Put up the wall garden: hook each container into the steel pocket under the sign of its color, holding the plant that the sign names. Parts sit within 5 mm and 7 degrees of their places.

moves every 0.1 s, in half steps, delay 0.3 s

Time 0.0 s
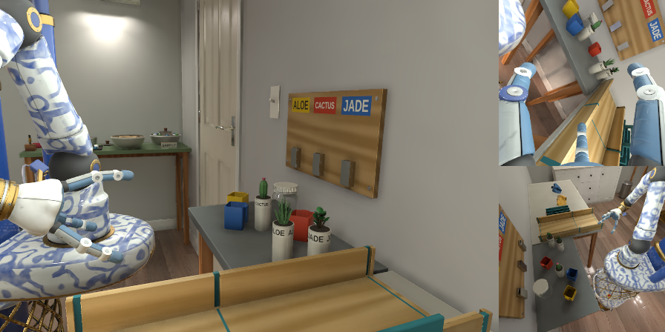C509 R439550392570537561572459443142t500418647i571541647m429541647e394465406

hold
R501498502501502502500
R504492507510506509500
R510484517522512519500e521488520
R517472530536520529500e533482536
R522458541547526534500e535476553
R524448546554532536500e527476566
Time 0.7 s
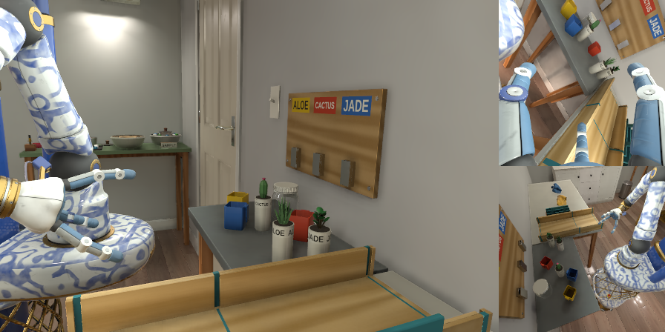C509 R440549393570537561572465440142t500418647i571541647m429541647e394464407

R524440548557532535500e518476571
R524438548558530531500e505480570
R519442545556526524500e495484561
R513450537548522515500e491490547
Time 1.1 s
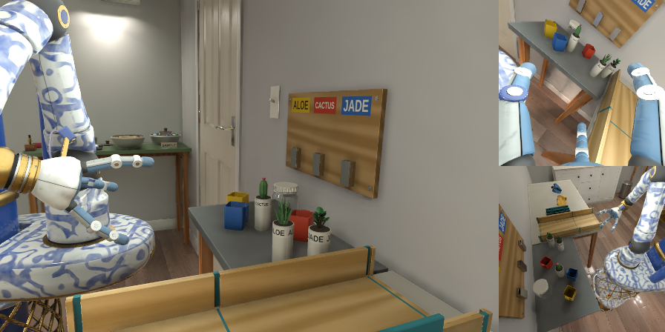C509 R445540401573534559561506421142t500418647i571541647m429541647e400460418

R507464527535514508500
R504480514520506503500
hold
R500498500
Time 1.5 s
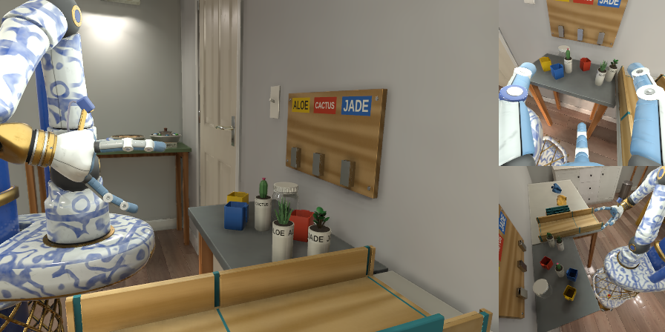C509 R448528410578525557543544421142t500418647i571541647m429541647e400456431

hold
hold
hold
hold
hold
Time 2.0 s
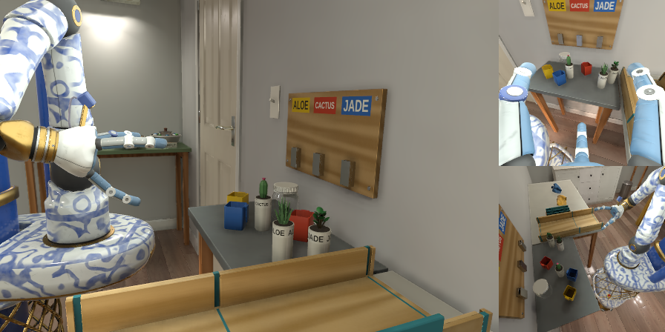C509 R448527411579523557542549423142t500418647i571541647m429541647e399455433

Re492500500
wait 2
R508496508499502504500t500506500i495497500m505497500
R517492519499504512500t500512500i490494500m510494500
R529488537496506522500t500511500i490494500m510494500e481492582
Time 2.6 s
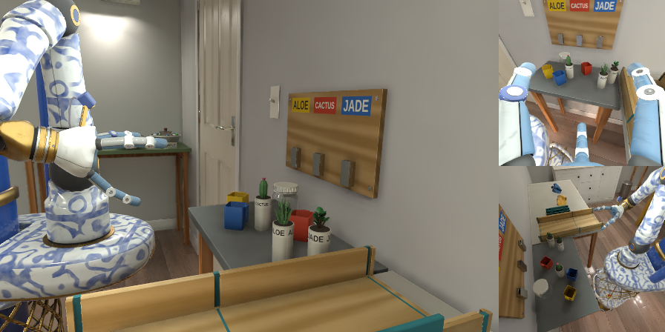C509 R448527411579523557542549423142t500418647i571541647m429541647e398455433

R540484551494508529500t500509499i491495499m509495499e476498610
R545484560492512535500t500506500i491495500m509495500e471506627
R548484567494514536500t500505500i490495500m510495500e464516629
R547488571492516535500t500506500i490494500m510494500e463528625
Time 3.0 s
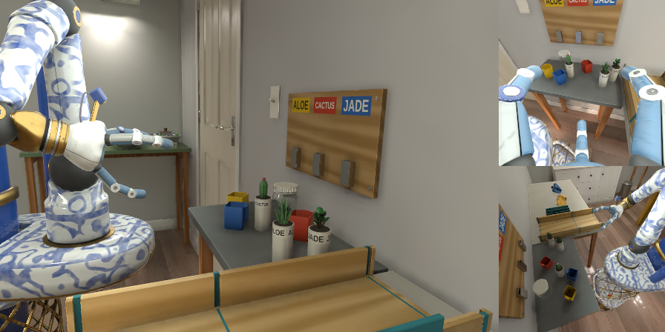C509 R452526415578529555536551422127t500429647i562536647m438536647e396454442

R546492575491518533500t500507500i490494500m510494500e468538622
R544498581491522531500t500508500i491495500m509495500e475546620
R541506584492524529500t500508500i496498500m504498500e477554614
R537514589491526526500t500508500i497498500m503498500e473566611
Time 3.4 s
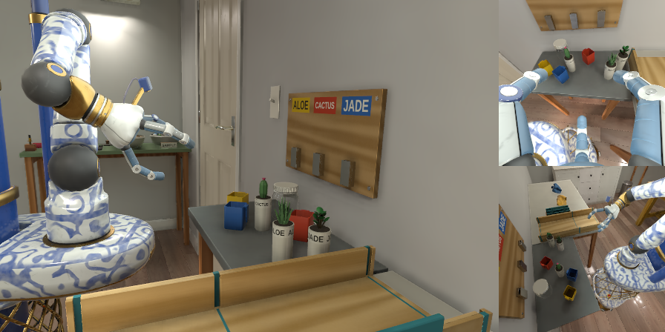C509 R461524428572552547516554417105t500436647i551530647m449530647e389457468

R534522593489528524500t500504500i500499500m500499500e472578608
R533530598490530522500t500501500i492495499m508495499e472588607
R528540601489532518500i499499500m501499500e472604602
R522552602489532511500t500501500i498499500m502499500e467618595
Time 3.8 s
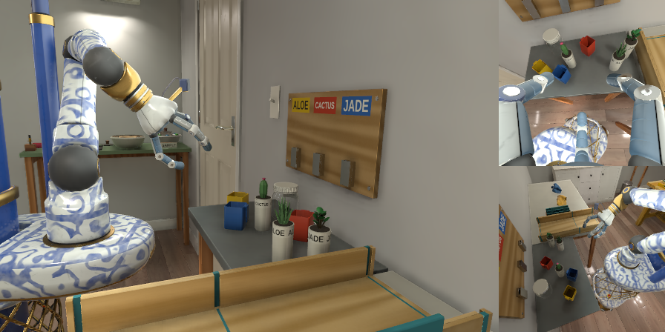C509 R469525443565568534493549413088t500445647i544525647m456525647e384468492

R518562600490532506500t500504500i503502500m497502500e463626581
R516570592491530502500e457616559
R514578585492528500500e462622548
R515586573492524498500e472624540
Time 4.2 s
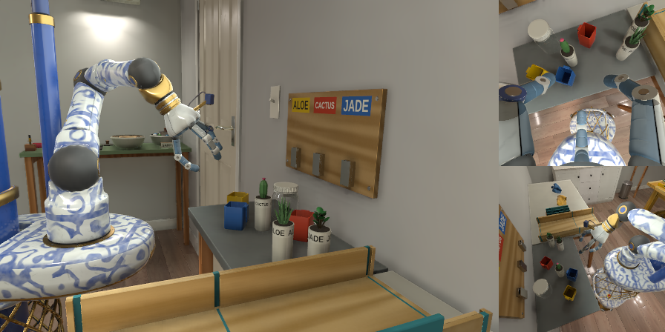C509 R475534465559580511464538414081t500447647i540523647m460523647e378489513

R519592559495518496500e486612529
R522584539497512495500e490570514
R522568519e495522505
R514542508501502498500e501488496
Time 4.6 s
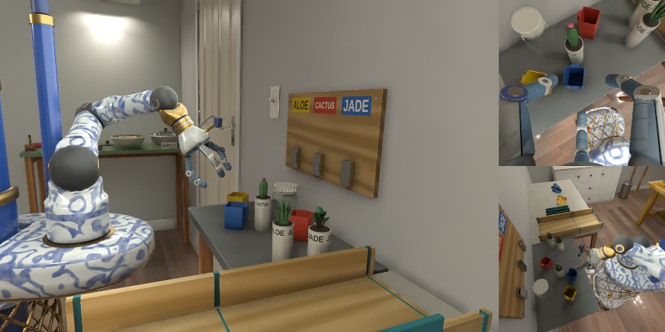C509 R478550481559581492447531421082t500451647i542524646m458524646e372515524

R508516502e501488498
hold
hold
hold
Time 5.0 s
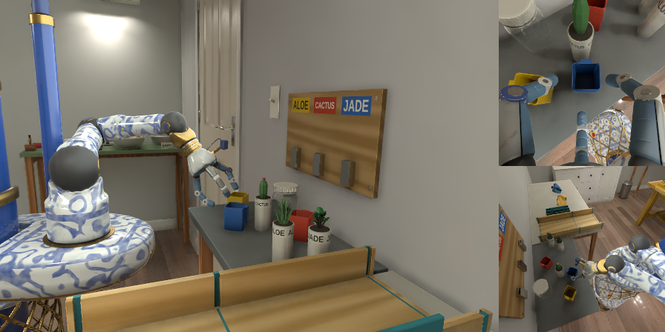C509 R482564486560579487442531424082t500451647i542524646m458524646e371523526

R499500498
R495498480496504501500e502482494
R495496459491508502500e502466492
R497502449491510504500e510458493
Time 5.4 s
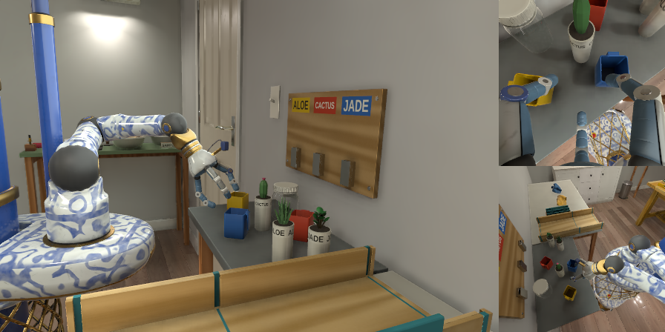C509 R483565486560579487442531424082t500451647i542524646m458524646e371523526

R500508454491508504500e514462494
R502508471e511478497
Re502494501
R501500498
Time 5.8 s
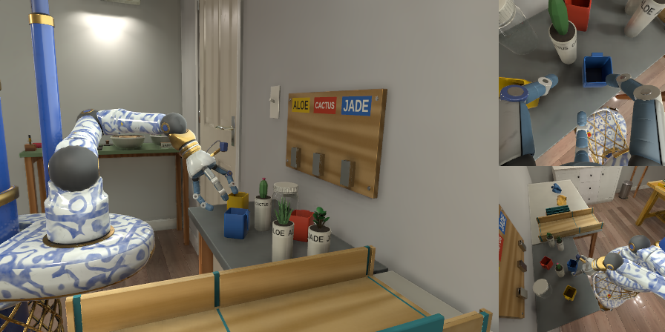C509 R482565478558579480438526426082t500451647i542524646m458524646e372517525

hold
R502500499
R510504493498502501500e516478496
R521512483497502503500e533454493
R528524475499502504500e548444491
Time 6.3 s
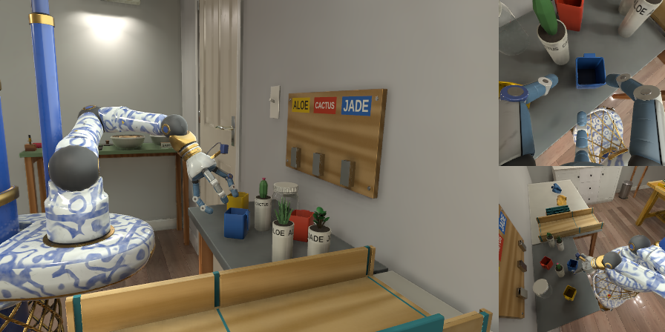C509 R482566476557579478437525426082t500451647i542524646m458524646e373514524

R526532474499500502500e551448487
R516534481e536464489
R505530489501498496500e518482495
R500526494e509494498
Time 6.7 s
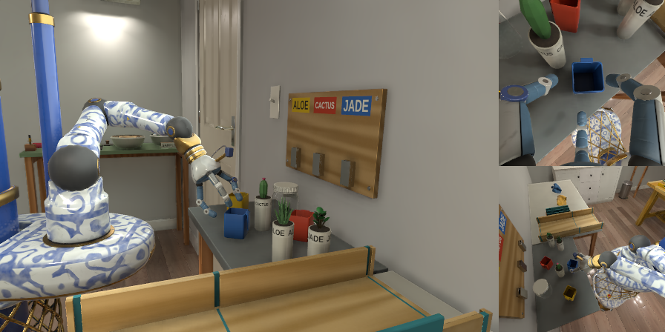C509 R486568472555580476436522427082t500451647i542524646m458524646e379507523

R500520494501500496500
R501512496
hold
hold
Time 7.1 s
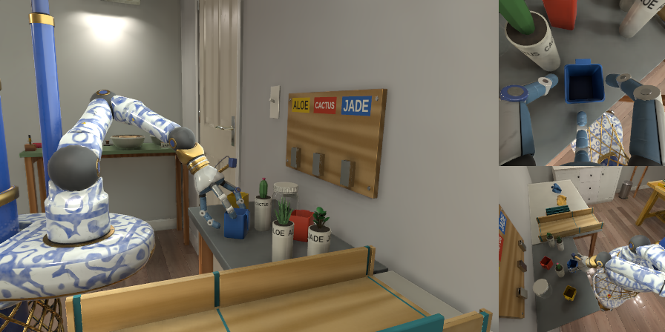C509 R488574470556579477436523426082t500451647i542524646m458524646e385502522

hold
Rt500510500i492496500
hold
Ri492496500
Ri493496500
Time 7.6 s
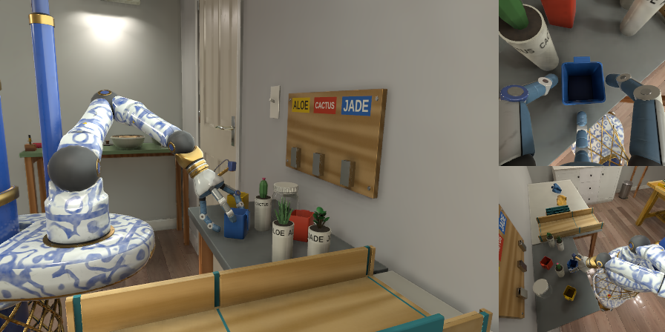C509 R488576469557579477437524427081t500451647i542524646m458524646e385502522

Ri493496500
Rt500502499i494496500
Rt500503499i495496500
Rt500505498
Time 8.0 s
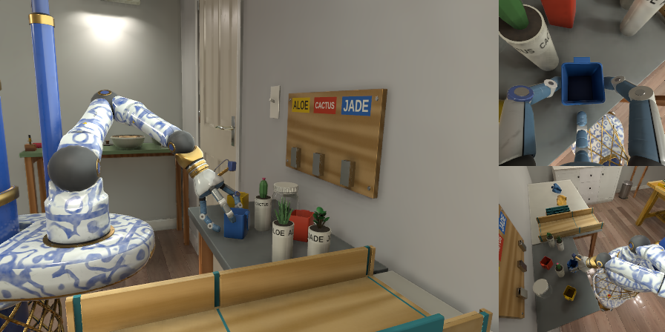C509 R488576469557579477437524427070t500460647i534521647m458524646e385502522

Rt500506499
Rt500507499
hold
hold
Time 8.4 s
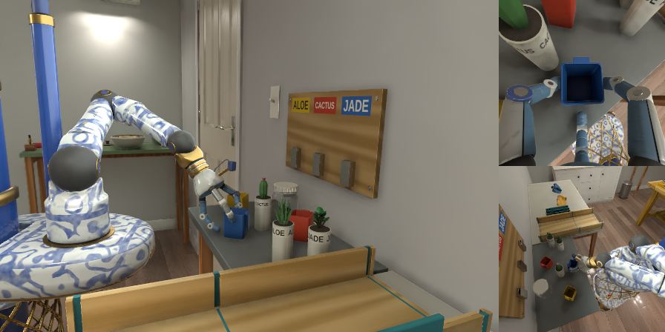C509 R488576469557579477437524426069t500460646i533520647m458524646e385502522

R501482498
R504462495500498500500
R514440487500494500500
R524426480499488502500
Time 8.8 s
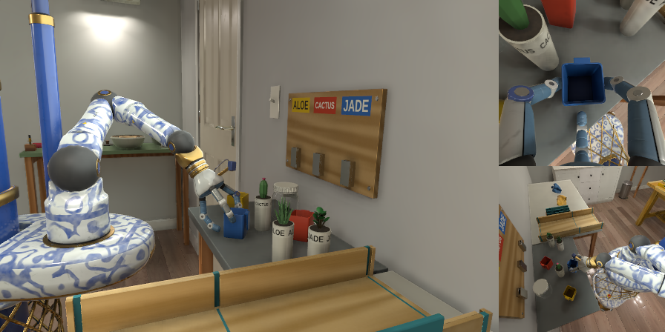C509 R488576469557579476437524426069t500461646i534521648m458524646e385502522

R540418468501482502500
R551416460501478502500e557430458
R562418455501476502500
R568422457500474500500
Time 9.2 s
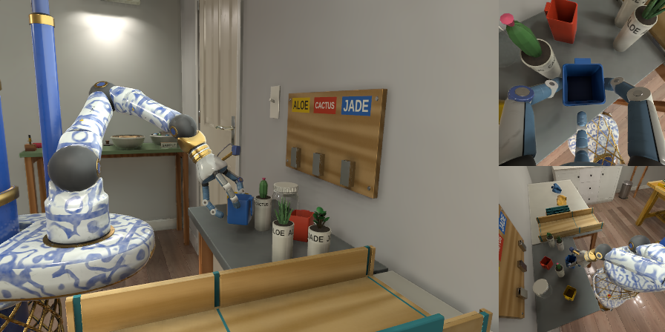C509 R491563466557579480441523423069t500462646i533522648m458524646e386495519

R576428459501472498500
R579432462501470498500
R584434467501470498500e572454427
R585438470501472498500
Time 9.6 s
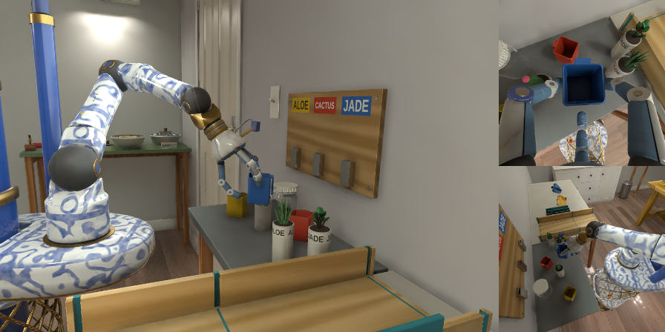C509 R503549459558581490453523415069t500462646i533522648m458524646e399480508

R588442475499472496500
R587444479500474494500
R573454483502478494500
R557466489501482496500
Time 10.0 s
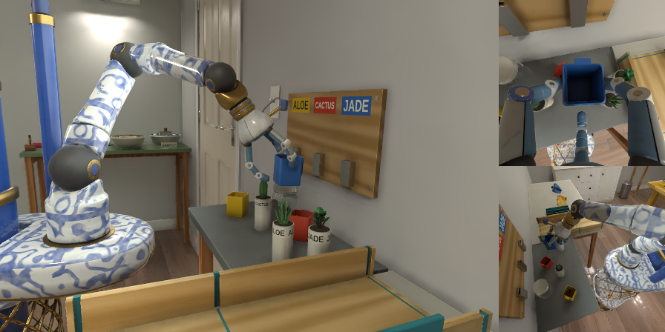C509 R522534452559580504475524406069t500462646i533522648m458524646e415470493

R535480495
R515492500501496498500
R503498503
R500500500501500498500
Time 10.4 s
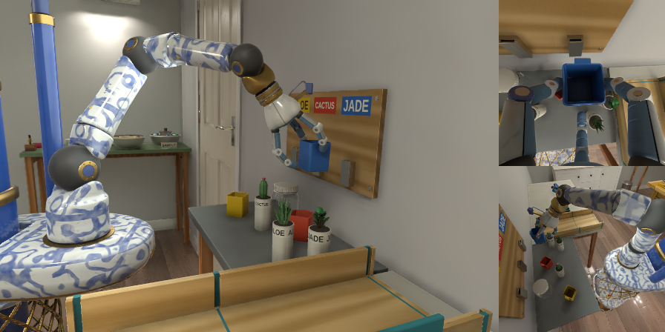C509 R536525448560579513490524403069t500462646i533522648m458524646e428468481

R500500500
hold
hold
hold
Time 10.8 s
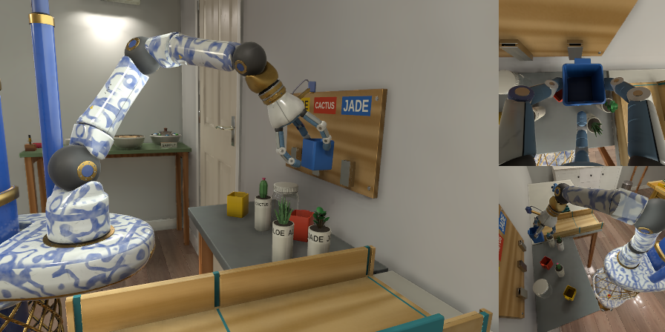C509 R537524449561578514491524403069t500462646i533522648m458524646e429469480

R518498511499500498500
R537496523499498498500
R554496532499498498500
R558496531
R545498523
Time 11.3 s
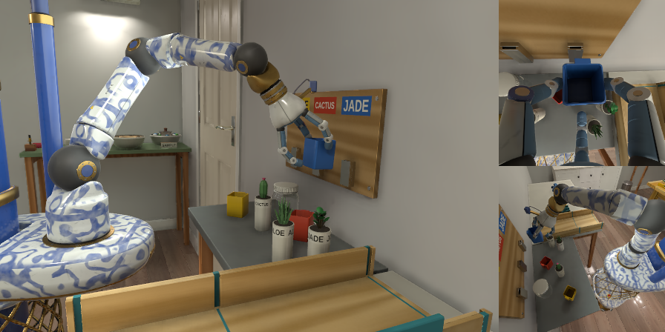C509 R540524450561578513491524403069t500462646i533522648m458524646e430469481

R530504512
R511508505
R503510503
R500512500
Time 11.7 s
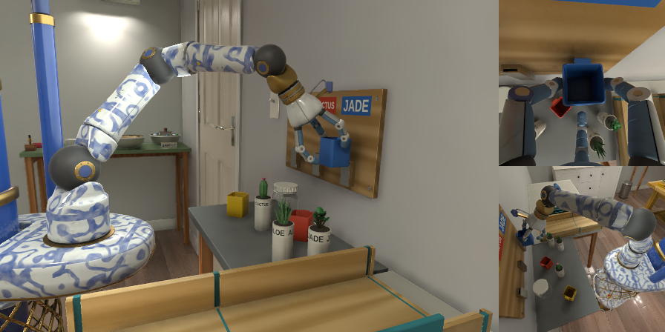C509 R550524455561578513492523403069t500462646i533522648m458524646e438475482

R501512498
R501514498
R498512499
R498508499
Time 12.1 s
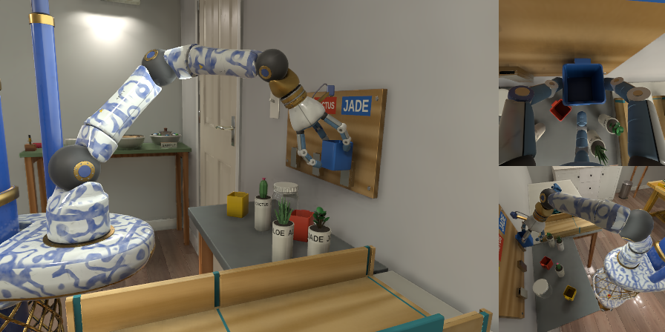C509 R551526456562577514492523403069t500462646i533522648m458524646e439476483

hold
hold
hold
R500506500
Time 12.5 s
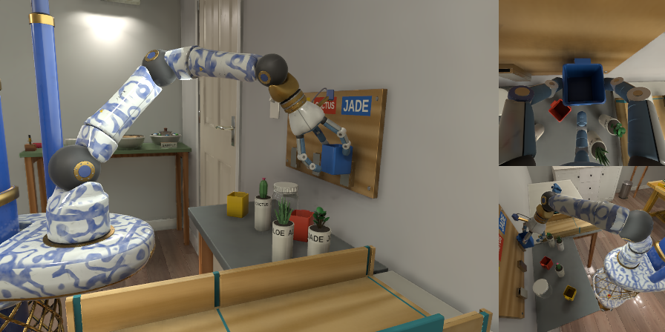C509 R551528456562577514492523403069t500462646i533522648m458524646e440476483

R500514500501500498500
R500524500
R500530500
R500530500
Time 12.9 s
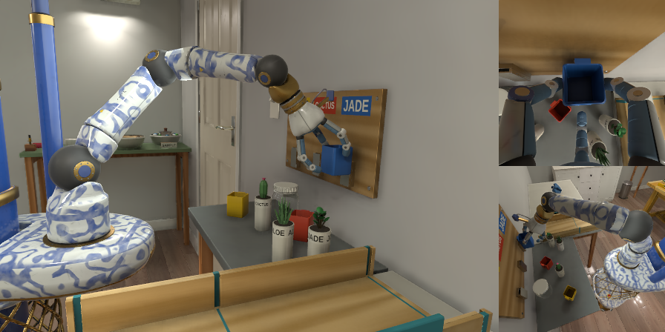C509 R551529456562577514492524403069t500462646i533522648m458524646e440476483

R500524500
R500518500
R500512500
R500506500
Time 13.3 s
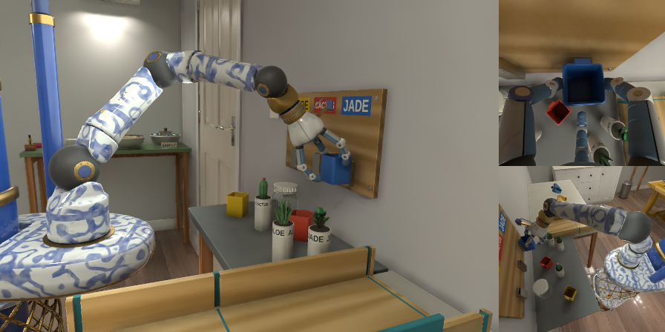C509 R551535456563577514492524403069t500462646i533522648m458524646e440477484

R500502500
hold
hold
Rt500486500i509505500m508495500
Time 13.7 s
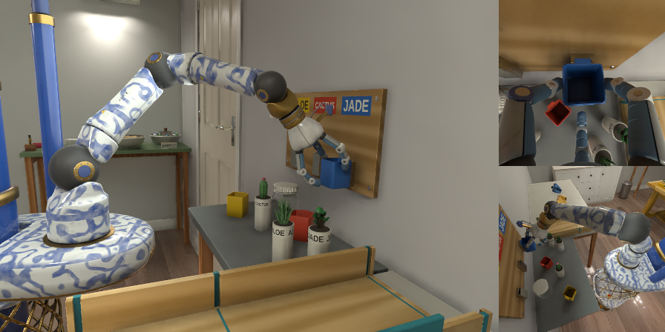C509 R551537456563577514492524403069t500462646i533522648m458524646e441477484

Rt500485500i510506500
Rt500484500i511506500m508496500
Rt500495500i506503500m505498500
Rt500502500i501499499
Rt500505500i499497499
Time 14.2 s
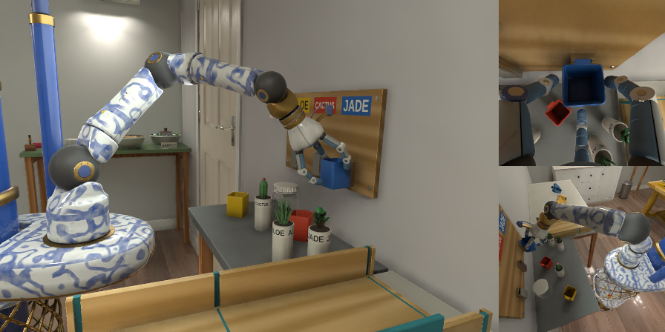C509 R551538456563577514492524403077t500450647i540526648m464521646e441477484

hold
hold
hold
R488492497
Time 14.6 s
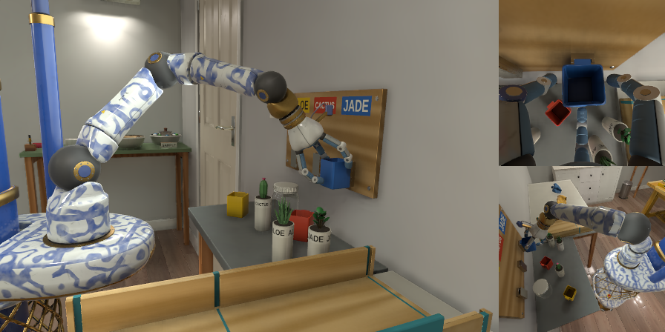C509 R551538456563577514492524403076t500450646i543526647m467519647e441477484

R476482495500498500500
R457472496500496500500
R442470500501492502500
R424470506501484502500
R409474512503478505500
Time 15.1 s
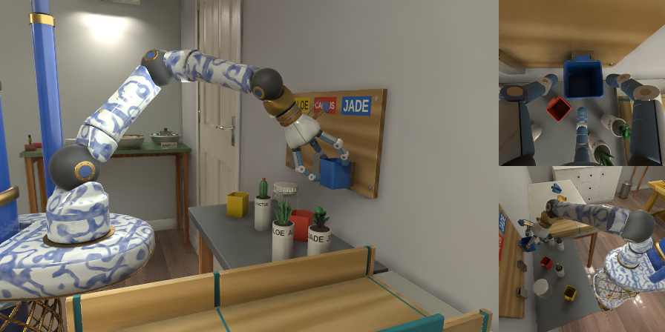C509 R548535455563577514493524403075t500451646i543525647m467519647e439476484

R400484522505470505500
R400496530505466505500
R405510536507464504500
R410520539507462504500e441472452
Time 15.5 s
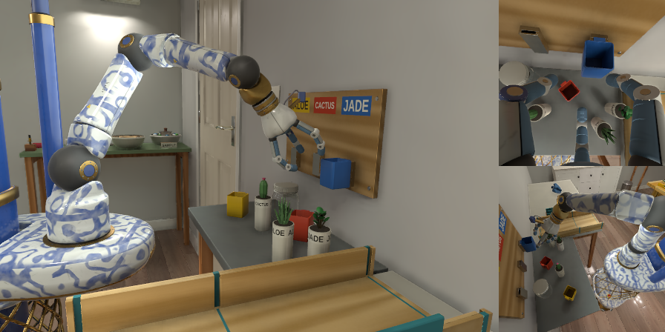C509 R531530457559577523504525403075t500451646i543525647m467519647e425467480

R415526543508462502500e454480458
R421532546510462501500e464486465
R426540548511464499500
R430548549511464497500
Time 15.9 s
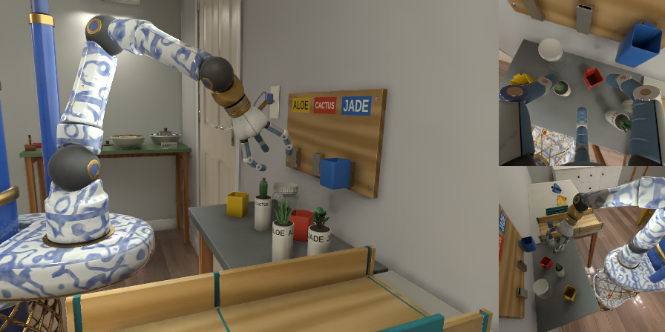C509 R512532465550577540528529409075t500451646i543525647m467519647e410459470

R435556555514464496500
R443562555514468494500
R456564554512472493500e526504308
R466564555512476495500
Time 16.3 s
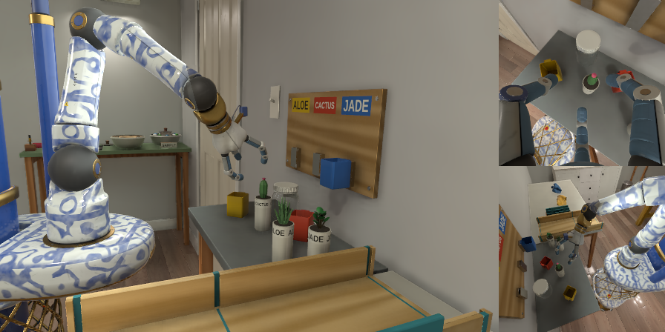C509 R498540474541573555548534419075t500451646i543525647m467519647e404456462

R480570557509482496500
R492576560507486496500
R500568552
R504552537502496501500
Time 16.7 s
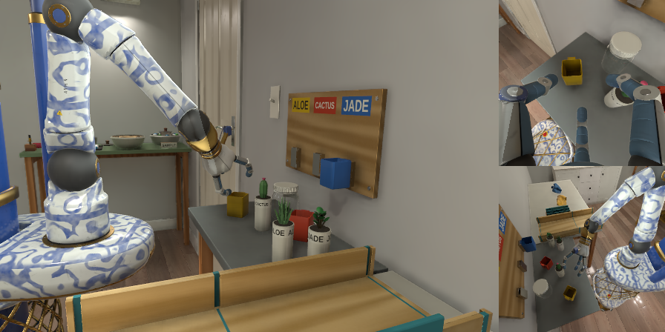C509 R488553486531565569565539435075t500451646i543525647m467519647e410457429

R504530524
R501512511
hold
hold
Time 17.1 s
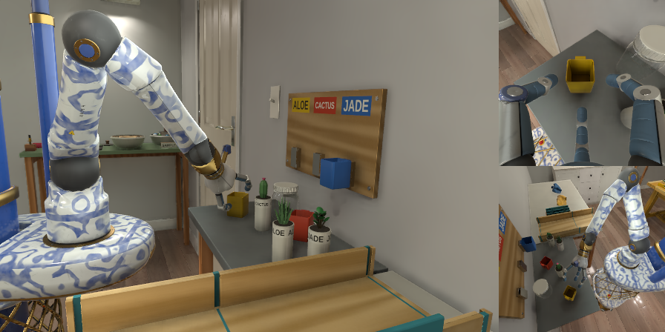C509 R487567498527562574571540441075t500451646i543525647m467519647e429472407

R506512510
R507526521
R508530525
R506526524
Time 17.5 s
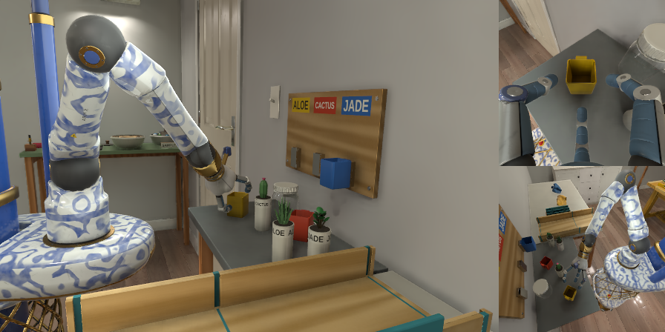C509 R487568499527562574570540441075t500451646i543525647m467519647e432474405

R507524521498502499500
R506518514
R504510507
hold
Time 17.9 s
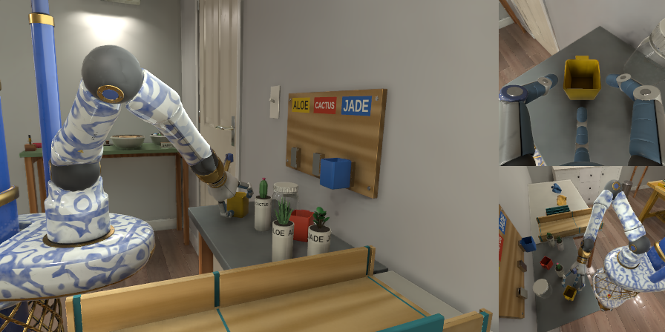C509 R488574504527562574570540441075t500451646i543525647m467519647e442488397

hold
hold
Rt500511500i491495500
hold
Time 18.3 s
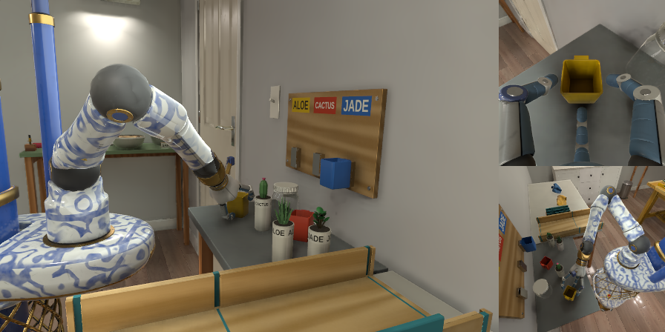C509 R489576505527563573570539440075t500451646i543525647m467519647e446496394

Ri492495500
Rt500504500i492495500
Rt500504500i492495499
Rt500506500
Rt500508499
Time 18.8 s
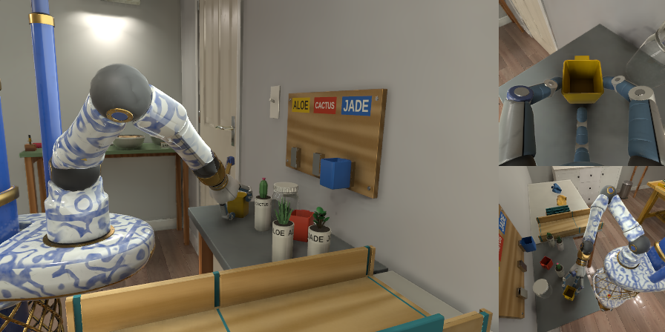C509 R489576505527563573570539440063t500460647i535521647m467519647e446496394

Rt500510498i494495499
Rt500510497
Rt500510497
hold
hold
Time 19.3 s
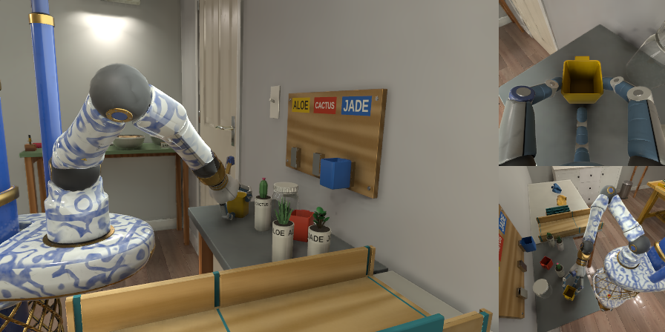C509 R489576505527563573570539440061t500461647i534521647m467519647e446496394

Re502510494
Re503518488
Re504526485
R500490500
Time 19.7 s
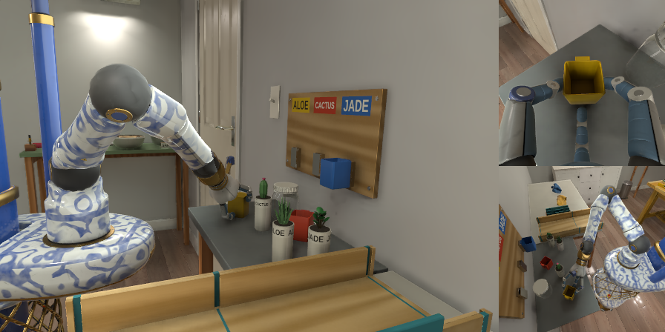C509 R489576505527562573570539440061t500464646i535522648m467519647e446496394

R502472501499502502500e484464514
R509448505498510501500e471436529
R519430507495518503500e465426538
R524424511495526503500e462424546
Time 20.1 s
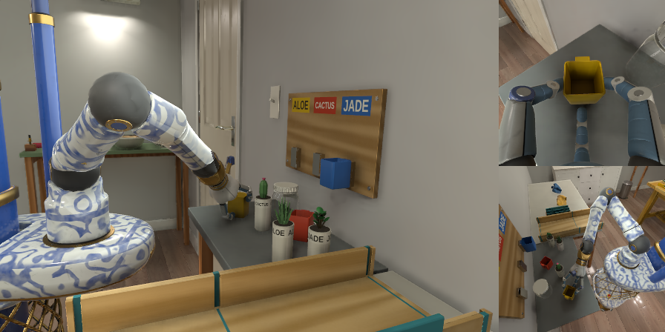C509 R489576505527563573570539440061t500464646i534523648m467519647e446498392

R530424512495532505500
R534428514495536503500
R533432515496538501500
R533438515498536499500e460438570
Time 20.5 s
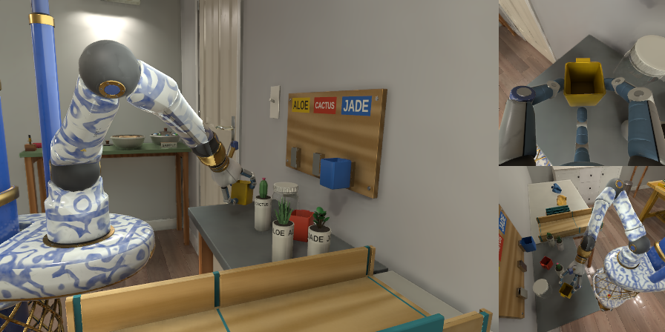C509 R493563506534566567562538431060t500465646i534524648m467519647e439484399

R534440514499536498500e462448568
R534442514501536498500e465456567
R534442514501538496500e467462566
R534444514504536495500
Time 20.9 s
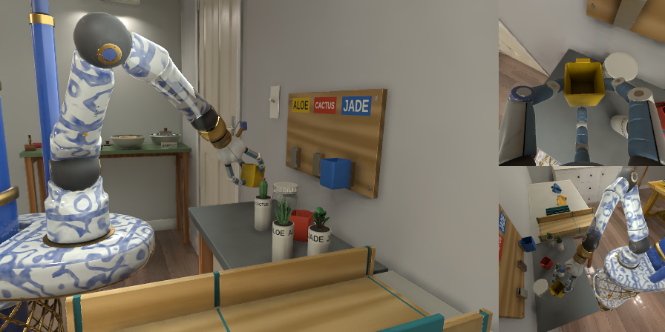C509 R500550509549568554541537416060t500465646i534524648m467519647e432470412

R534446514504536493500
R528454512505530491500
R522462510505524491500
R513474504502516494500
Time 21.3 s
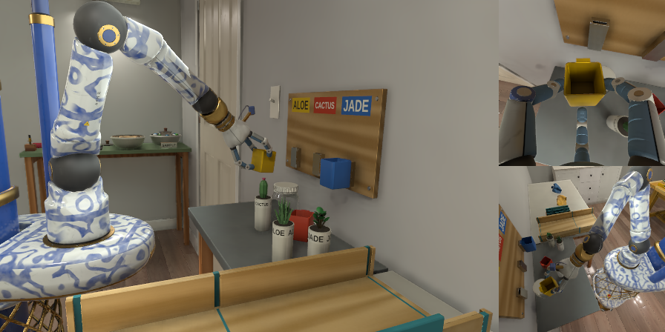C509 R507538511562567540518537409060t500465646i534524648m467519647e426463425

R506488502501508498500
R502496501
hold
hold
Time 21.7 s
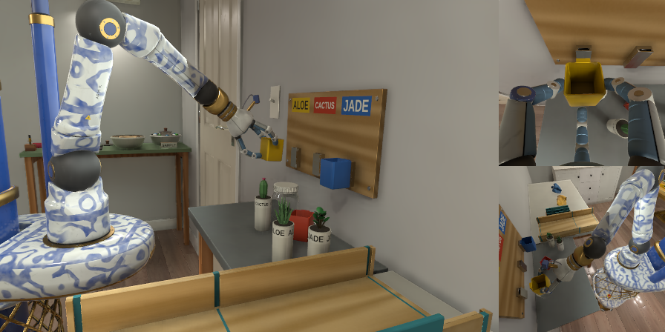C509 R513530513572563529503539408060t500465646i534524648m467519647e422460434

hold
R513484506502502494500
R528470512501504488500
R541468518501504488500
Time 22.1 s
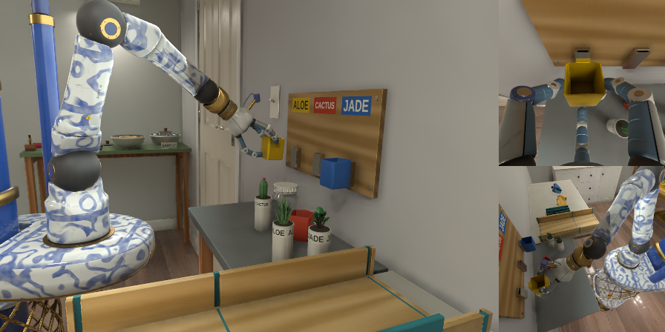C509 R513530513572563529503539408060t500465646i534524648m467519647e422459435

R548478520500502492500
R541490516
R526500511501500498500
R511504505
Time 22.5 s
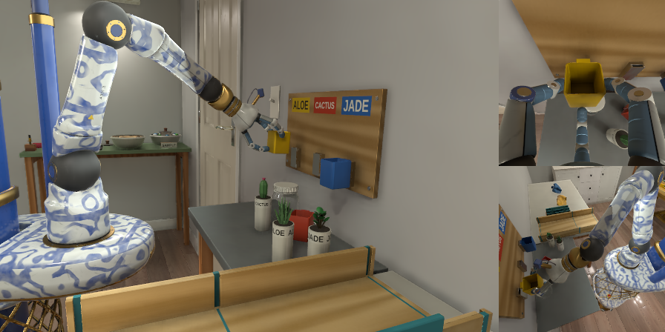C509 R519525516577558527503539408060t500465646i534524648m467519647e424460437

R504510501
R500512500
R500512500501500498500
R500514500
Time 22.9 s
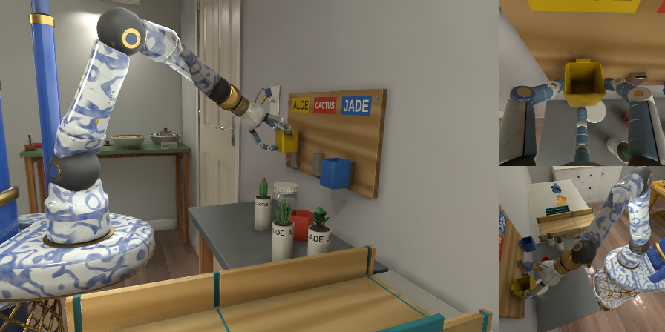C509 R525525518577557527503539408060t500465646i534524648m467519647e431463437

R500514500
hold
hold
hold
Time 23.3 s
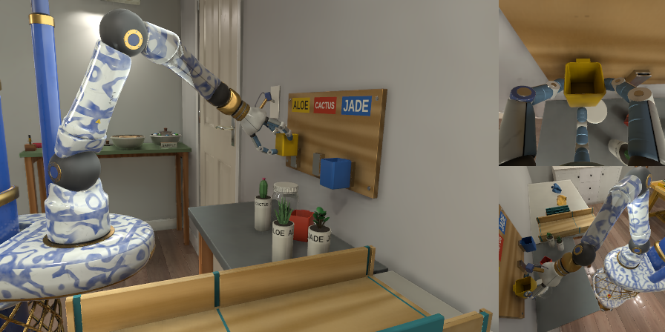C509 R525528518578557527503540408060t500465646i534524648m467519647e432463438

R500506500
R499514502
R499528502
R500536500
R500534500
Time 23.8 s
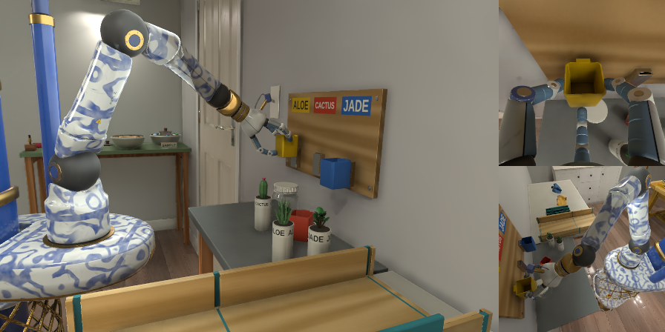C509 R525529518578557527503540408060t500465646i534524648m467519647e433463438

R500526500
R500518500e516508494
R500512500
R501506498
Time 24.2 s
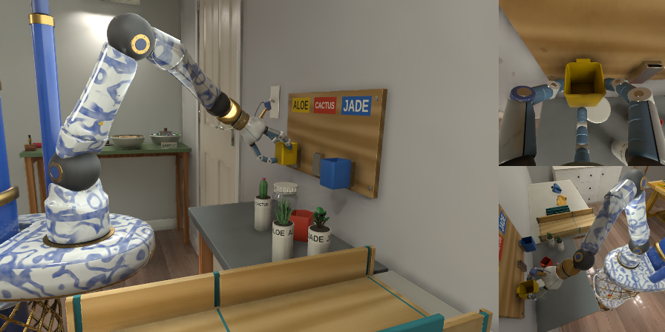C509 R525536518578557527503540408060t500465646i534524648m467519647e436465438

hold
hold
Rt500498501i495494499
R500500500t500499500i498498500
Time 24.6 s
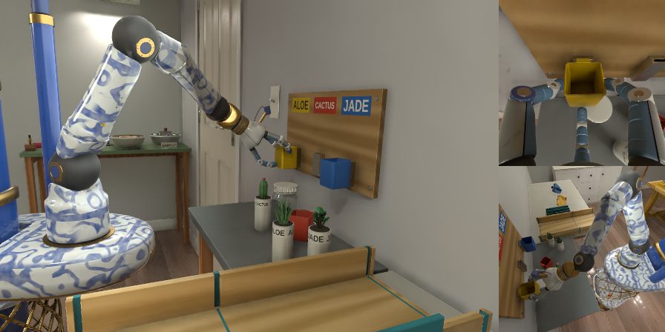C509 R524538518578557527504539408060t500465646i534524648m467519647e439466438

Ri501500500
R500500500t500501499i501501500m499501500
Rt500499500i502501500m498501500
R498498499t500498500i502501500m497502500
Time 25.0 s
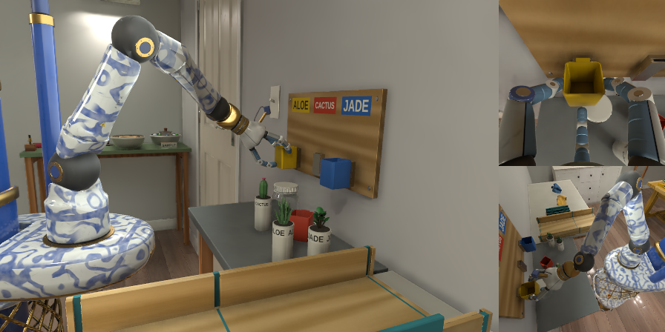C509 R524538518578557527503539408062t500463647i534523648m467519647e439466438

R487492494t500493500i505502500m494503500
R475488485t500488500i509503499m490505500
R461482468t500484500i513504499m487507500
R455480454i509502499
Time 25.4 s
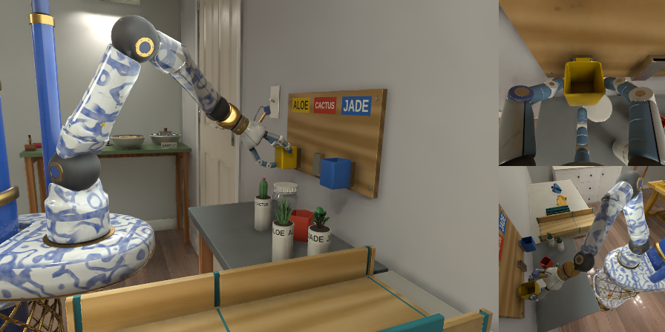C509 R524538518578557527503539408066t500461646i536525648m465521646e438466438

R458484449
R470492452499500502500
R477498454e423480522
R478502452499500504500e454492487
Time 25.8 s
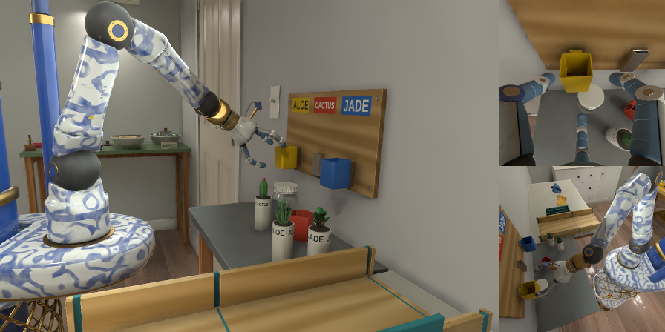C509 R516534510578556527504540408093t500445646i547528647m453527647e425460437

R475504435e491510412
R471504409
R470504392501498502500
R473510389
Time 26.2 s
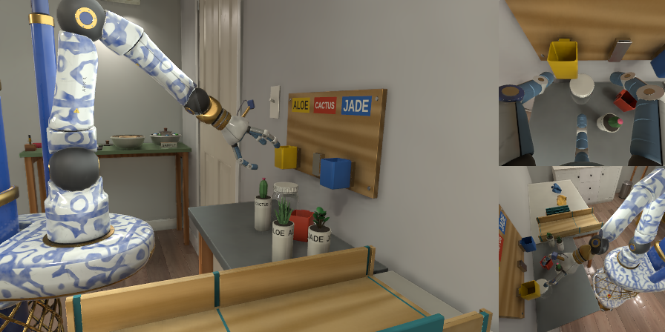C509 R511534502577558527503539408095t500444646i548528647m452528647e410456439

R479516388499500504500
R482522387
R486526388499500504500
R487528389
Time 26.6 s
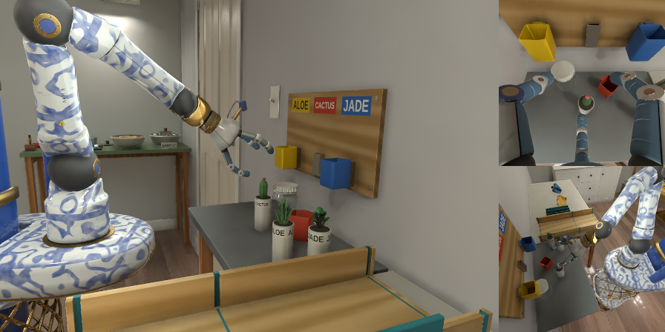C509 R505536479576558529504540408095t500444646i548528647m452528647e407463411

R491532390499500504500
R493536390499500504500
R499542392
R505546393
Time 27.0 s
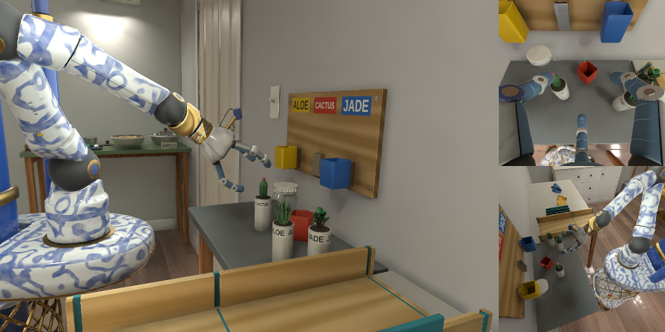C509 R502540459575560529504540408095t500444646i548528647m452528647e394471396

R512554404499500502500
R522562415
R529562440497500503500
R531552469e542520483
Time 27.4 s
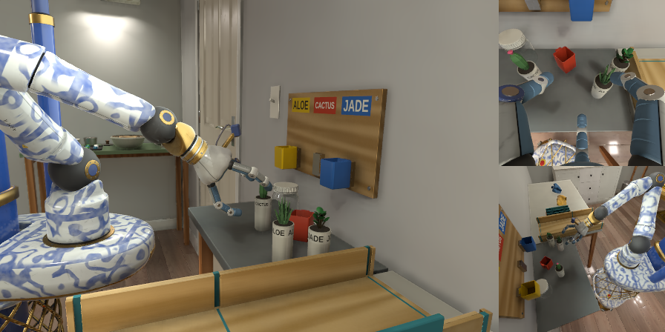C509 R502550434574560529503541409095t500444646i548528647m452528647e386481386

R523532492e537502496
R511512499e518496503
Re505494504
R500498500500500500500
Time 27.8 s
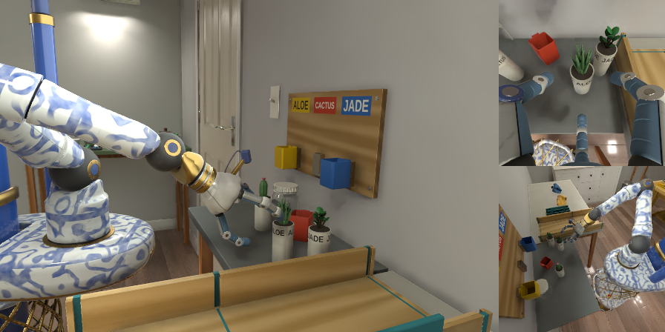C509 R508562424573562530503540408095t500444646i548528647m452528647e391492377

hold
hold
R502502501
R512510508
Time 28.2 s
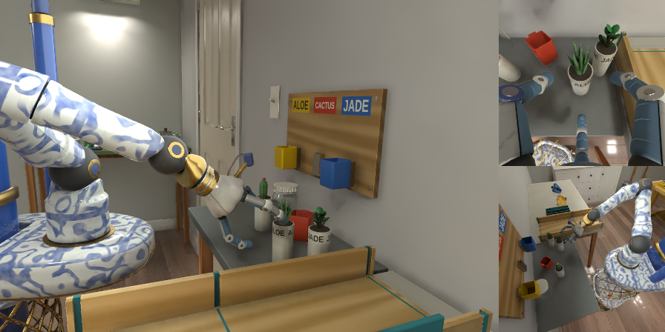C509 R509562424573562529503540408095t500444646i548528647m452528647e393491377

R523520513501500498500
R529524514
R528524512
R522520510
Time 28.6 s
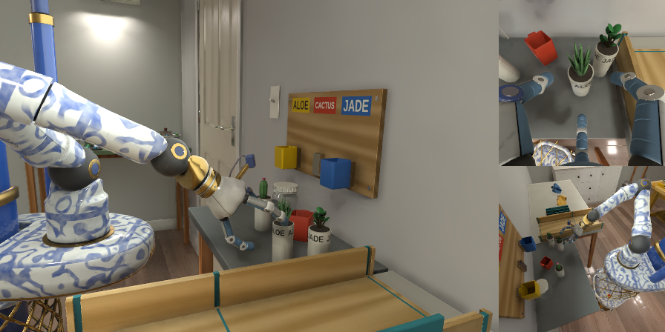C509 R510564425573562529503540408095t500444646i548528647m452528647e395492376

R516516509
R509508505
hold
R500500500
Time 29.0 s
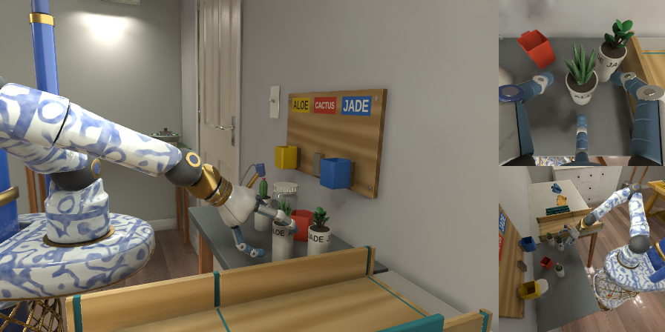C509 R515569427573561530504540408095t500444646i548528647m452528647e402500372

hold
Rt500512500i491495500
Rt500513501i492495501
Rt500513501i492495501
Rt500511500i493496501
Rt500512500i493496501
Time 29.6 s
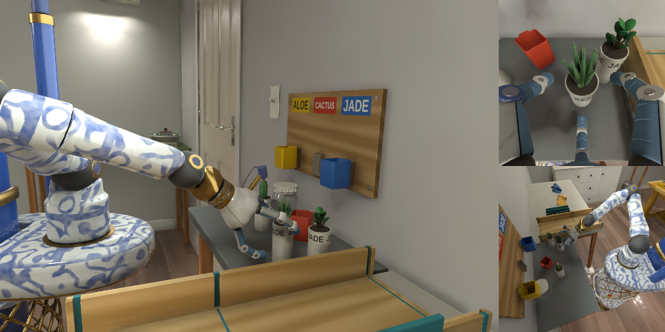C509 R516569428574561530504540408093t500447646i547527647m452528647e404502371

Rt500510499i492496500
Ri492496500
Rt500503500i492495500
Rt500503500i492495499
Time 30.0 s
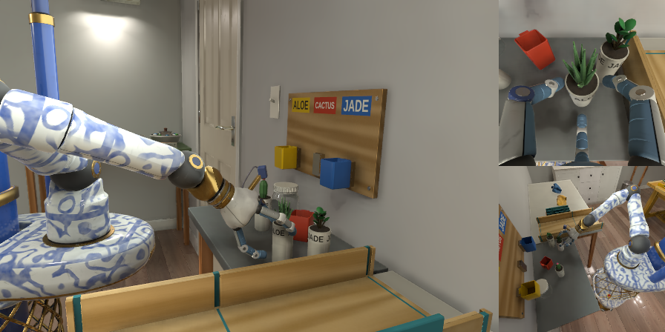C509 R516569428574561530504540408076t500461647i538522648m452528647e404502371

Rt500504500i493495499
Rt500506500
Rt500508499
Rt500509498
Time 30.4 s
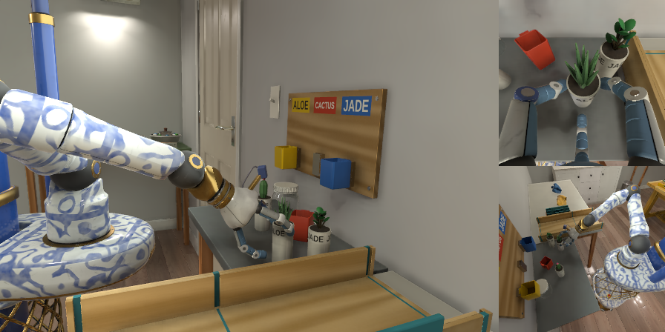C509 R516569428574561530504540408067t500468647i531519648m452528647e404502371

R502498501t500509497
R501482502
R500462506
R501438519e492436537
R503422534e492432545
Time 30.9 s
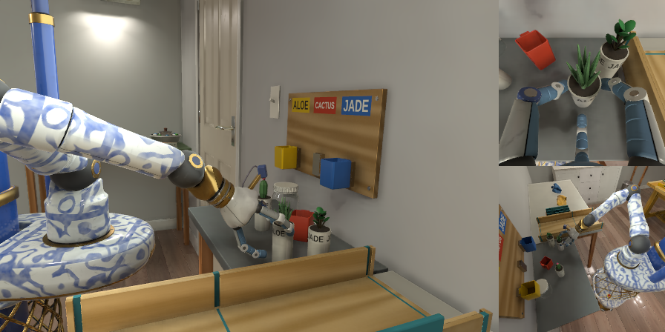C509 R516569428574561530504540409065t500471647i531520649m452528647e404502371

R504414551501498498500e496438545
R505412566e502450538
R506414574501496498500e511460534
R509418581e517464536
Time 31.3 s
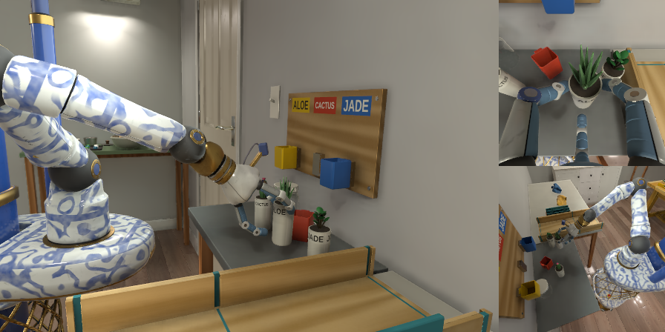C509 R517555433574561529503540408065t500472647i531521649m452528647e402490378

R509424586
R509428588501496498500
R508432590
R507436593499496498500
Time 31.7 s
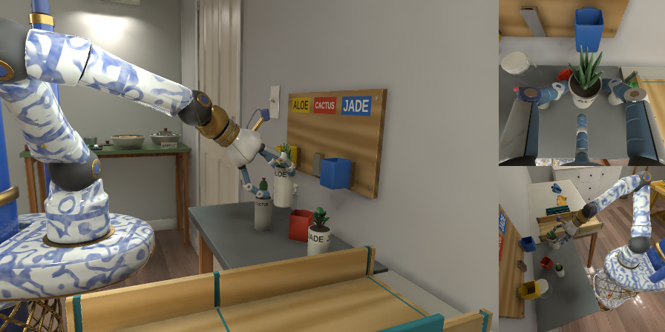C509 R518538448573561531505540408065t500472647i531521649m452528647e404480386

R508440598
R510444598
R511448601501498498500
R511452603501496498500
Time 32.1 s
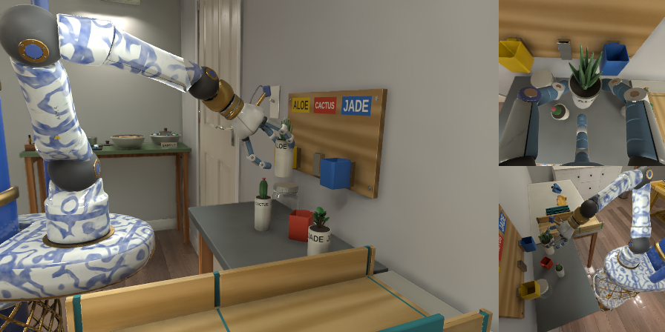C509 R519526465573560532507539408065t500472647i531521649m452528647e410473395

R510458605501496498500e533472574
R512464607501496498500e531474581
R511472609
R510480605498498499500
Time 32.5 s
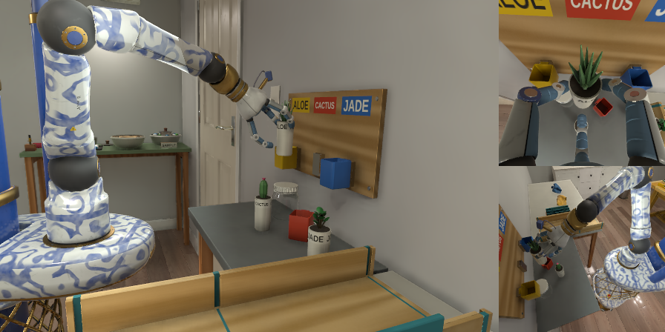C509 R522514489573560533509539408065t500472647i531521649m452528647e418467409

R511488588
R510494569501498498500
R506498539501498498500
R502500515
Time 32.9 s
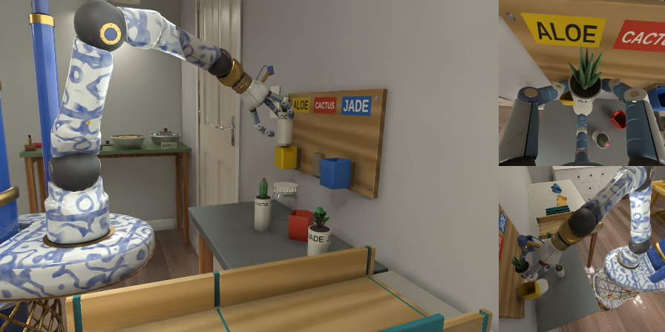C509 R524509511572561533511538408065t500472647i531521649m452528647e426462426

hold
hold
hold
R504506501502500499500
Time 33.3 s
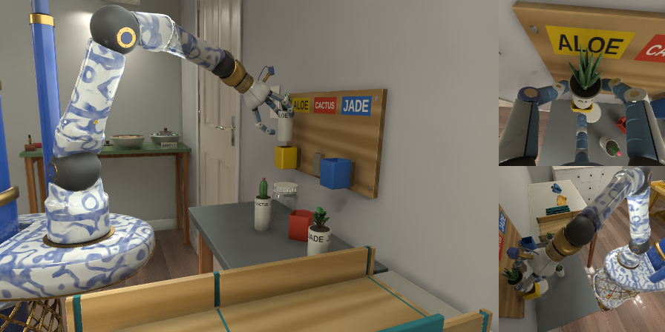C509 R525509518572560534512538408065t500472647i531521649m452528647e430463432

R508514502503500497500
R508520502
R504522501
R500520500502500501500
R500516500
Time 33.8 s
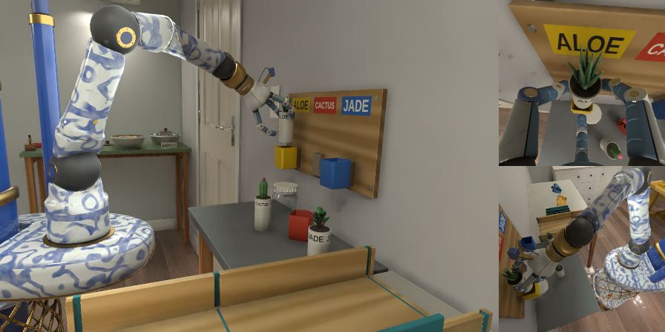C509 R526510518573559535512539409065t500472647i531521649m452528647e430463433

R500514500
R500514500
hold
hold
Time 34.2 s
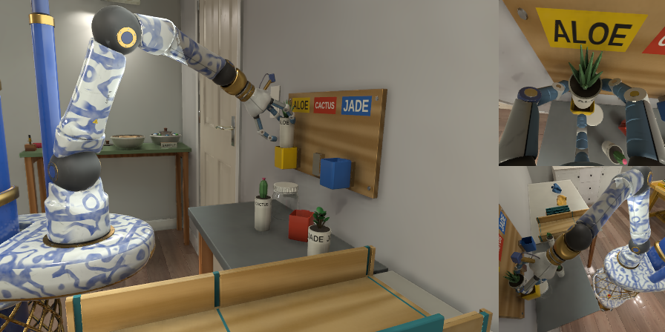C509 R526514519573559535512539409065t500472647i531521649m452528647e430463434

hold
R500516500
R500532500
R500540500
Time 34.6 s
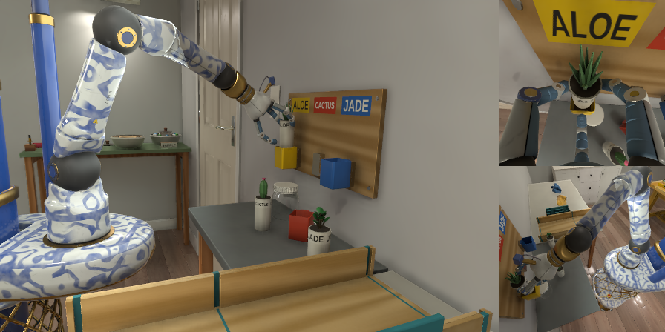C509 R526516519573559535512539409065t500472647i531521649m452528647e430463434

R500542500
R500540500
R499538502
R499526502
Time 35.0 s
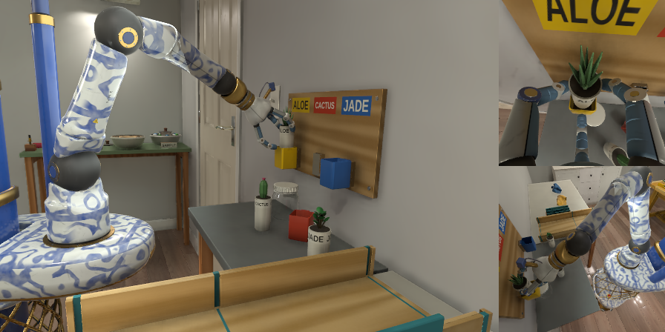C509 R526522519573559535512539409065t500472647i531521649m452528647e431463435

R500518500
hold
hold
hold
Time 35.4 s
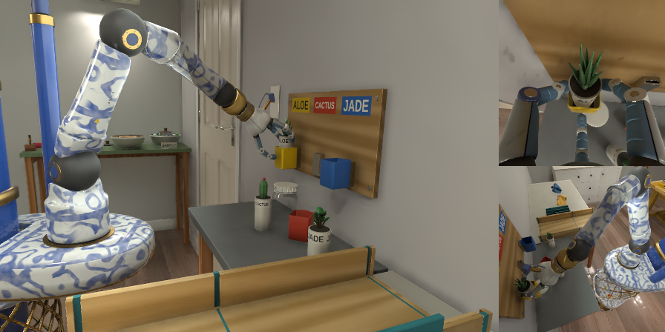C509 R526529519573559535512539409065t500472647i531521649m452528647e433463437

Rt500498500i495495499
Rt500499500i498498500
R500500500i501500500
Rt500501500i502501500m499501500
R498500499t500499500i502502500m498501500
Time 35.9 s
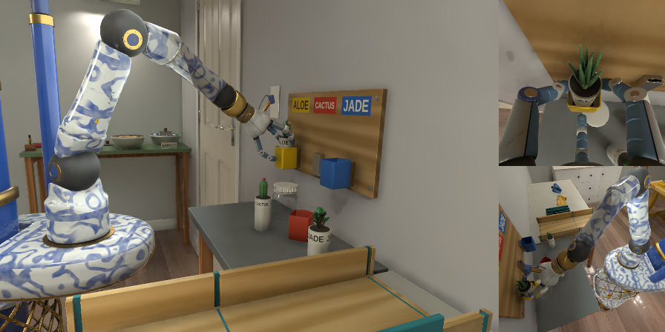C509 R526530519573559535512539409065t500471647i531521649m452528647e433463437

R497498497t500498500i502502500m497502500
R490494491500498500500t500493500i505503499m494503500
R480488482t500483499i511504498m491505500
R472486459495494503500i509502498m493504500
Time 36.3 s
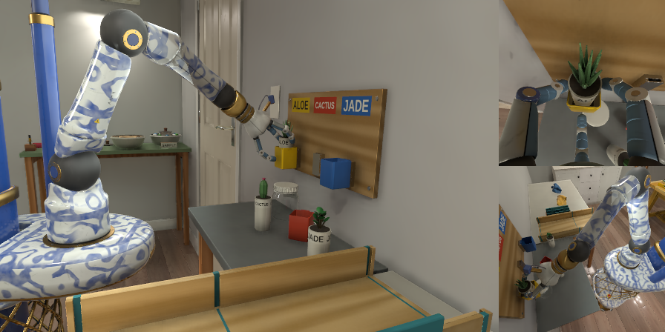C509 R526530519573559535512539409068t500469647i533522649m451528647e433463437

R468490437492488506500t500490500i505501499m497501500e450488455
R475502410489482509500i501500499m501499500e482514400
R484510394489478511500i500499500m503498500e515550350
R493516384488474513500m504498500
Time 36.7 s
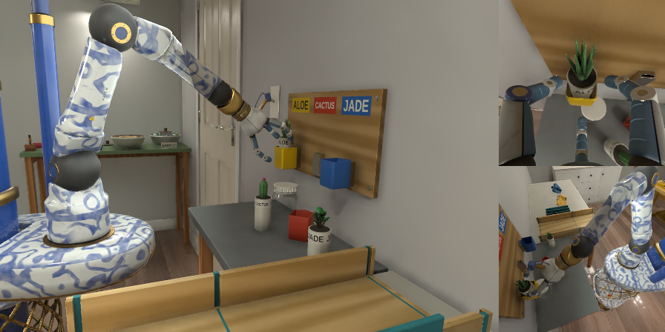C509 R522528515572559536514538409090t500455646i541525647m443533647e426460436

R499524385488472513500m504498500
R508534388490470514500m505498500
R515544392490470512500m505498500
R523554396492468512500m505497500
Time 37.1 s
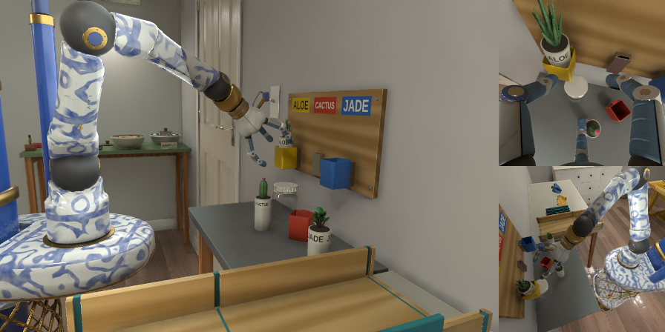C509 R518529498564566540523533408092t500452647i542525647m445532647e426468410

R527562402492468512500m504497500
R532572414495468511500m504497500
R537578425495470509500m504498500
R540588445497472510500m504498500
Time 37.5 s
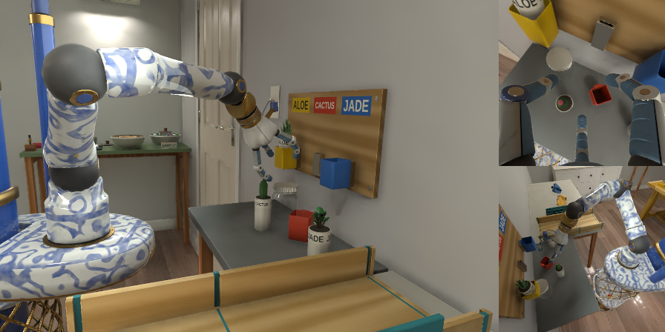C509 R520538473547574548542529414087t500452647i542524647m451529647e432492386

R541590466498478508500m504498500
R532578490499486504500
R520558503498494501500
R509530507498498499500
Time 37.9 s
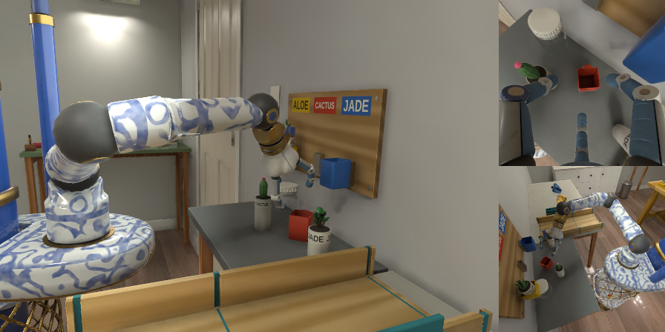C509 R526551458532578554556530423084t500452647i542524647m454526647e440514379

R503510503
hold
hold
hold
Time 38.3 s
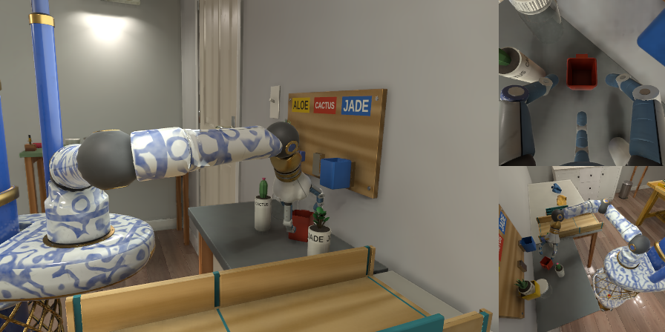C509 R532567457524579557563532429082t500452647i542524647m457525647e446522380

hold
R504512509
R507526519
R508532523
R507530521
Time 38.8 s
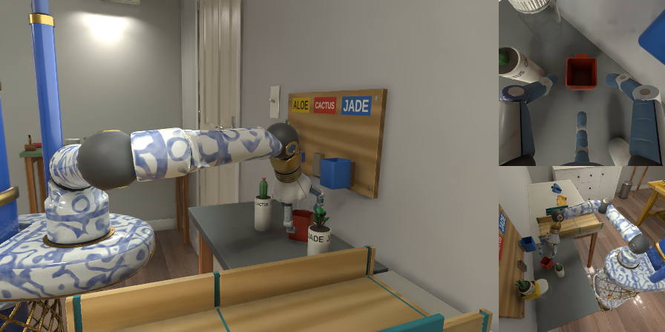C509 R532567457525579556563531429082t500452647i542524647m457525647e446522380

R505526518
R505520512
R502512507
R501504502
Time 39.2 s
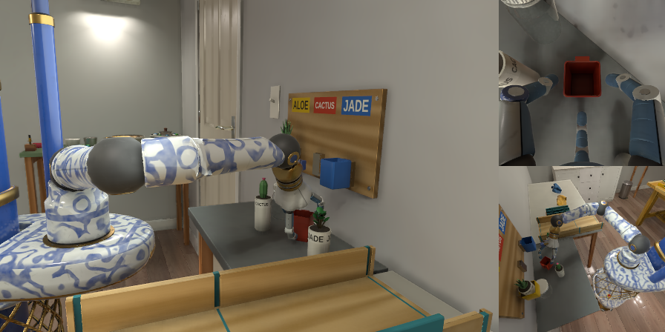C509 R534573461525579556563532429082t500452647i542524647m457525647e449524382

hold
hold
Rt500510500i492495500
Rt500511500i491495500
Ri491495500
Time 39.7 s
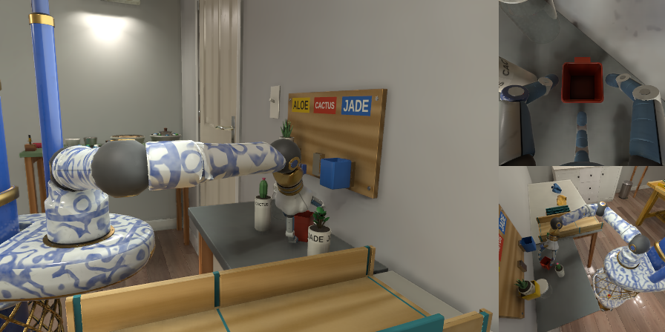C509 R534576462525579556563531429082t500452647i542524647m457525647e450525383

Ri492495500
Rt500504499i491495499
Rt500505498i491495498
Rt500507498
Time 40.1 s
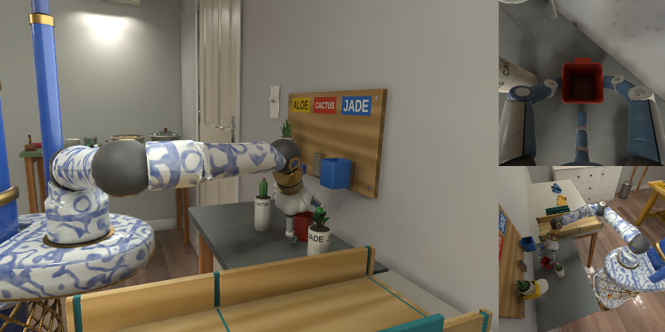C509 R534575462525579556563531429070t500461647i535521647m457525647e450525383

Rt500509497
Rt500510498
Rt500510498i493494499
hold
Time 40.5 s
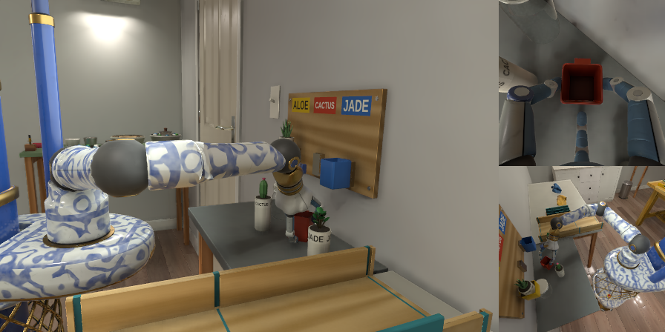C509 R534575462525579556563531429069t500461646i533521647m457525647e450525383

hold
R494484500500504500500
R488466499499510502500
R477448502499518502500
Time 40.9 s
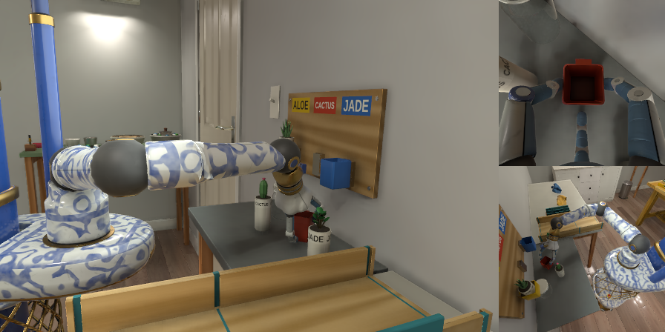C509 R534575462525579556563531429068t500464646i534522647m457525647e450525383

R472438503499526504500
R472430511499532504500
R474426518499536504500
R479424530499536502500
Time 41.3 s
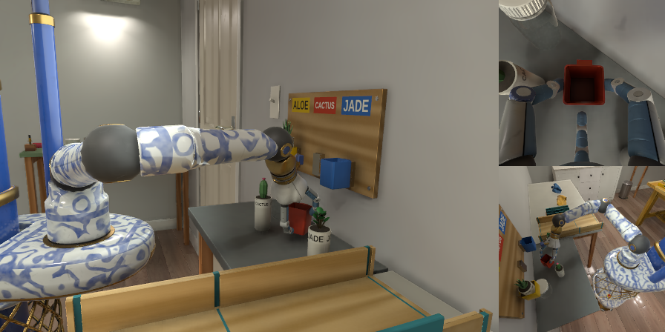C509 R531568462529579553555531423068t500464646i533524648m457525647e447520382

R488420536500536500500
R496416545500536500500
R501414550501536498500
R505412555501538498500
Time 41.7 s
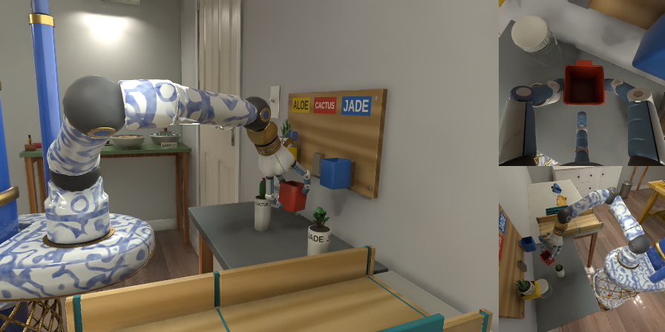C509 R527553466540581544533532411068t500464646i533524648m457525647e440501385

R509414558501536496500
R510428553499530496500
R510444540499522496500
R506466522501512496500e493472540
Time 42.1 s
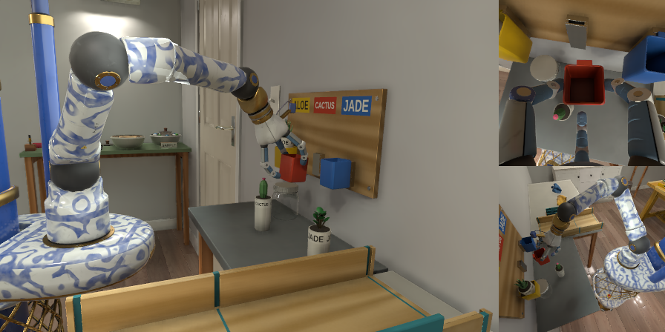C509 R527535476551580531508531405068t500464646i533524648m457525647e436482399

R502486509e493486517
Re496496505
R500500500
hold
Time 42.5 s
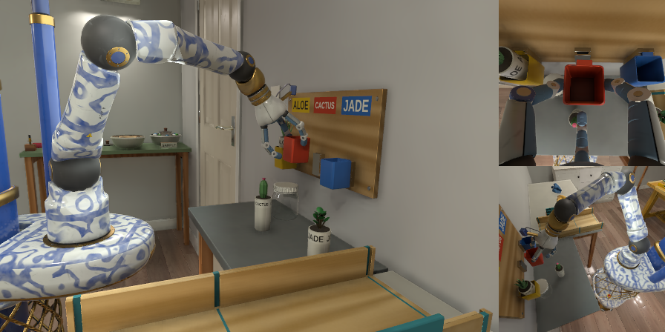C509 R529525483556579524496531405068t500464646i533524648m458525647e435473411

hold
hold
R513492506497500497500
R525484513495500495500
R534486518495498495500
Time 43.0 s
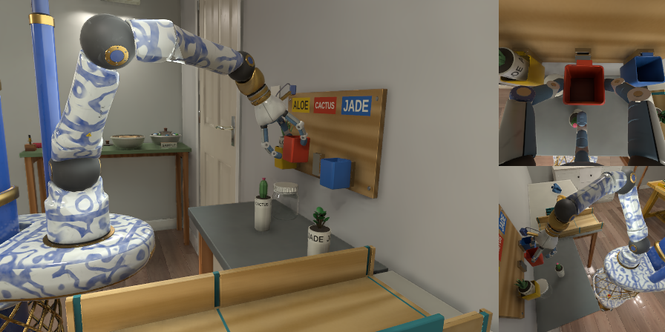C509 R529525483557579524497531405068t500464646i533524648m458525647e435472412

R537490517
R530496512
R518502509501500498500
R508508502
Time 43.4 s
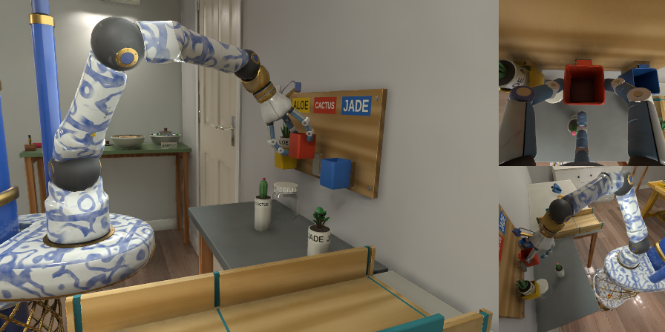C509 R535523486558578522498529404067t500464646i533524648m458525647e438473415

R502510499
R500512500
R500514500
R500514500
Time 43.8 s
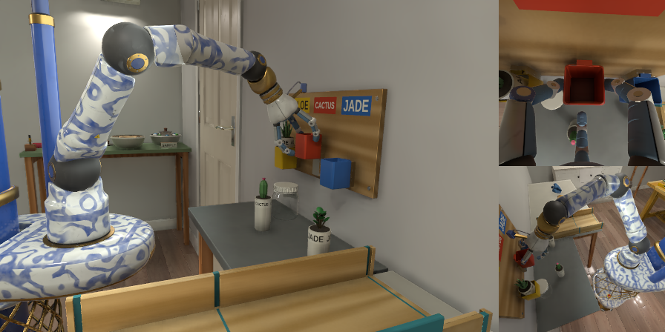C509 R538524487559578522498529404067t500464646i533524648m458525647e442474417

R498512499
hold
hold
R500500500
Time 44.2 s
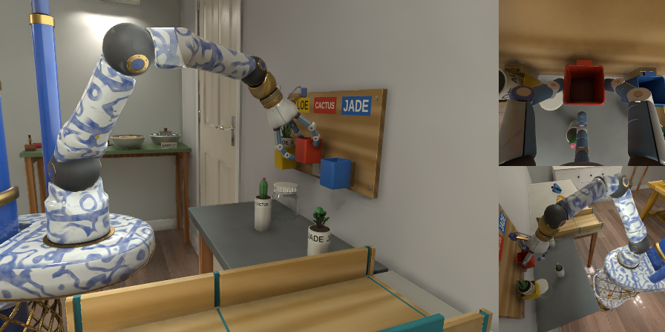C509 R538527487559578522498529404067t500464646i533524648m458525647e442475417

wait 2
R500504500
R500512500501500498500
R500524500
R501530498
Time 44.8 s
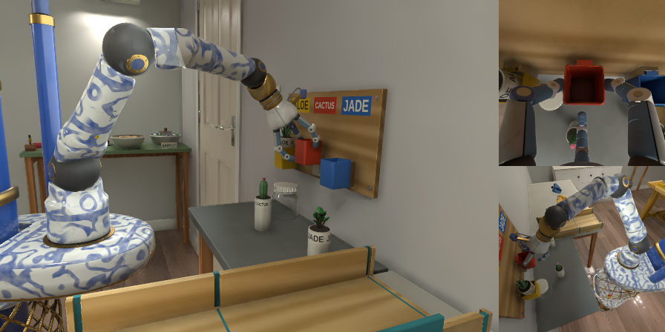C509 R538528487559578522498529404067t500464646i533524648m458525647e442475417

R500530500
R498524499
R498518499
R500512500
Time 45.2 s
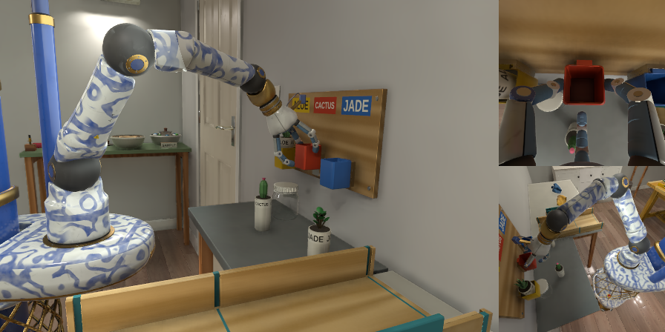C509 R538532487560577522499529404067t500464646i533524648m458525647e443475417

hold
hold
hold
hold
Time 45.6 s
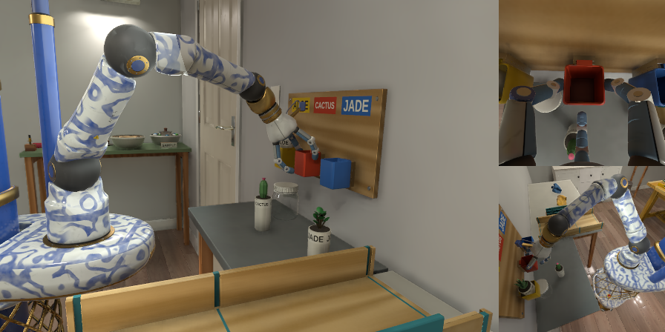C509 R538537487560577522499529404067t500464646i533524648m458525647e443475417

R500500500t500498501i495493499
Rt500499500i498498500
Ri501500500m499500500
R500498500t500501499i502501500m499501500
Rt500500499i503501500m498501500
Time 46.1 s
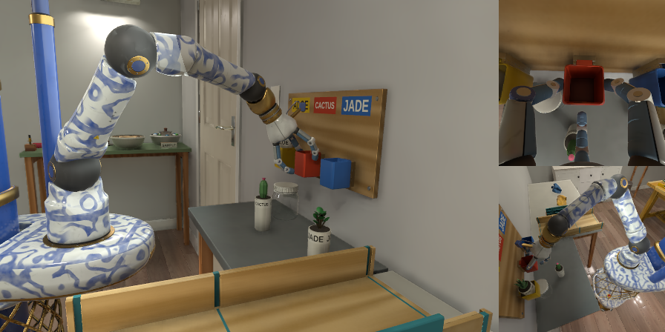C509 R538537487560577522499529404068t500463647i532523648m458525647e443475417

R496496499t500498500i503501500m497502500
R489490495t500492500i507503499m494503500
R478484490500498500500t500485501i512504499m490506500
R462482481500496500500t500486500i512503499
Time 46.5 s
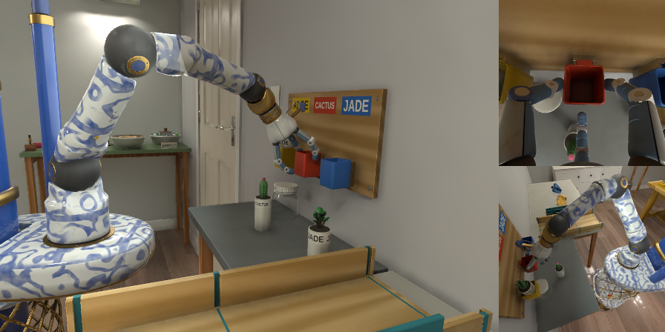C509 R538537487560577523499529404071t500462646i534525648m456525647e443475417

R448482471502492499500t500491500i508501499m496503500
R431492458505486497500m500500499
R419508446507478498500i501499500m502498500
R416532443507474496500m503498500
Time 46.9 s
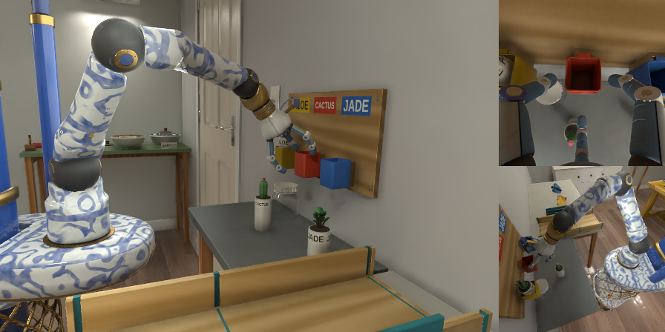C509 R532533485560577524501529404095t500448646i545528647m447531647e438473414

R421550449510472493500m504498500
R426566461511472491500m504498500
R434576469511472491500
R447586483511474491500
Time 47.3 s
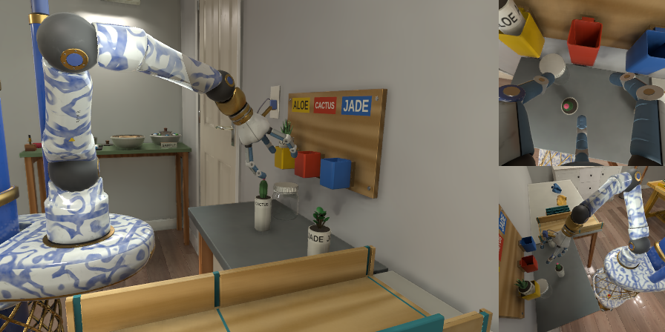C509 R516537474558573536516533407096t500446646i547528647m449529647e424475399

R462588496511478491500
R481574509508486492500
R496554513505492497500
R501528513
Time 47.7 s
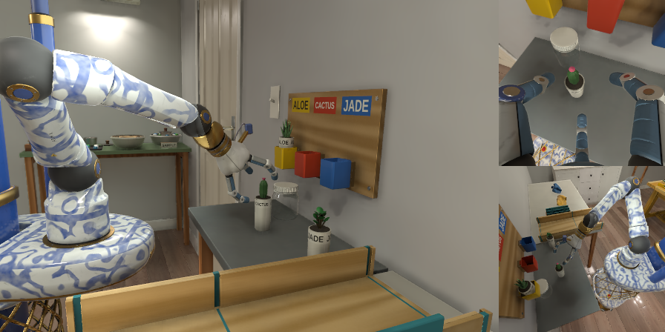C509 R504552470555565553536539415093t500446646i547528647m452528646e414488382

R501510504500498500500
hold
hold
R507510510e520506502
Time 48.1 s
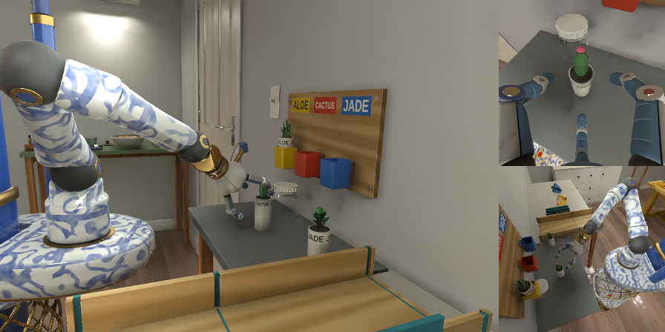C509 R502562472554561558541540418093t500446646i547527647m452528646e417489382

R516522519e541526495
R521528520e549546487
R519526520e546554484
R516522517e538546490
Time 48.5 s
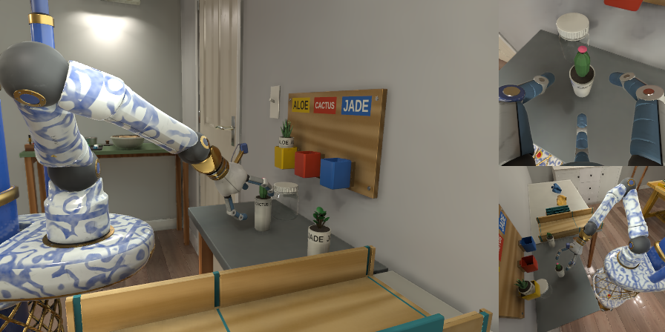C509 R503563473554562558542540418093t500446646i547528647m452528646e419490382

R513516514500502500500e529534493
R507508506e515518498
Re504506499
R500500500
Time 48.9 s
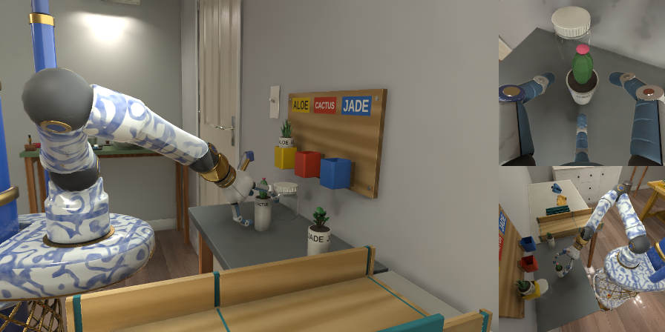C509 R507569477554562558542540418093t500446646i547528647m452528646e428499379

hold
Rt500509500i492495500
Rt500513501i492495501
Rt500513501i492495501
Rt500512500i493496501
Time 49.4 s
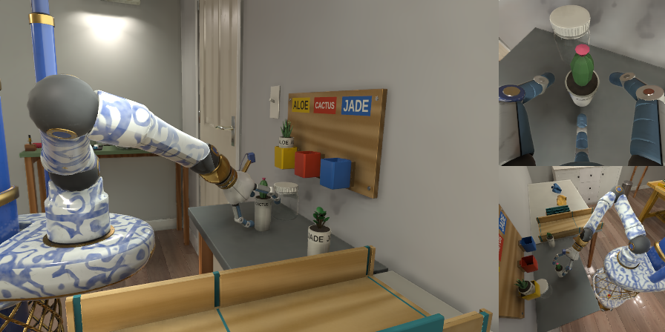C509 R507569478554562557541540418093t500446646i547527647m452528646e430502379

Rt500512499i493496500
Ri492496500
Ri492496500
Rt500504500i493496500
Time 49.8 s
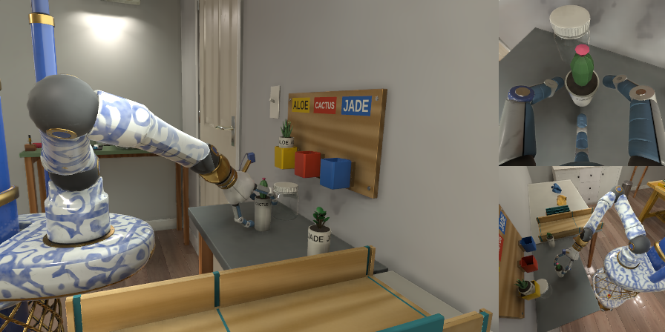C509 R507569478554562557541540418075t500462647i537522648m452528646e430502379

Rt500505500i493495500
Rt500507500i493495499
Rt500508499
Rt500509498
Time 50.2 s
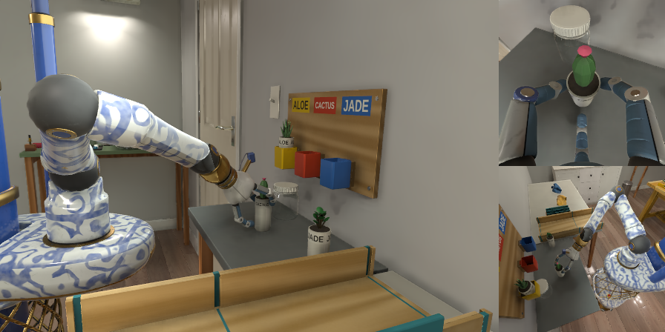C509 R507569478554562557541540418067t500468647i532519648m452528646e430501379

Rt500509497
R500498500t500509496
R500484500
R502462501
R501436502500502500500e465416542
R503418503500504500500e456416546
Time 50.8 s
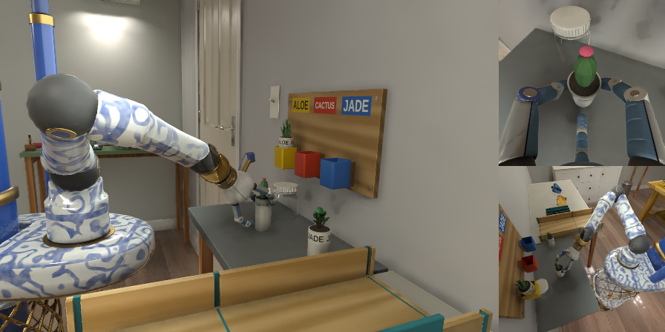C509 R507569478554561557541540418065t500471647i532520649m452528646e430501379

R507402504498508499500e460446526
R511394505498512501500e473476509
R515390506499514502500e481484507
R519390507499516502500
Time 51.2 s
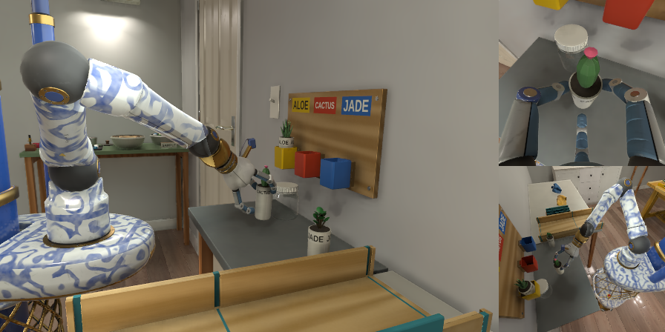C509 R508557478555562556539540417065t500472646i531522649m452528646e424487386

R526392511498520499500
R532396513498522499500
R541402518499526498500
R553410519499530498500
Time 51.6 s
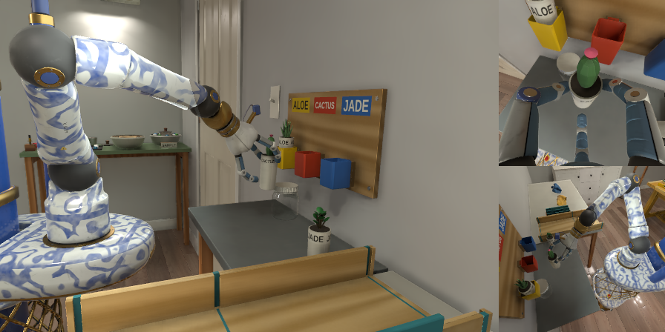C509 R511535479559564549531539413065t500472646i531522649m452528646e419482389

R567428527499534496500
R578448532502534494500
R575472529502528492500e524460600
R561492521502522494500
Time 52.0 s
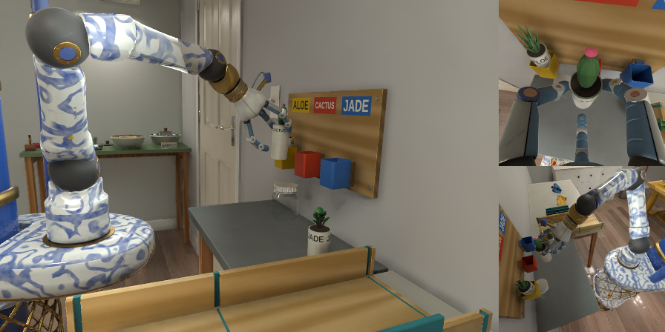C509 R520515482567564537514537408065t500472646i531522649m452528646e420472401

R536500512500512494500
R515502504499506496500
R505502497
hold
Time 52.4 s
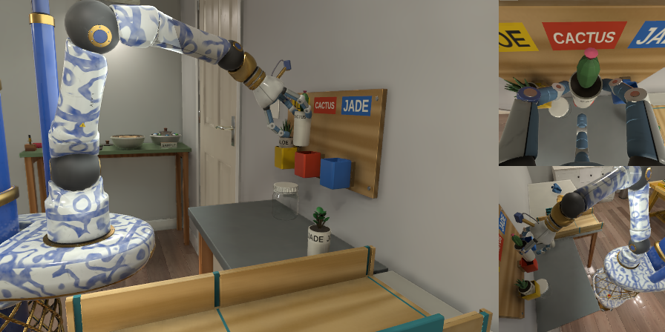C509 R535508487575562523497538407065t500472646i531522649m452528647e426464420

hold
hold
hold
R506506502501500496500
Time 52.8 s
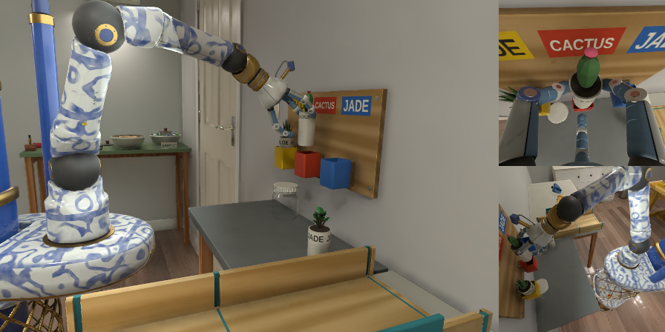C509 R537508488576561521495538407065t500472646i531522649m452528647e426464423

R510514503502500492500
R507520504
R502522501
R500520500
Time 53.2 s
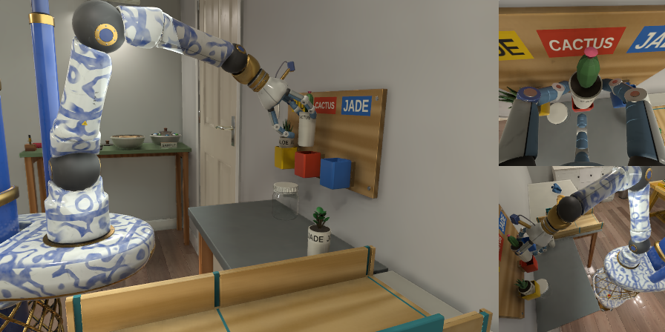C509 R537509488577560521495538408065t500472646i531522649m452528647e426463423

R500518500
R500516500
R500514500
hold
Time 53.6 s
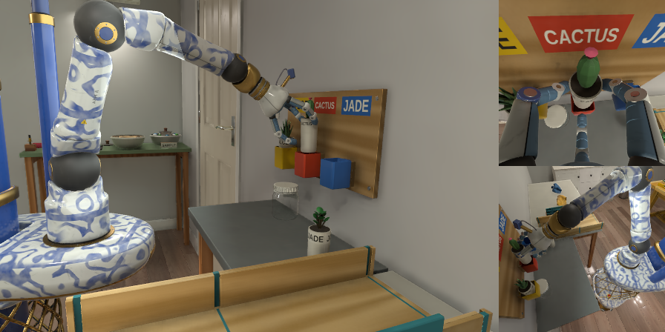C509 R538513488579558521496539408065t500472646i531522649m452528647e426463425

R500502500
hold
hold
R500514500
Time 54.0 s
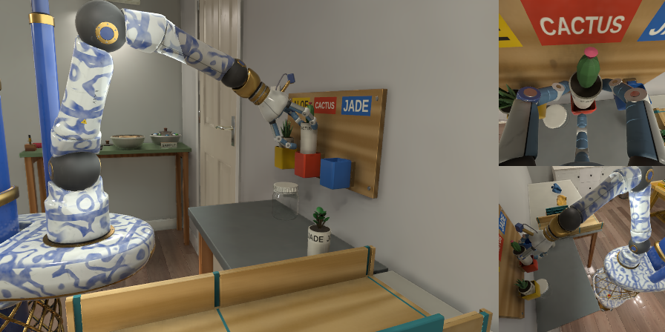C509 R538516488579558521496539408065t500472646i531522649m452528647e426463425

R500530500
R499540502
R500540500
R500538500
R500534500
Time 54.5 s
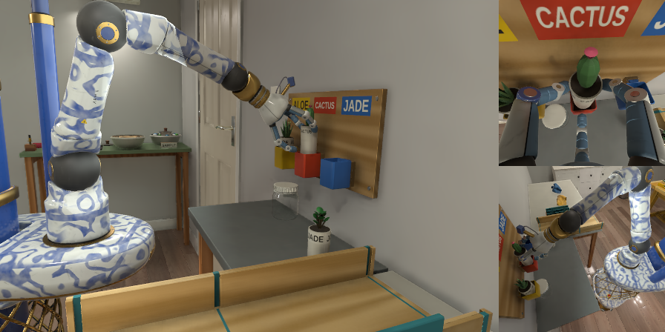C509 R538519488579558521496539408065t500472646i531522649m452528647e427463426

R500526500
R500516500
hold
hold
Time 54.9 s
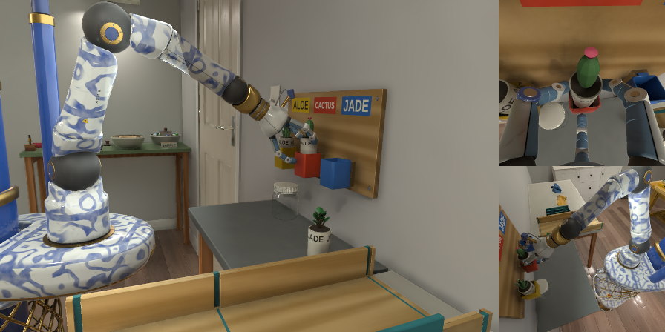C509 R539527488579558521496539408065t500472646i531522649m452528647e428463428

hold
R500502500
R500504500
R500506500
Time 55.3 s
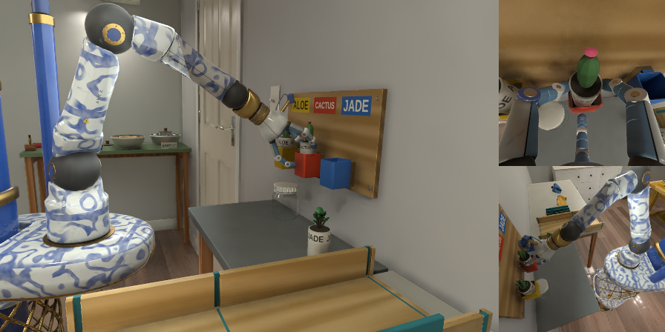C509 R539530488578558521496539408065t500472646i531522649m452528647e429463429

R500498500
hold
hold
hold
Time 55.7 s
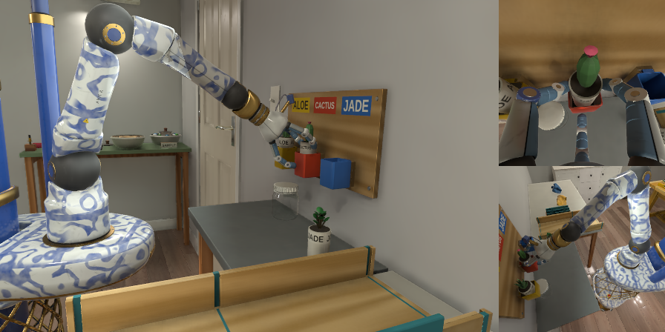C509 R539530488579558521496539408065t500472646i532522649m452528647e429463429

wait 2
Rt500499500i497496499
Rt500501500i500500501
Rt500499500i501501500m499501500
Rt500499500i502501500m498501500
Rt500498500i502501499m497502500
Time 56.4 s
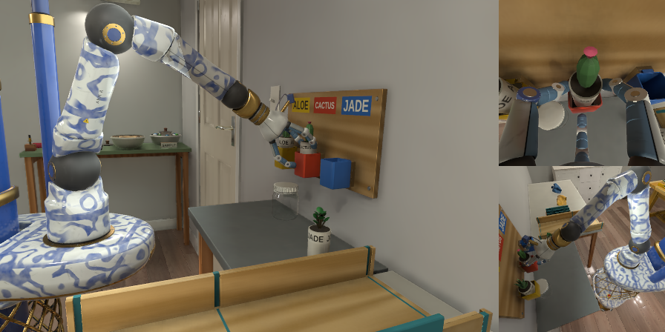C509 R539530488578558521496539408065t500472646i531522649m452528647e429463429

R496498499t500497500i503501500m497502500
R487494494t500487500i510503498m493504500
R475492487t500479500i513504498m489506500
R463492469500502500500t500476500i515506498m486508500
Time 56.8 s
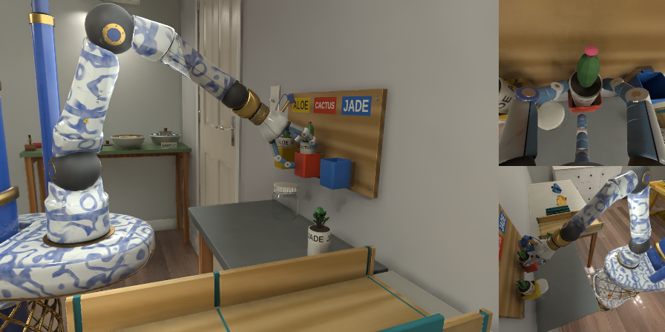C509 R539530488578558521496539408069t500470646i533524649m451528647e429463429

R453498452i510504499m490505500
R451510430500504500500t500492500m496502499
R453528416499506502500m501499500
R460540406501508504500i501500500m503498500
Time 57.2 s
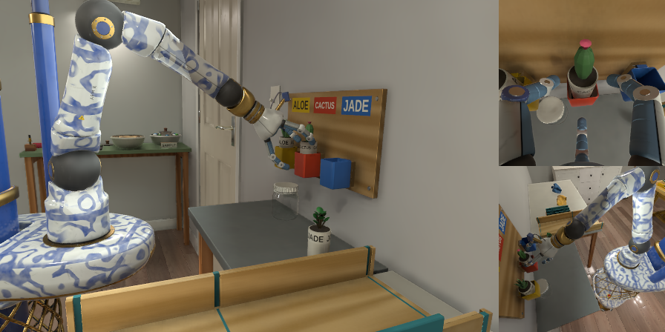C509 R534528485579558521496539408098t500450646i545527647m440535647e422460431

R469544402501510502500m504498500
R478546400502510501500m504498500
R484548400499508502500m504498500
R488550401501508502500m504498500
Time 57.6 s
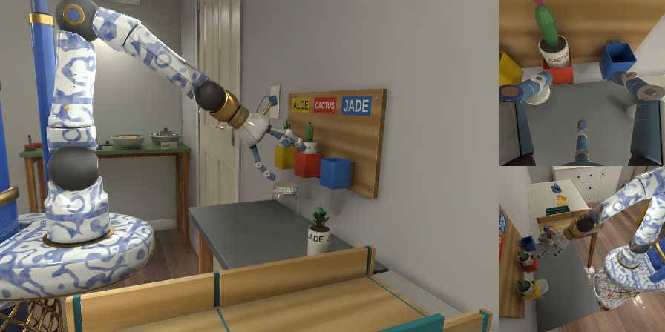C509 R524532469579559518492539408109t500442646i550529647m437536647e405455447

R492552402501508502500m504498500
R500554404500508500500m504498500
R505556406500510500500m504498500
R512558412499510502500m504497500
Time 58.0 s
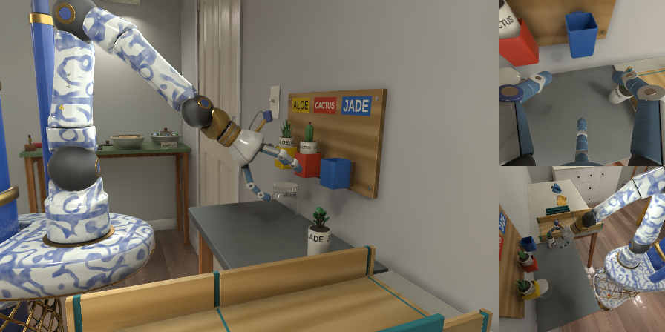C509 R521542448580559514486540410106t500442646i550529647m442533647e407455440

R520558420499508502500m504497500
R526550445m503498500
R526540468500504500500
R516520488
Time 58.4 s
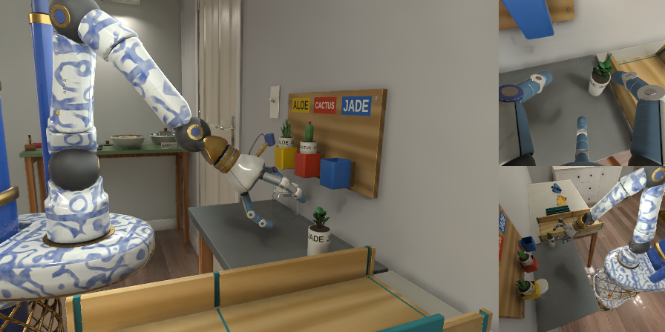C509 R522554428580559509480541411103t500442646i550529647m447531646e414459426

R505506497
hold
hold
R514510502
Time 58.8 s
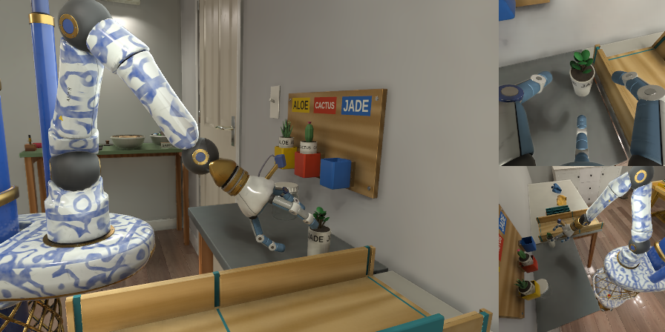C509 R527563420580559507478541412100t500442646i550529647m449529646e423464418

R526522503
R532526503
R529524502e540516507
R524520503e536512514
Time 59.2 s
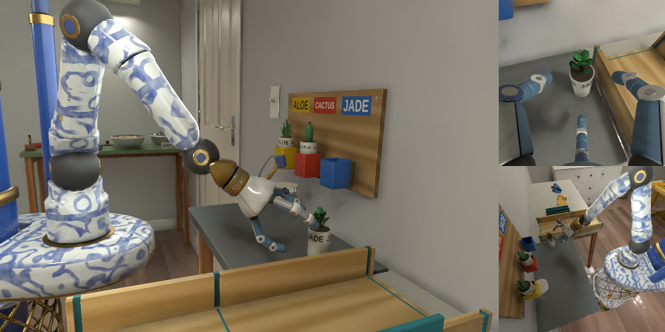C509 R527563420580559507478541412100t500442646i550529647m449529646e424464418

R520516503
hold
R502502499
hold
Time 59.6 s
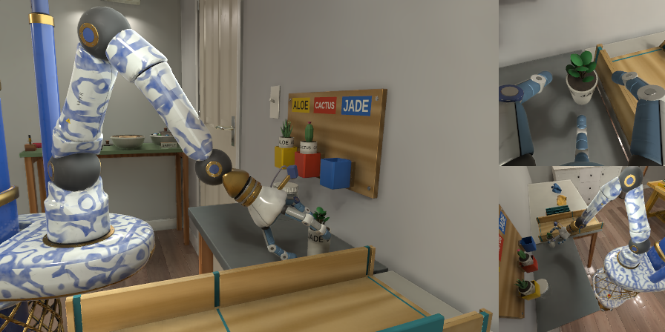C509 R533568421580559507478541412100t500442646i550529647m449529646e432468418

hold
Rt500516500i489493500
Rt500515500i490494500
Rt500514500
Rt500512500i493496501
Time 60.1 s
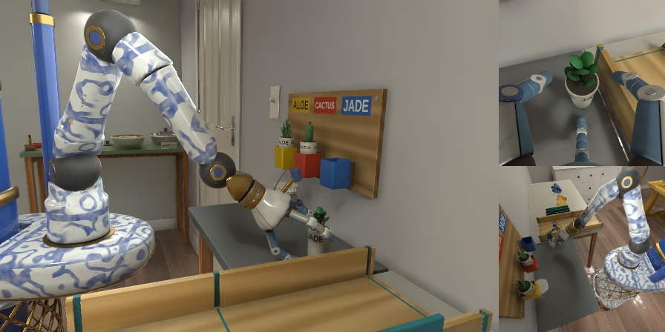C509 R535570421580559507478541412100t500442646i550529647m449529646e434469418

Rt500511500i493496501
Rt500510500i493496501
Ri493496500
Ri492496500
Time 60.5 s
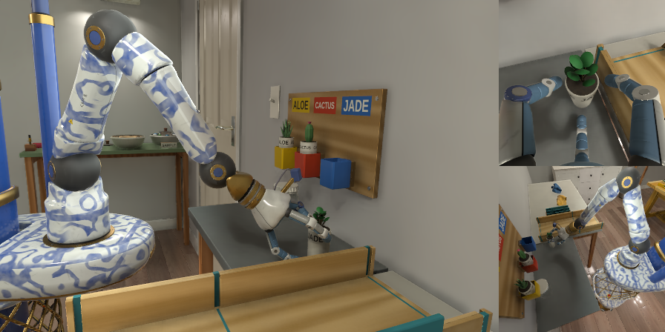C509 R535570421580559507478541412081t500460647i540523647m449529646e434469418

Rt500502500i492496500
Rt500503499i493496499
Rt500505499i494496499
Rt500507499
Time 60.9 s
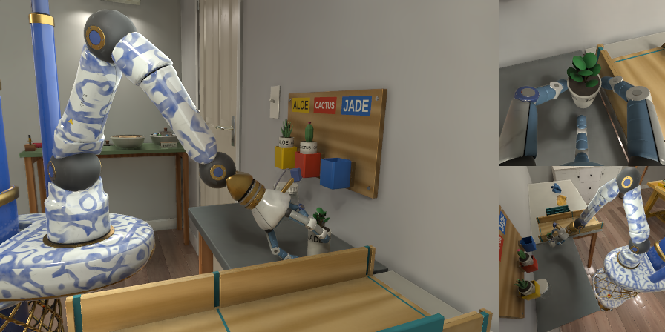C509 R535570421580559507478541412070t500468647i533519648m449529646e434469418

R500498500t500508498
R500482500t500509498
R502460501
R503432503
R505412505498498499500
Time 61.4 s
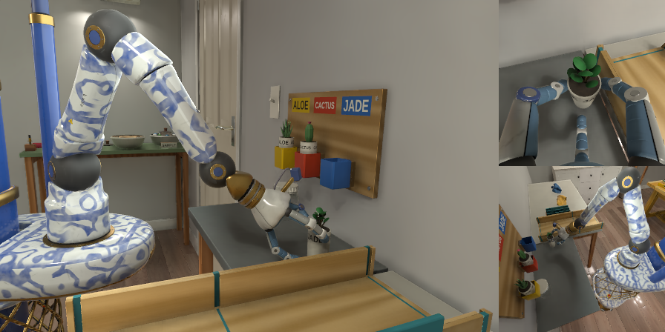C509 R535569421580559507478541411068t500470647i532520648m449529646e434469418

R507398510498496499500
R512392516498494499500
R517390521499494498500
R520388524499492498500e459514439
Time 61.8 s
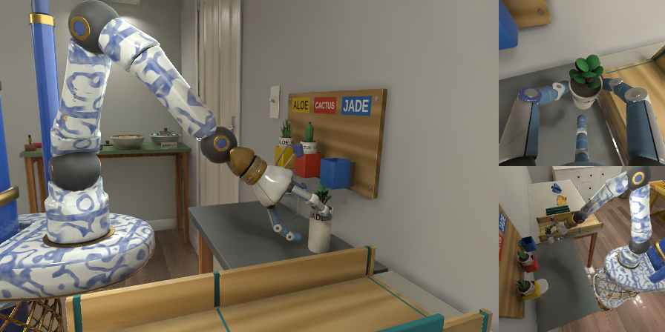C509 R536554422580559507478540411067t500472647i532522649m449529646e426464420

R521390535499490498500e477516450
R524394548499490498500e493516467
R527402559499490498500e511512484
R530416571501488498500e525508499
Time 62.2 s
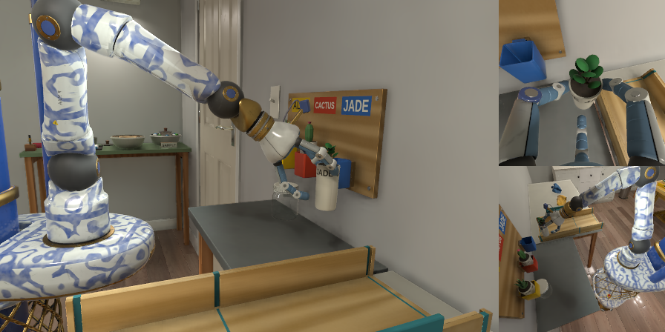C509 R539532426580559510482539410067t500472647i532522649m449529646e414464411

R531436583501486498500
R531456592501488498500
R526478584501490498500
R520494570501492498500
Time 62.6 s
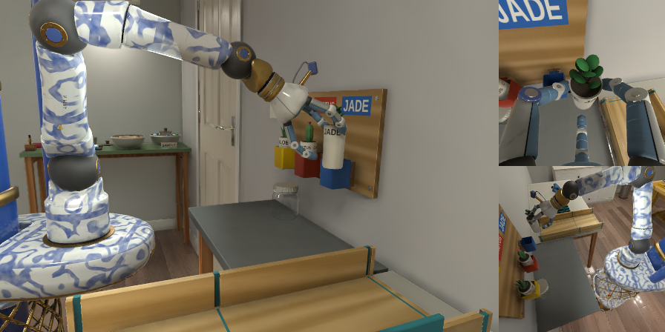C509 R544514437580559515489538408067t500472647i532522649m449529646e416466408

R510502540
R503502518501498498500
hold
hold
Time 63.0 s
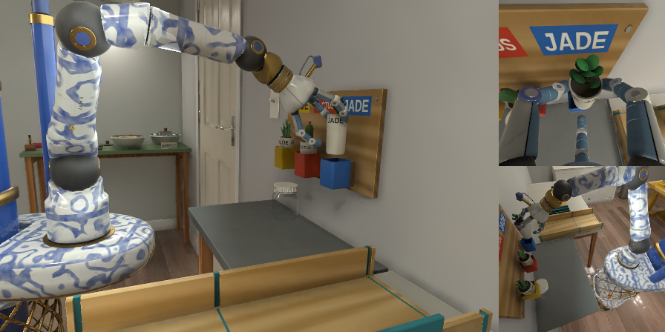C509 R550509456578558521496538408067t500472647i532522649m449529646e424467412

hold
hold
R503506503503500497500
R507512506505498495500
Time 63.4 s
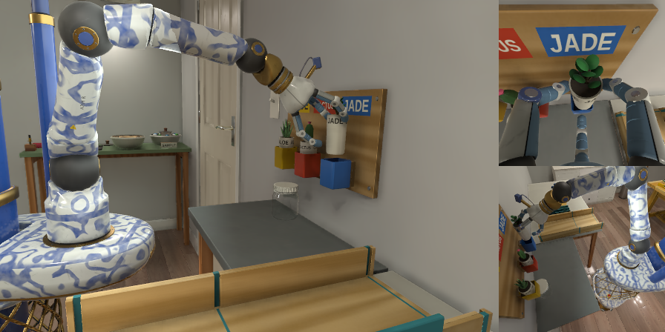C509 R550509457579558521497539408067t500472647i532522649m449529646e425467413

R507518504
R504522501
R502518501
R500516500
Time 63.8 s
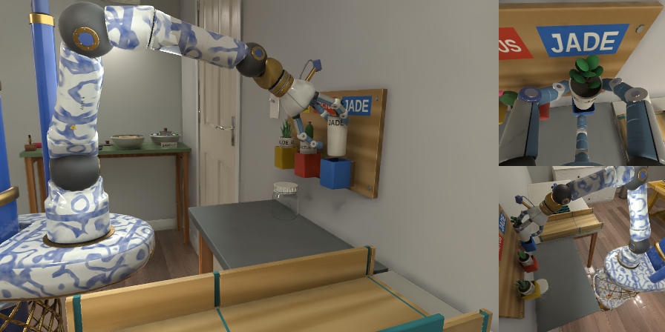C509 R551511458580556523498541409067t500472647i532522649m449529646e425467413

R500514500
R499512502
R500508500
hold
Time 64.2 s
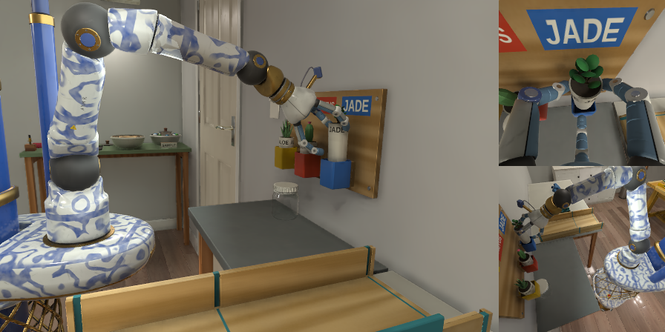C509 R551515457580556523498541409067t500472647i532522649m449529646e426467413

hold
hold
R500514500
R500530500
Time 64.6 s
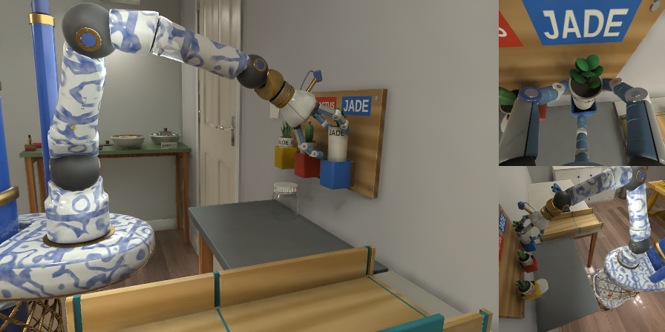C509 R551516457580556523498541409067t500472647i532522649m449529646e426467413

R500538500
R500540500
R500538500
R499536502499500502500
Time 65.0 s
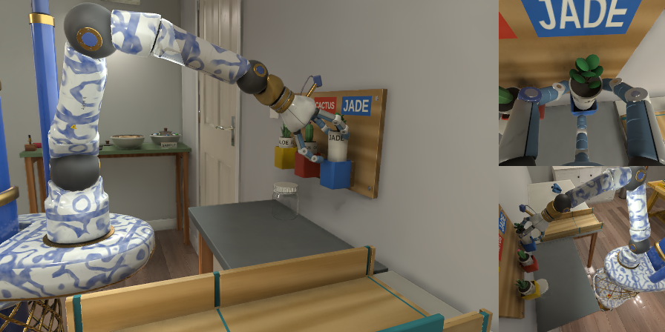C509 R551520458580556523498541409067t500472647i532522649m449529646e427467414

R500526500
R500516500
R500506500
R498502499
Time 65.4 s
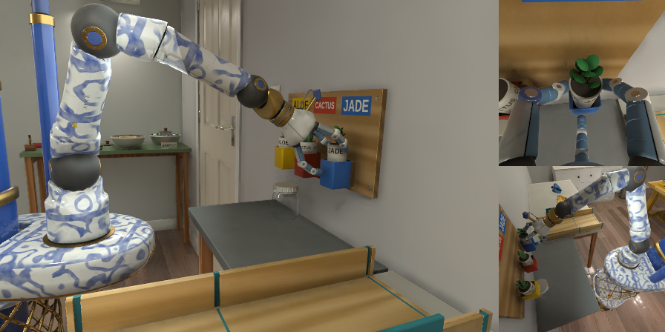C509 R551528458579556523498541409067t500472647i532522649m449529646e428467417

hold
hold
Rt500498500i496495499
R500498500t500499500i499498500
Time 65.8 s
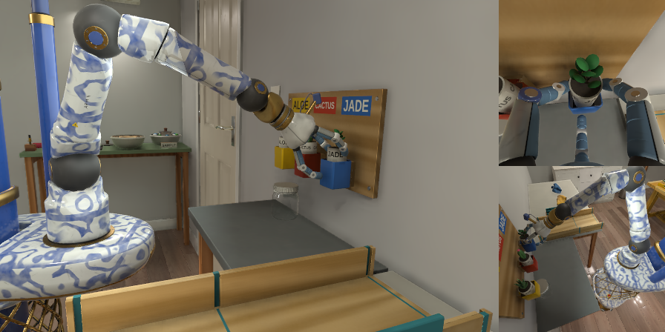C509 R551530457579556523498541409067t500472647i532522649m449529646e429466418

Ri501500500m499500500
Rt500501500i501501500m499501500
Rt500499500i502501500m498501500
R496498499t500498500i503501500m497502500
R488492497t500493500i507503499m495503500
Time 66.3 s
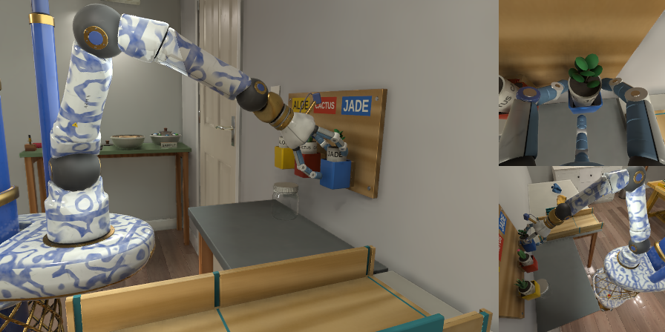C509 R551530457579556523498541409069t500470647i532522649m449529646e429466418

R477484494t500483499i511504498m491506500
R460472487t500477500i513505498m487507500
R447462483t500477500i514506499m486508500
R435448480t500486500m491505500e426488473
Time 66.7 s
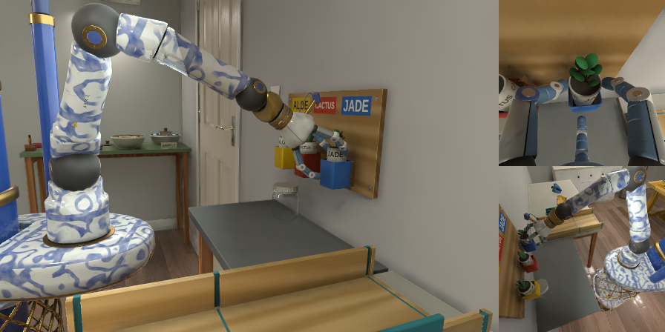C509 R550529457579556523498541409075t500468647i535524649m446531647e428466417

R431440479i505502500m498501500e422494468
R441446481m503499500
R456460486m504498500
R479478494m504498500
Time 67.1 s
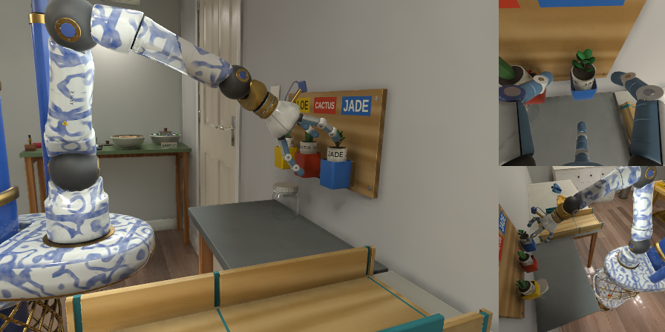C509 R540521454579556523498541409115t500442647i550530647m431540647e416463414

R492492498m503498500
Rm503498500
Rm503498500
Rm504498500
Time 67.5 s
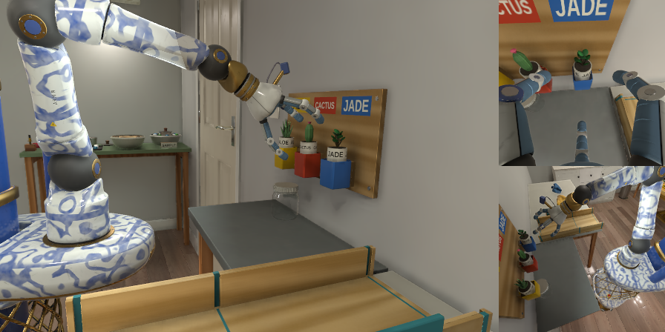C509 R531513451579556523498541409114t500440647i552530647m435538647e405464409

Rm504498500
Rm504498500
Rm504498500
Rm504497500
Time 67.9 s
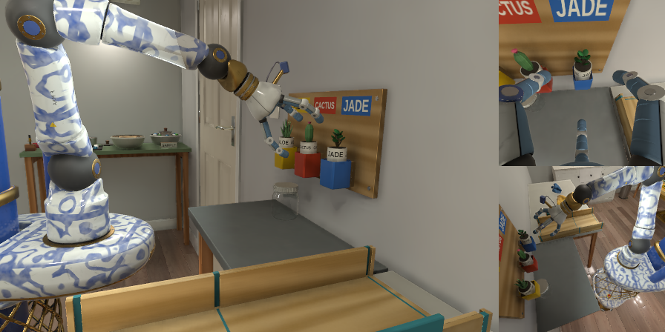C509 R530513451579556523498541409111t500440647i552530647m439535647e405464408

Rm504497500
Rm504497500
hold
hold
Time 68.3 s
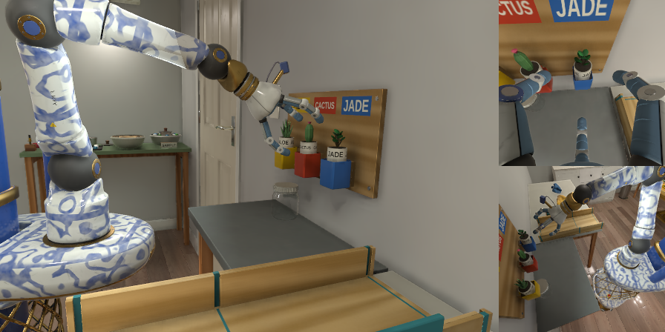C509 R531513451579556523498541409107t500440647i552530647m444533647e405464408

hold
hold
hold
hold
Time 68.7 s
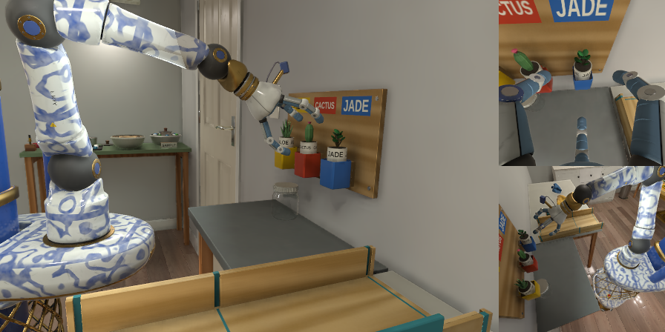C509 R531513451579556523498541409106t500440647i552530647m445532647e405464408

done
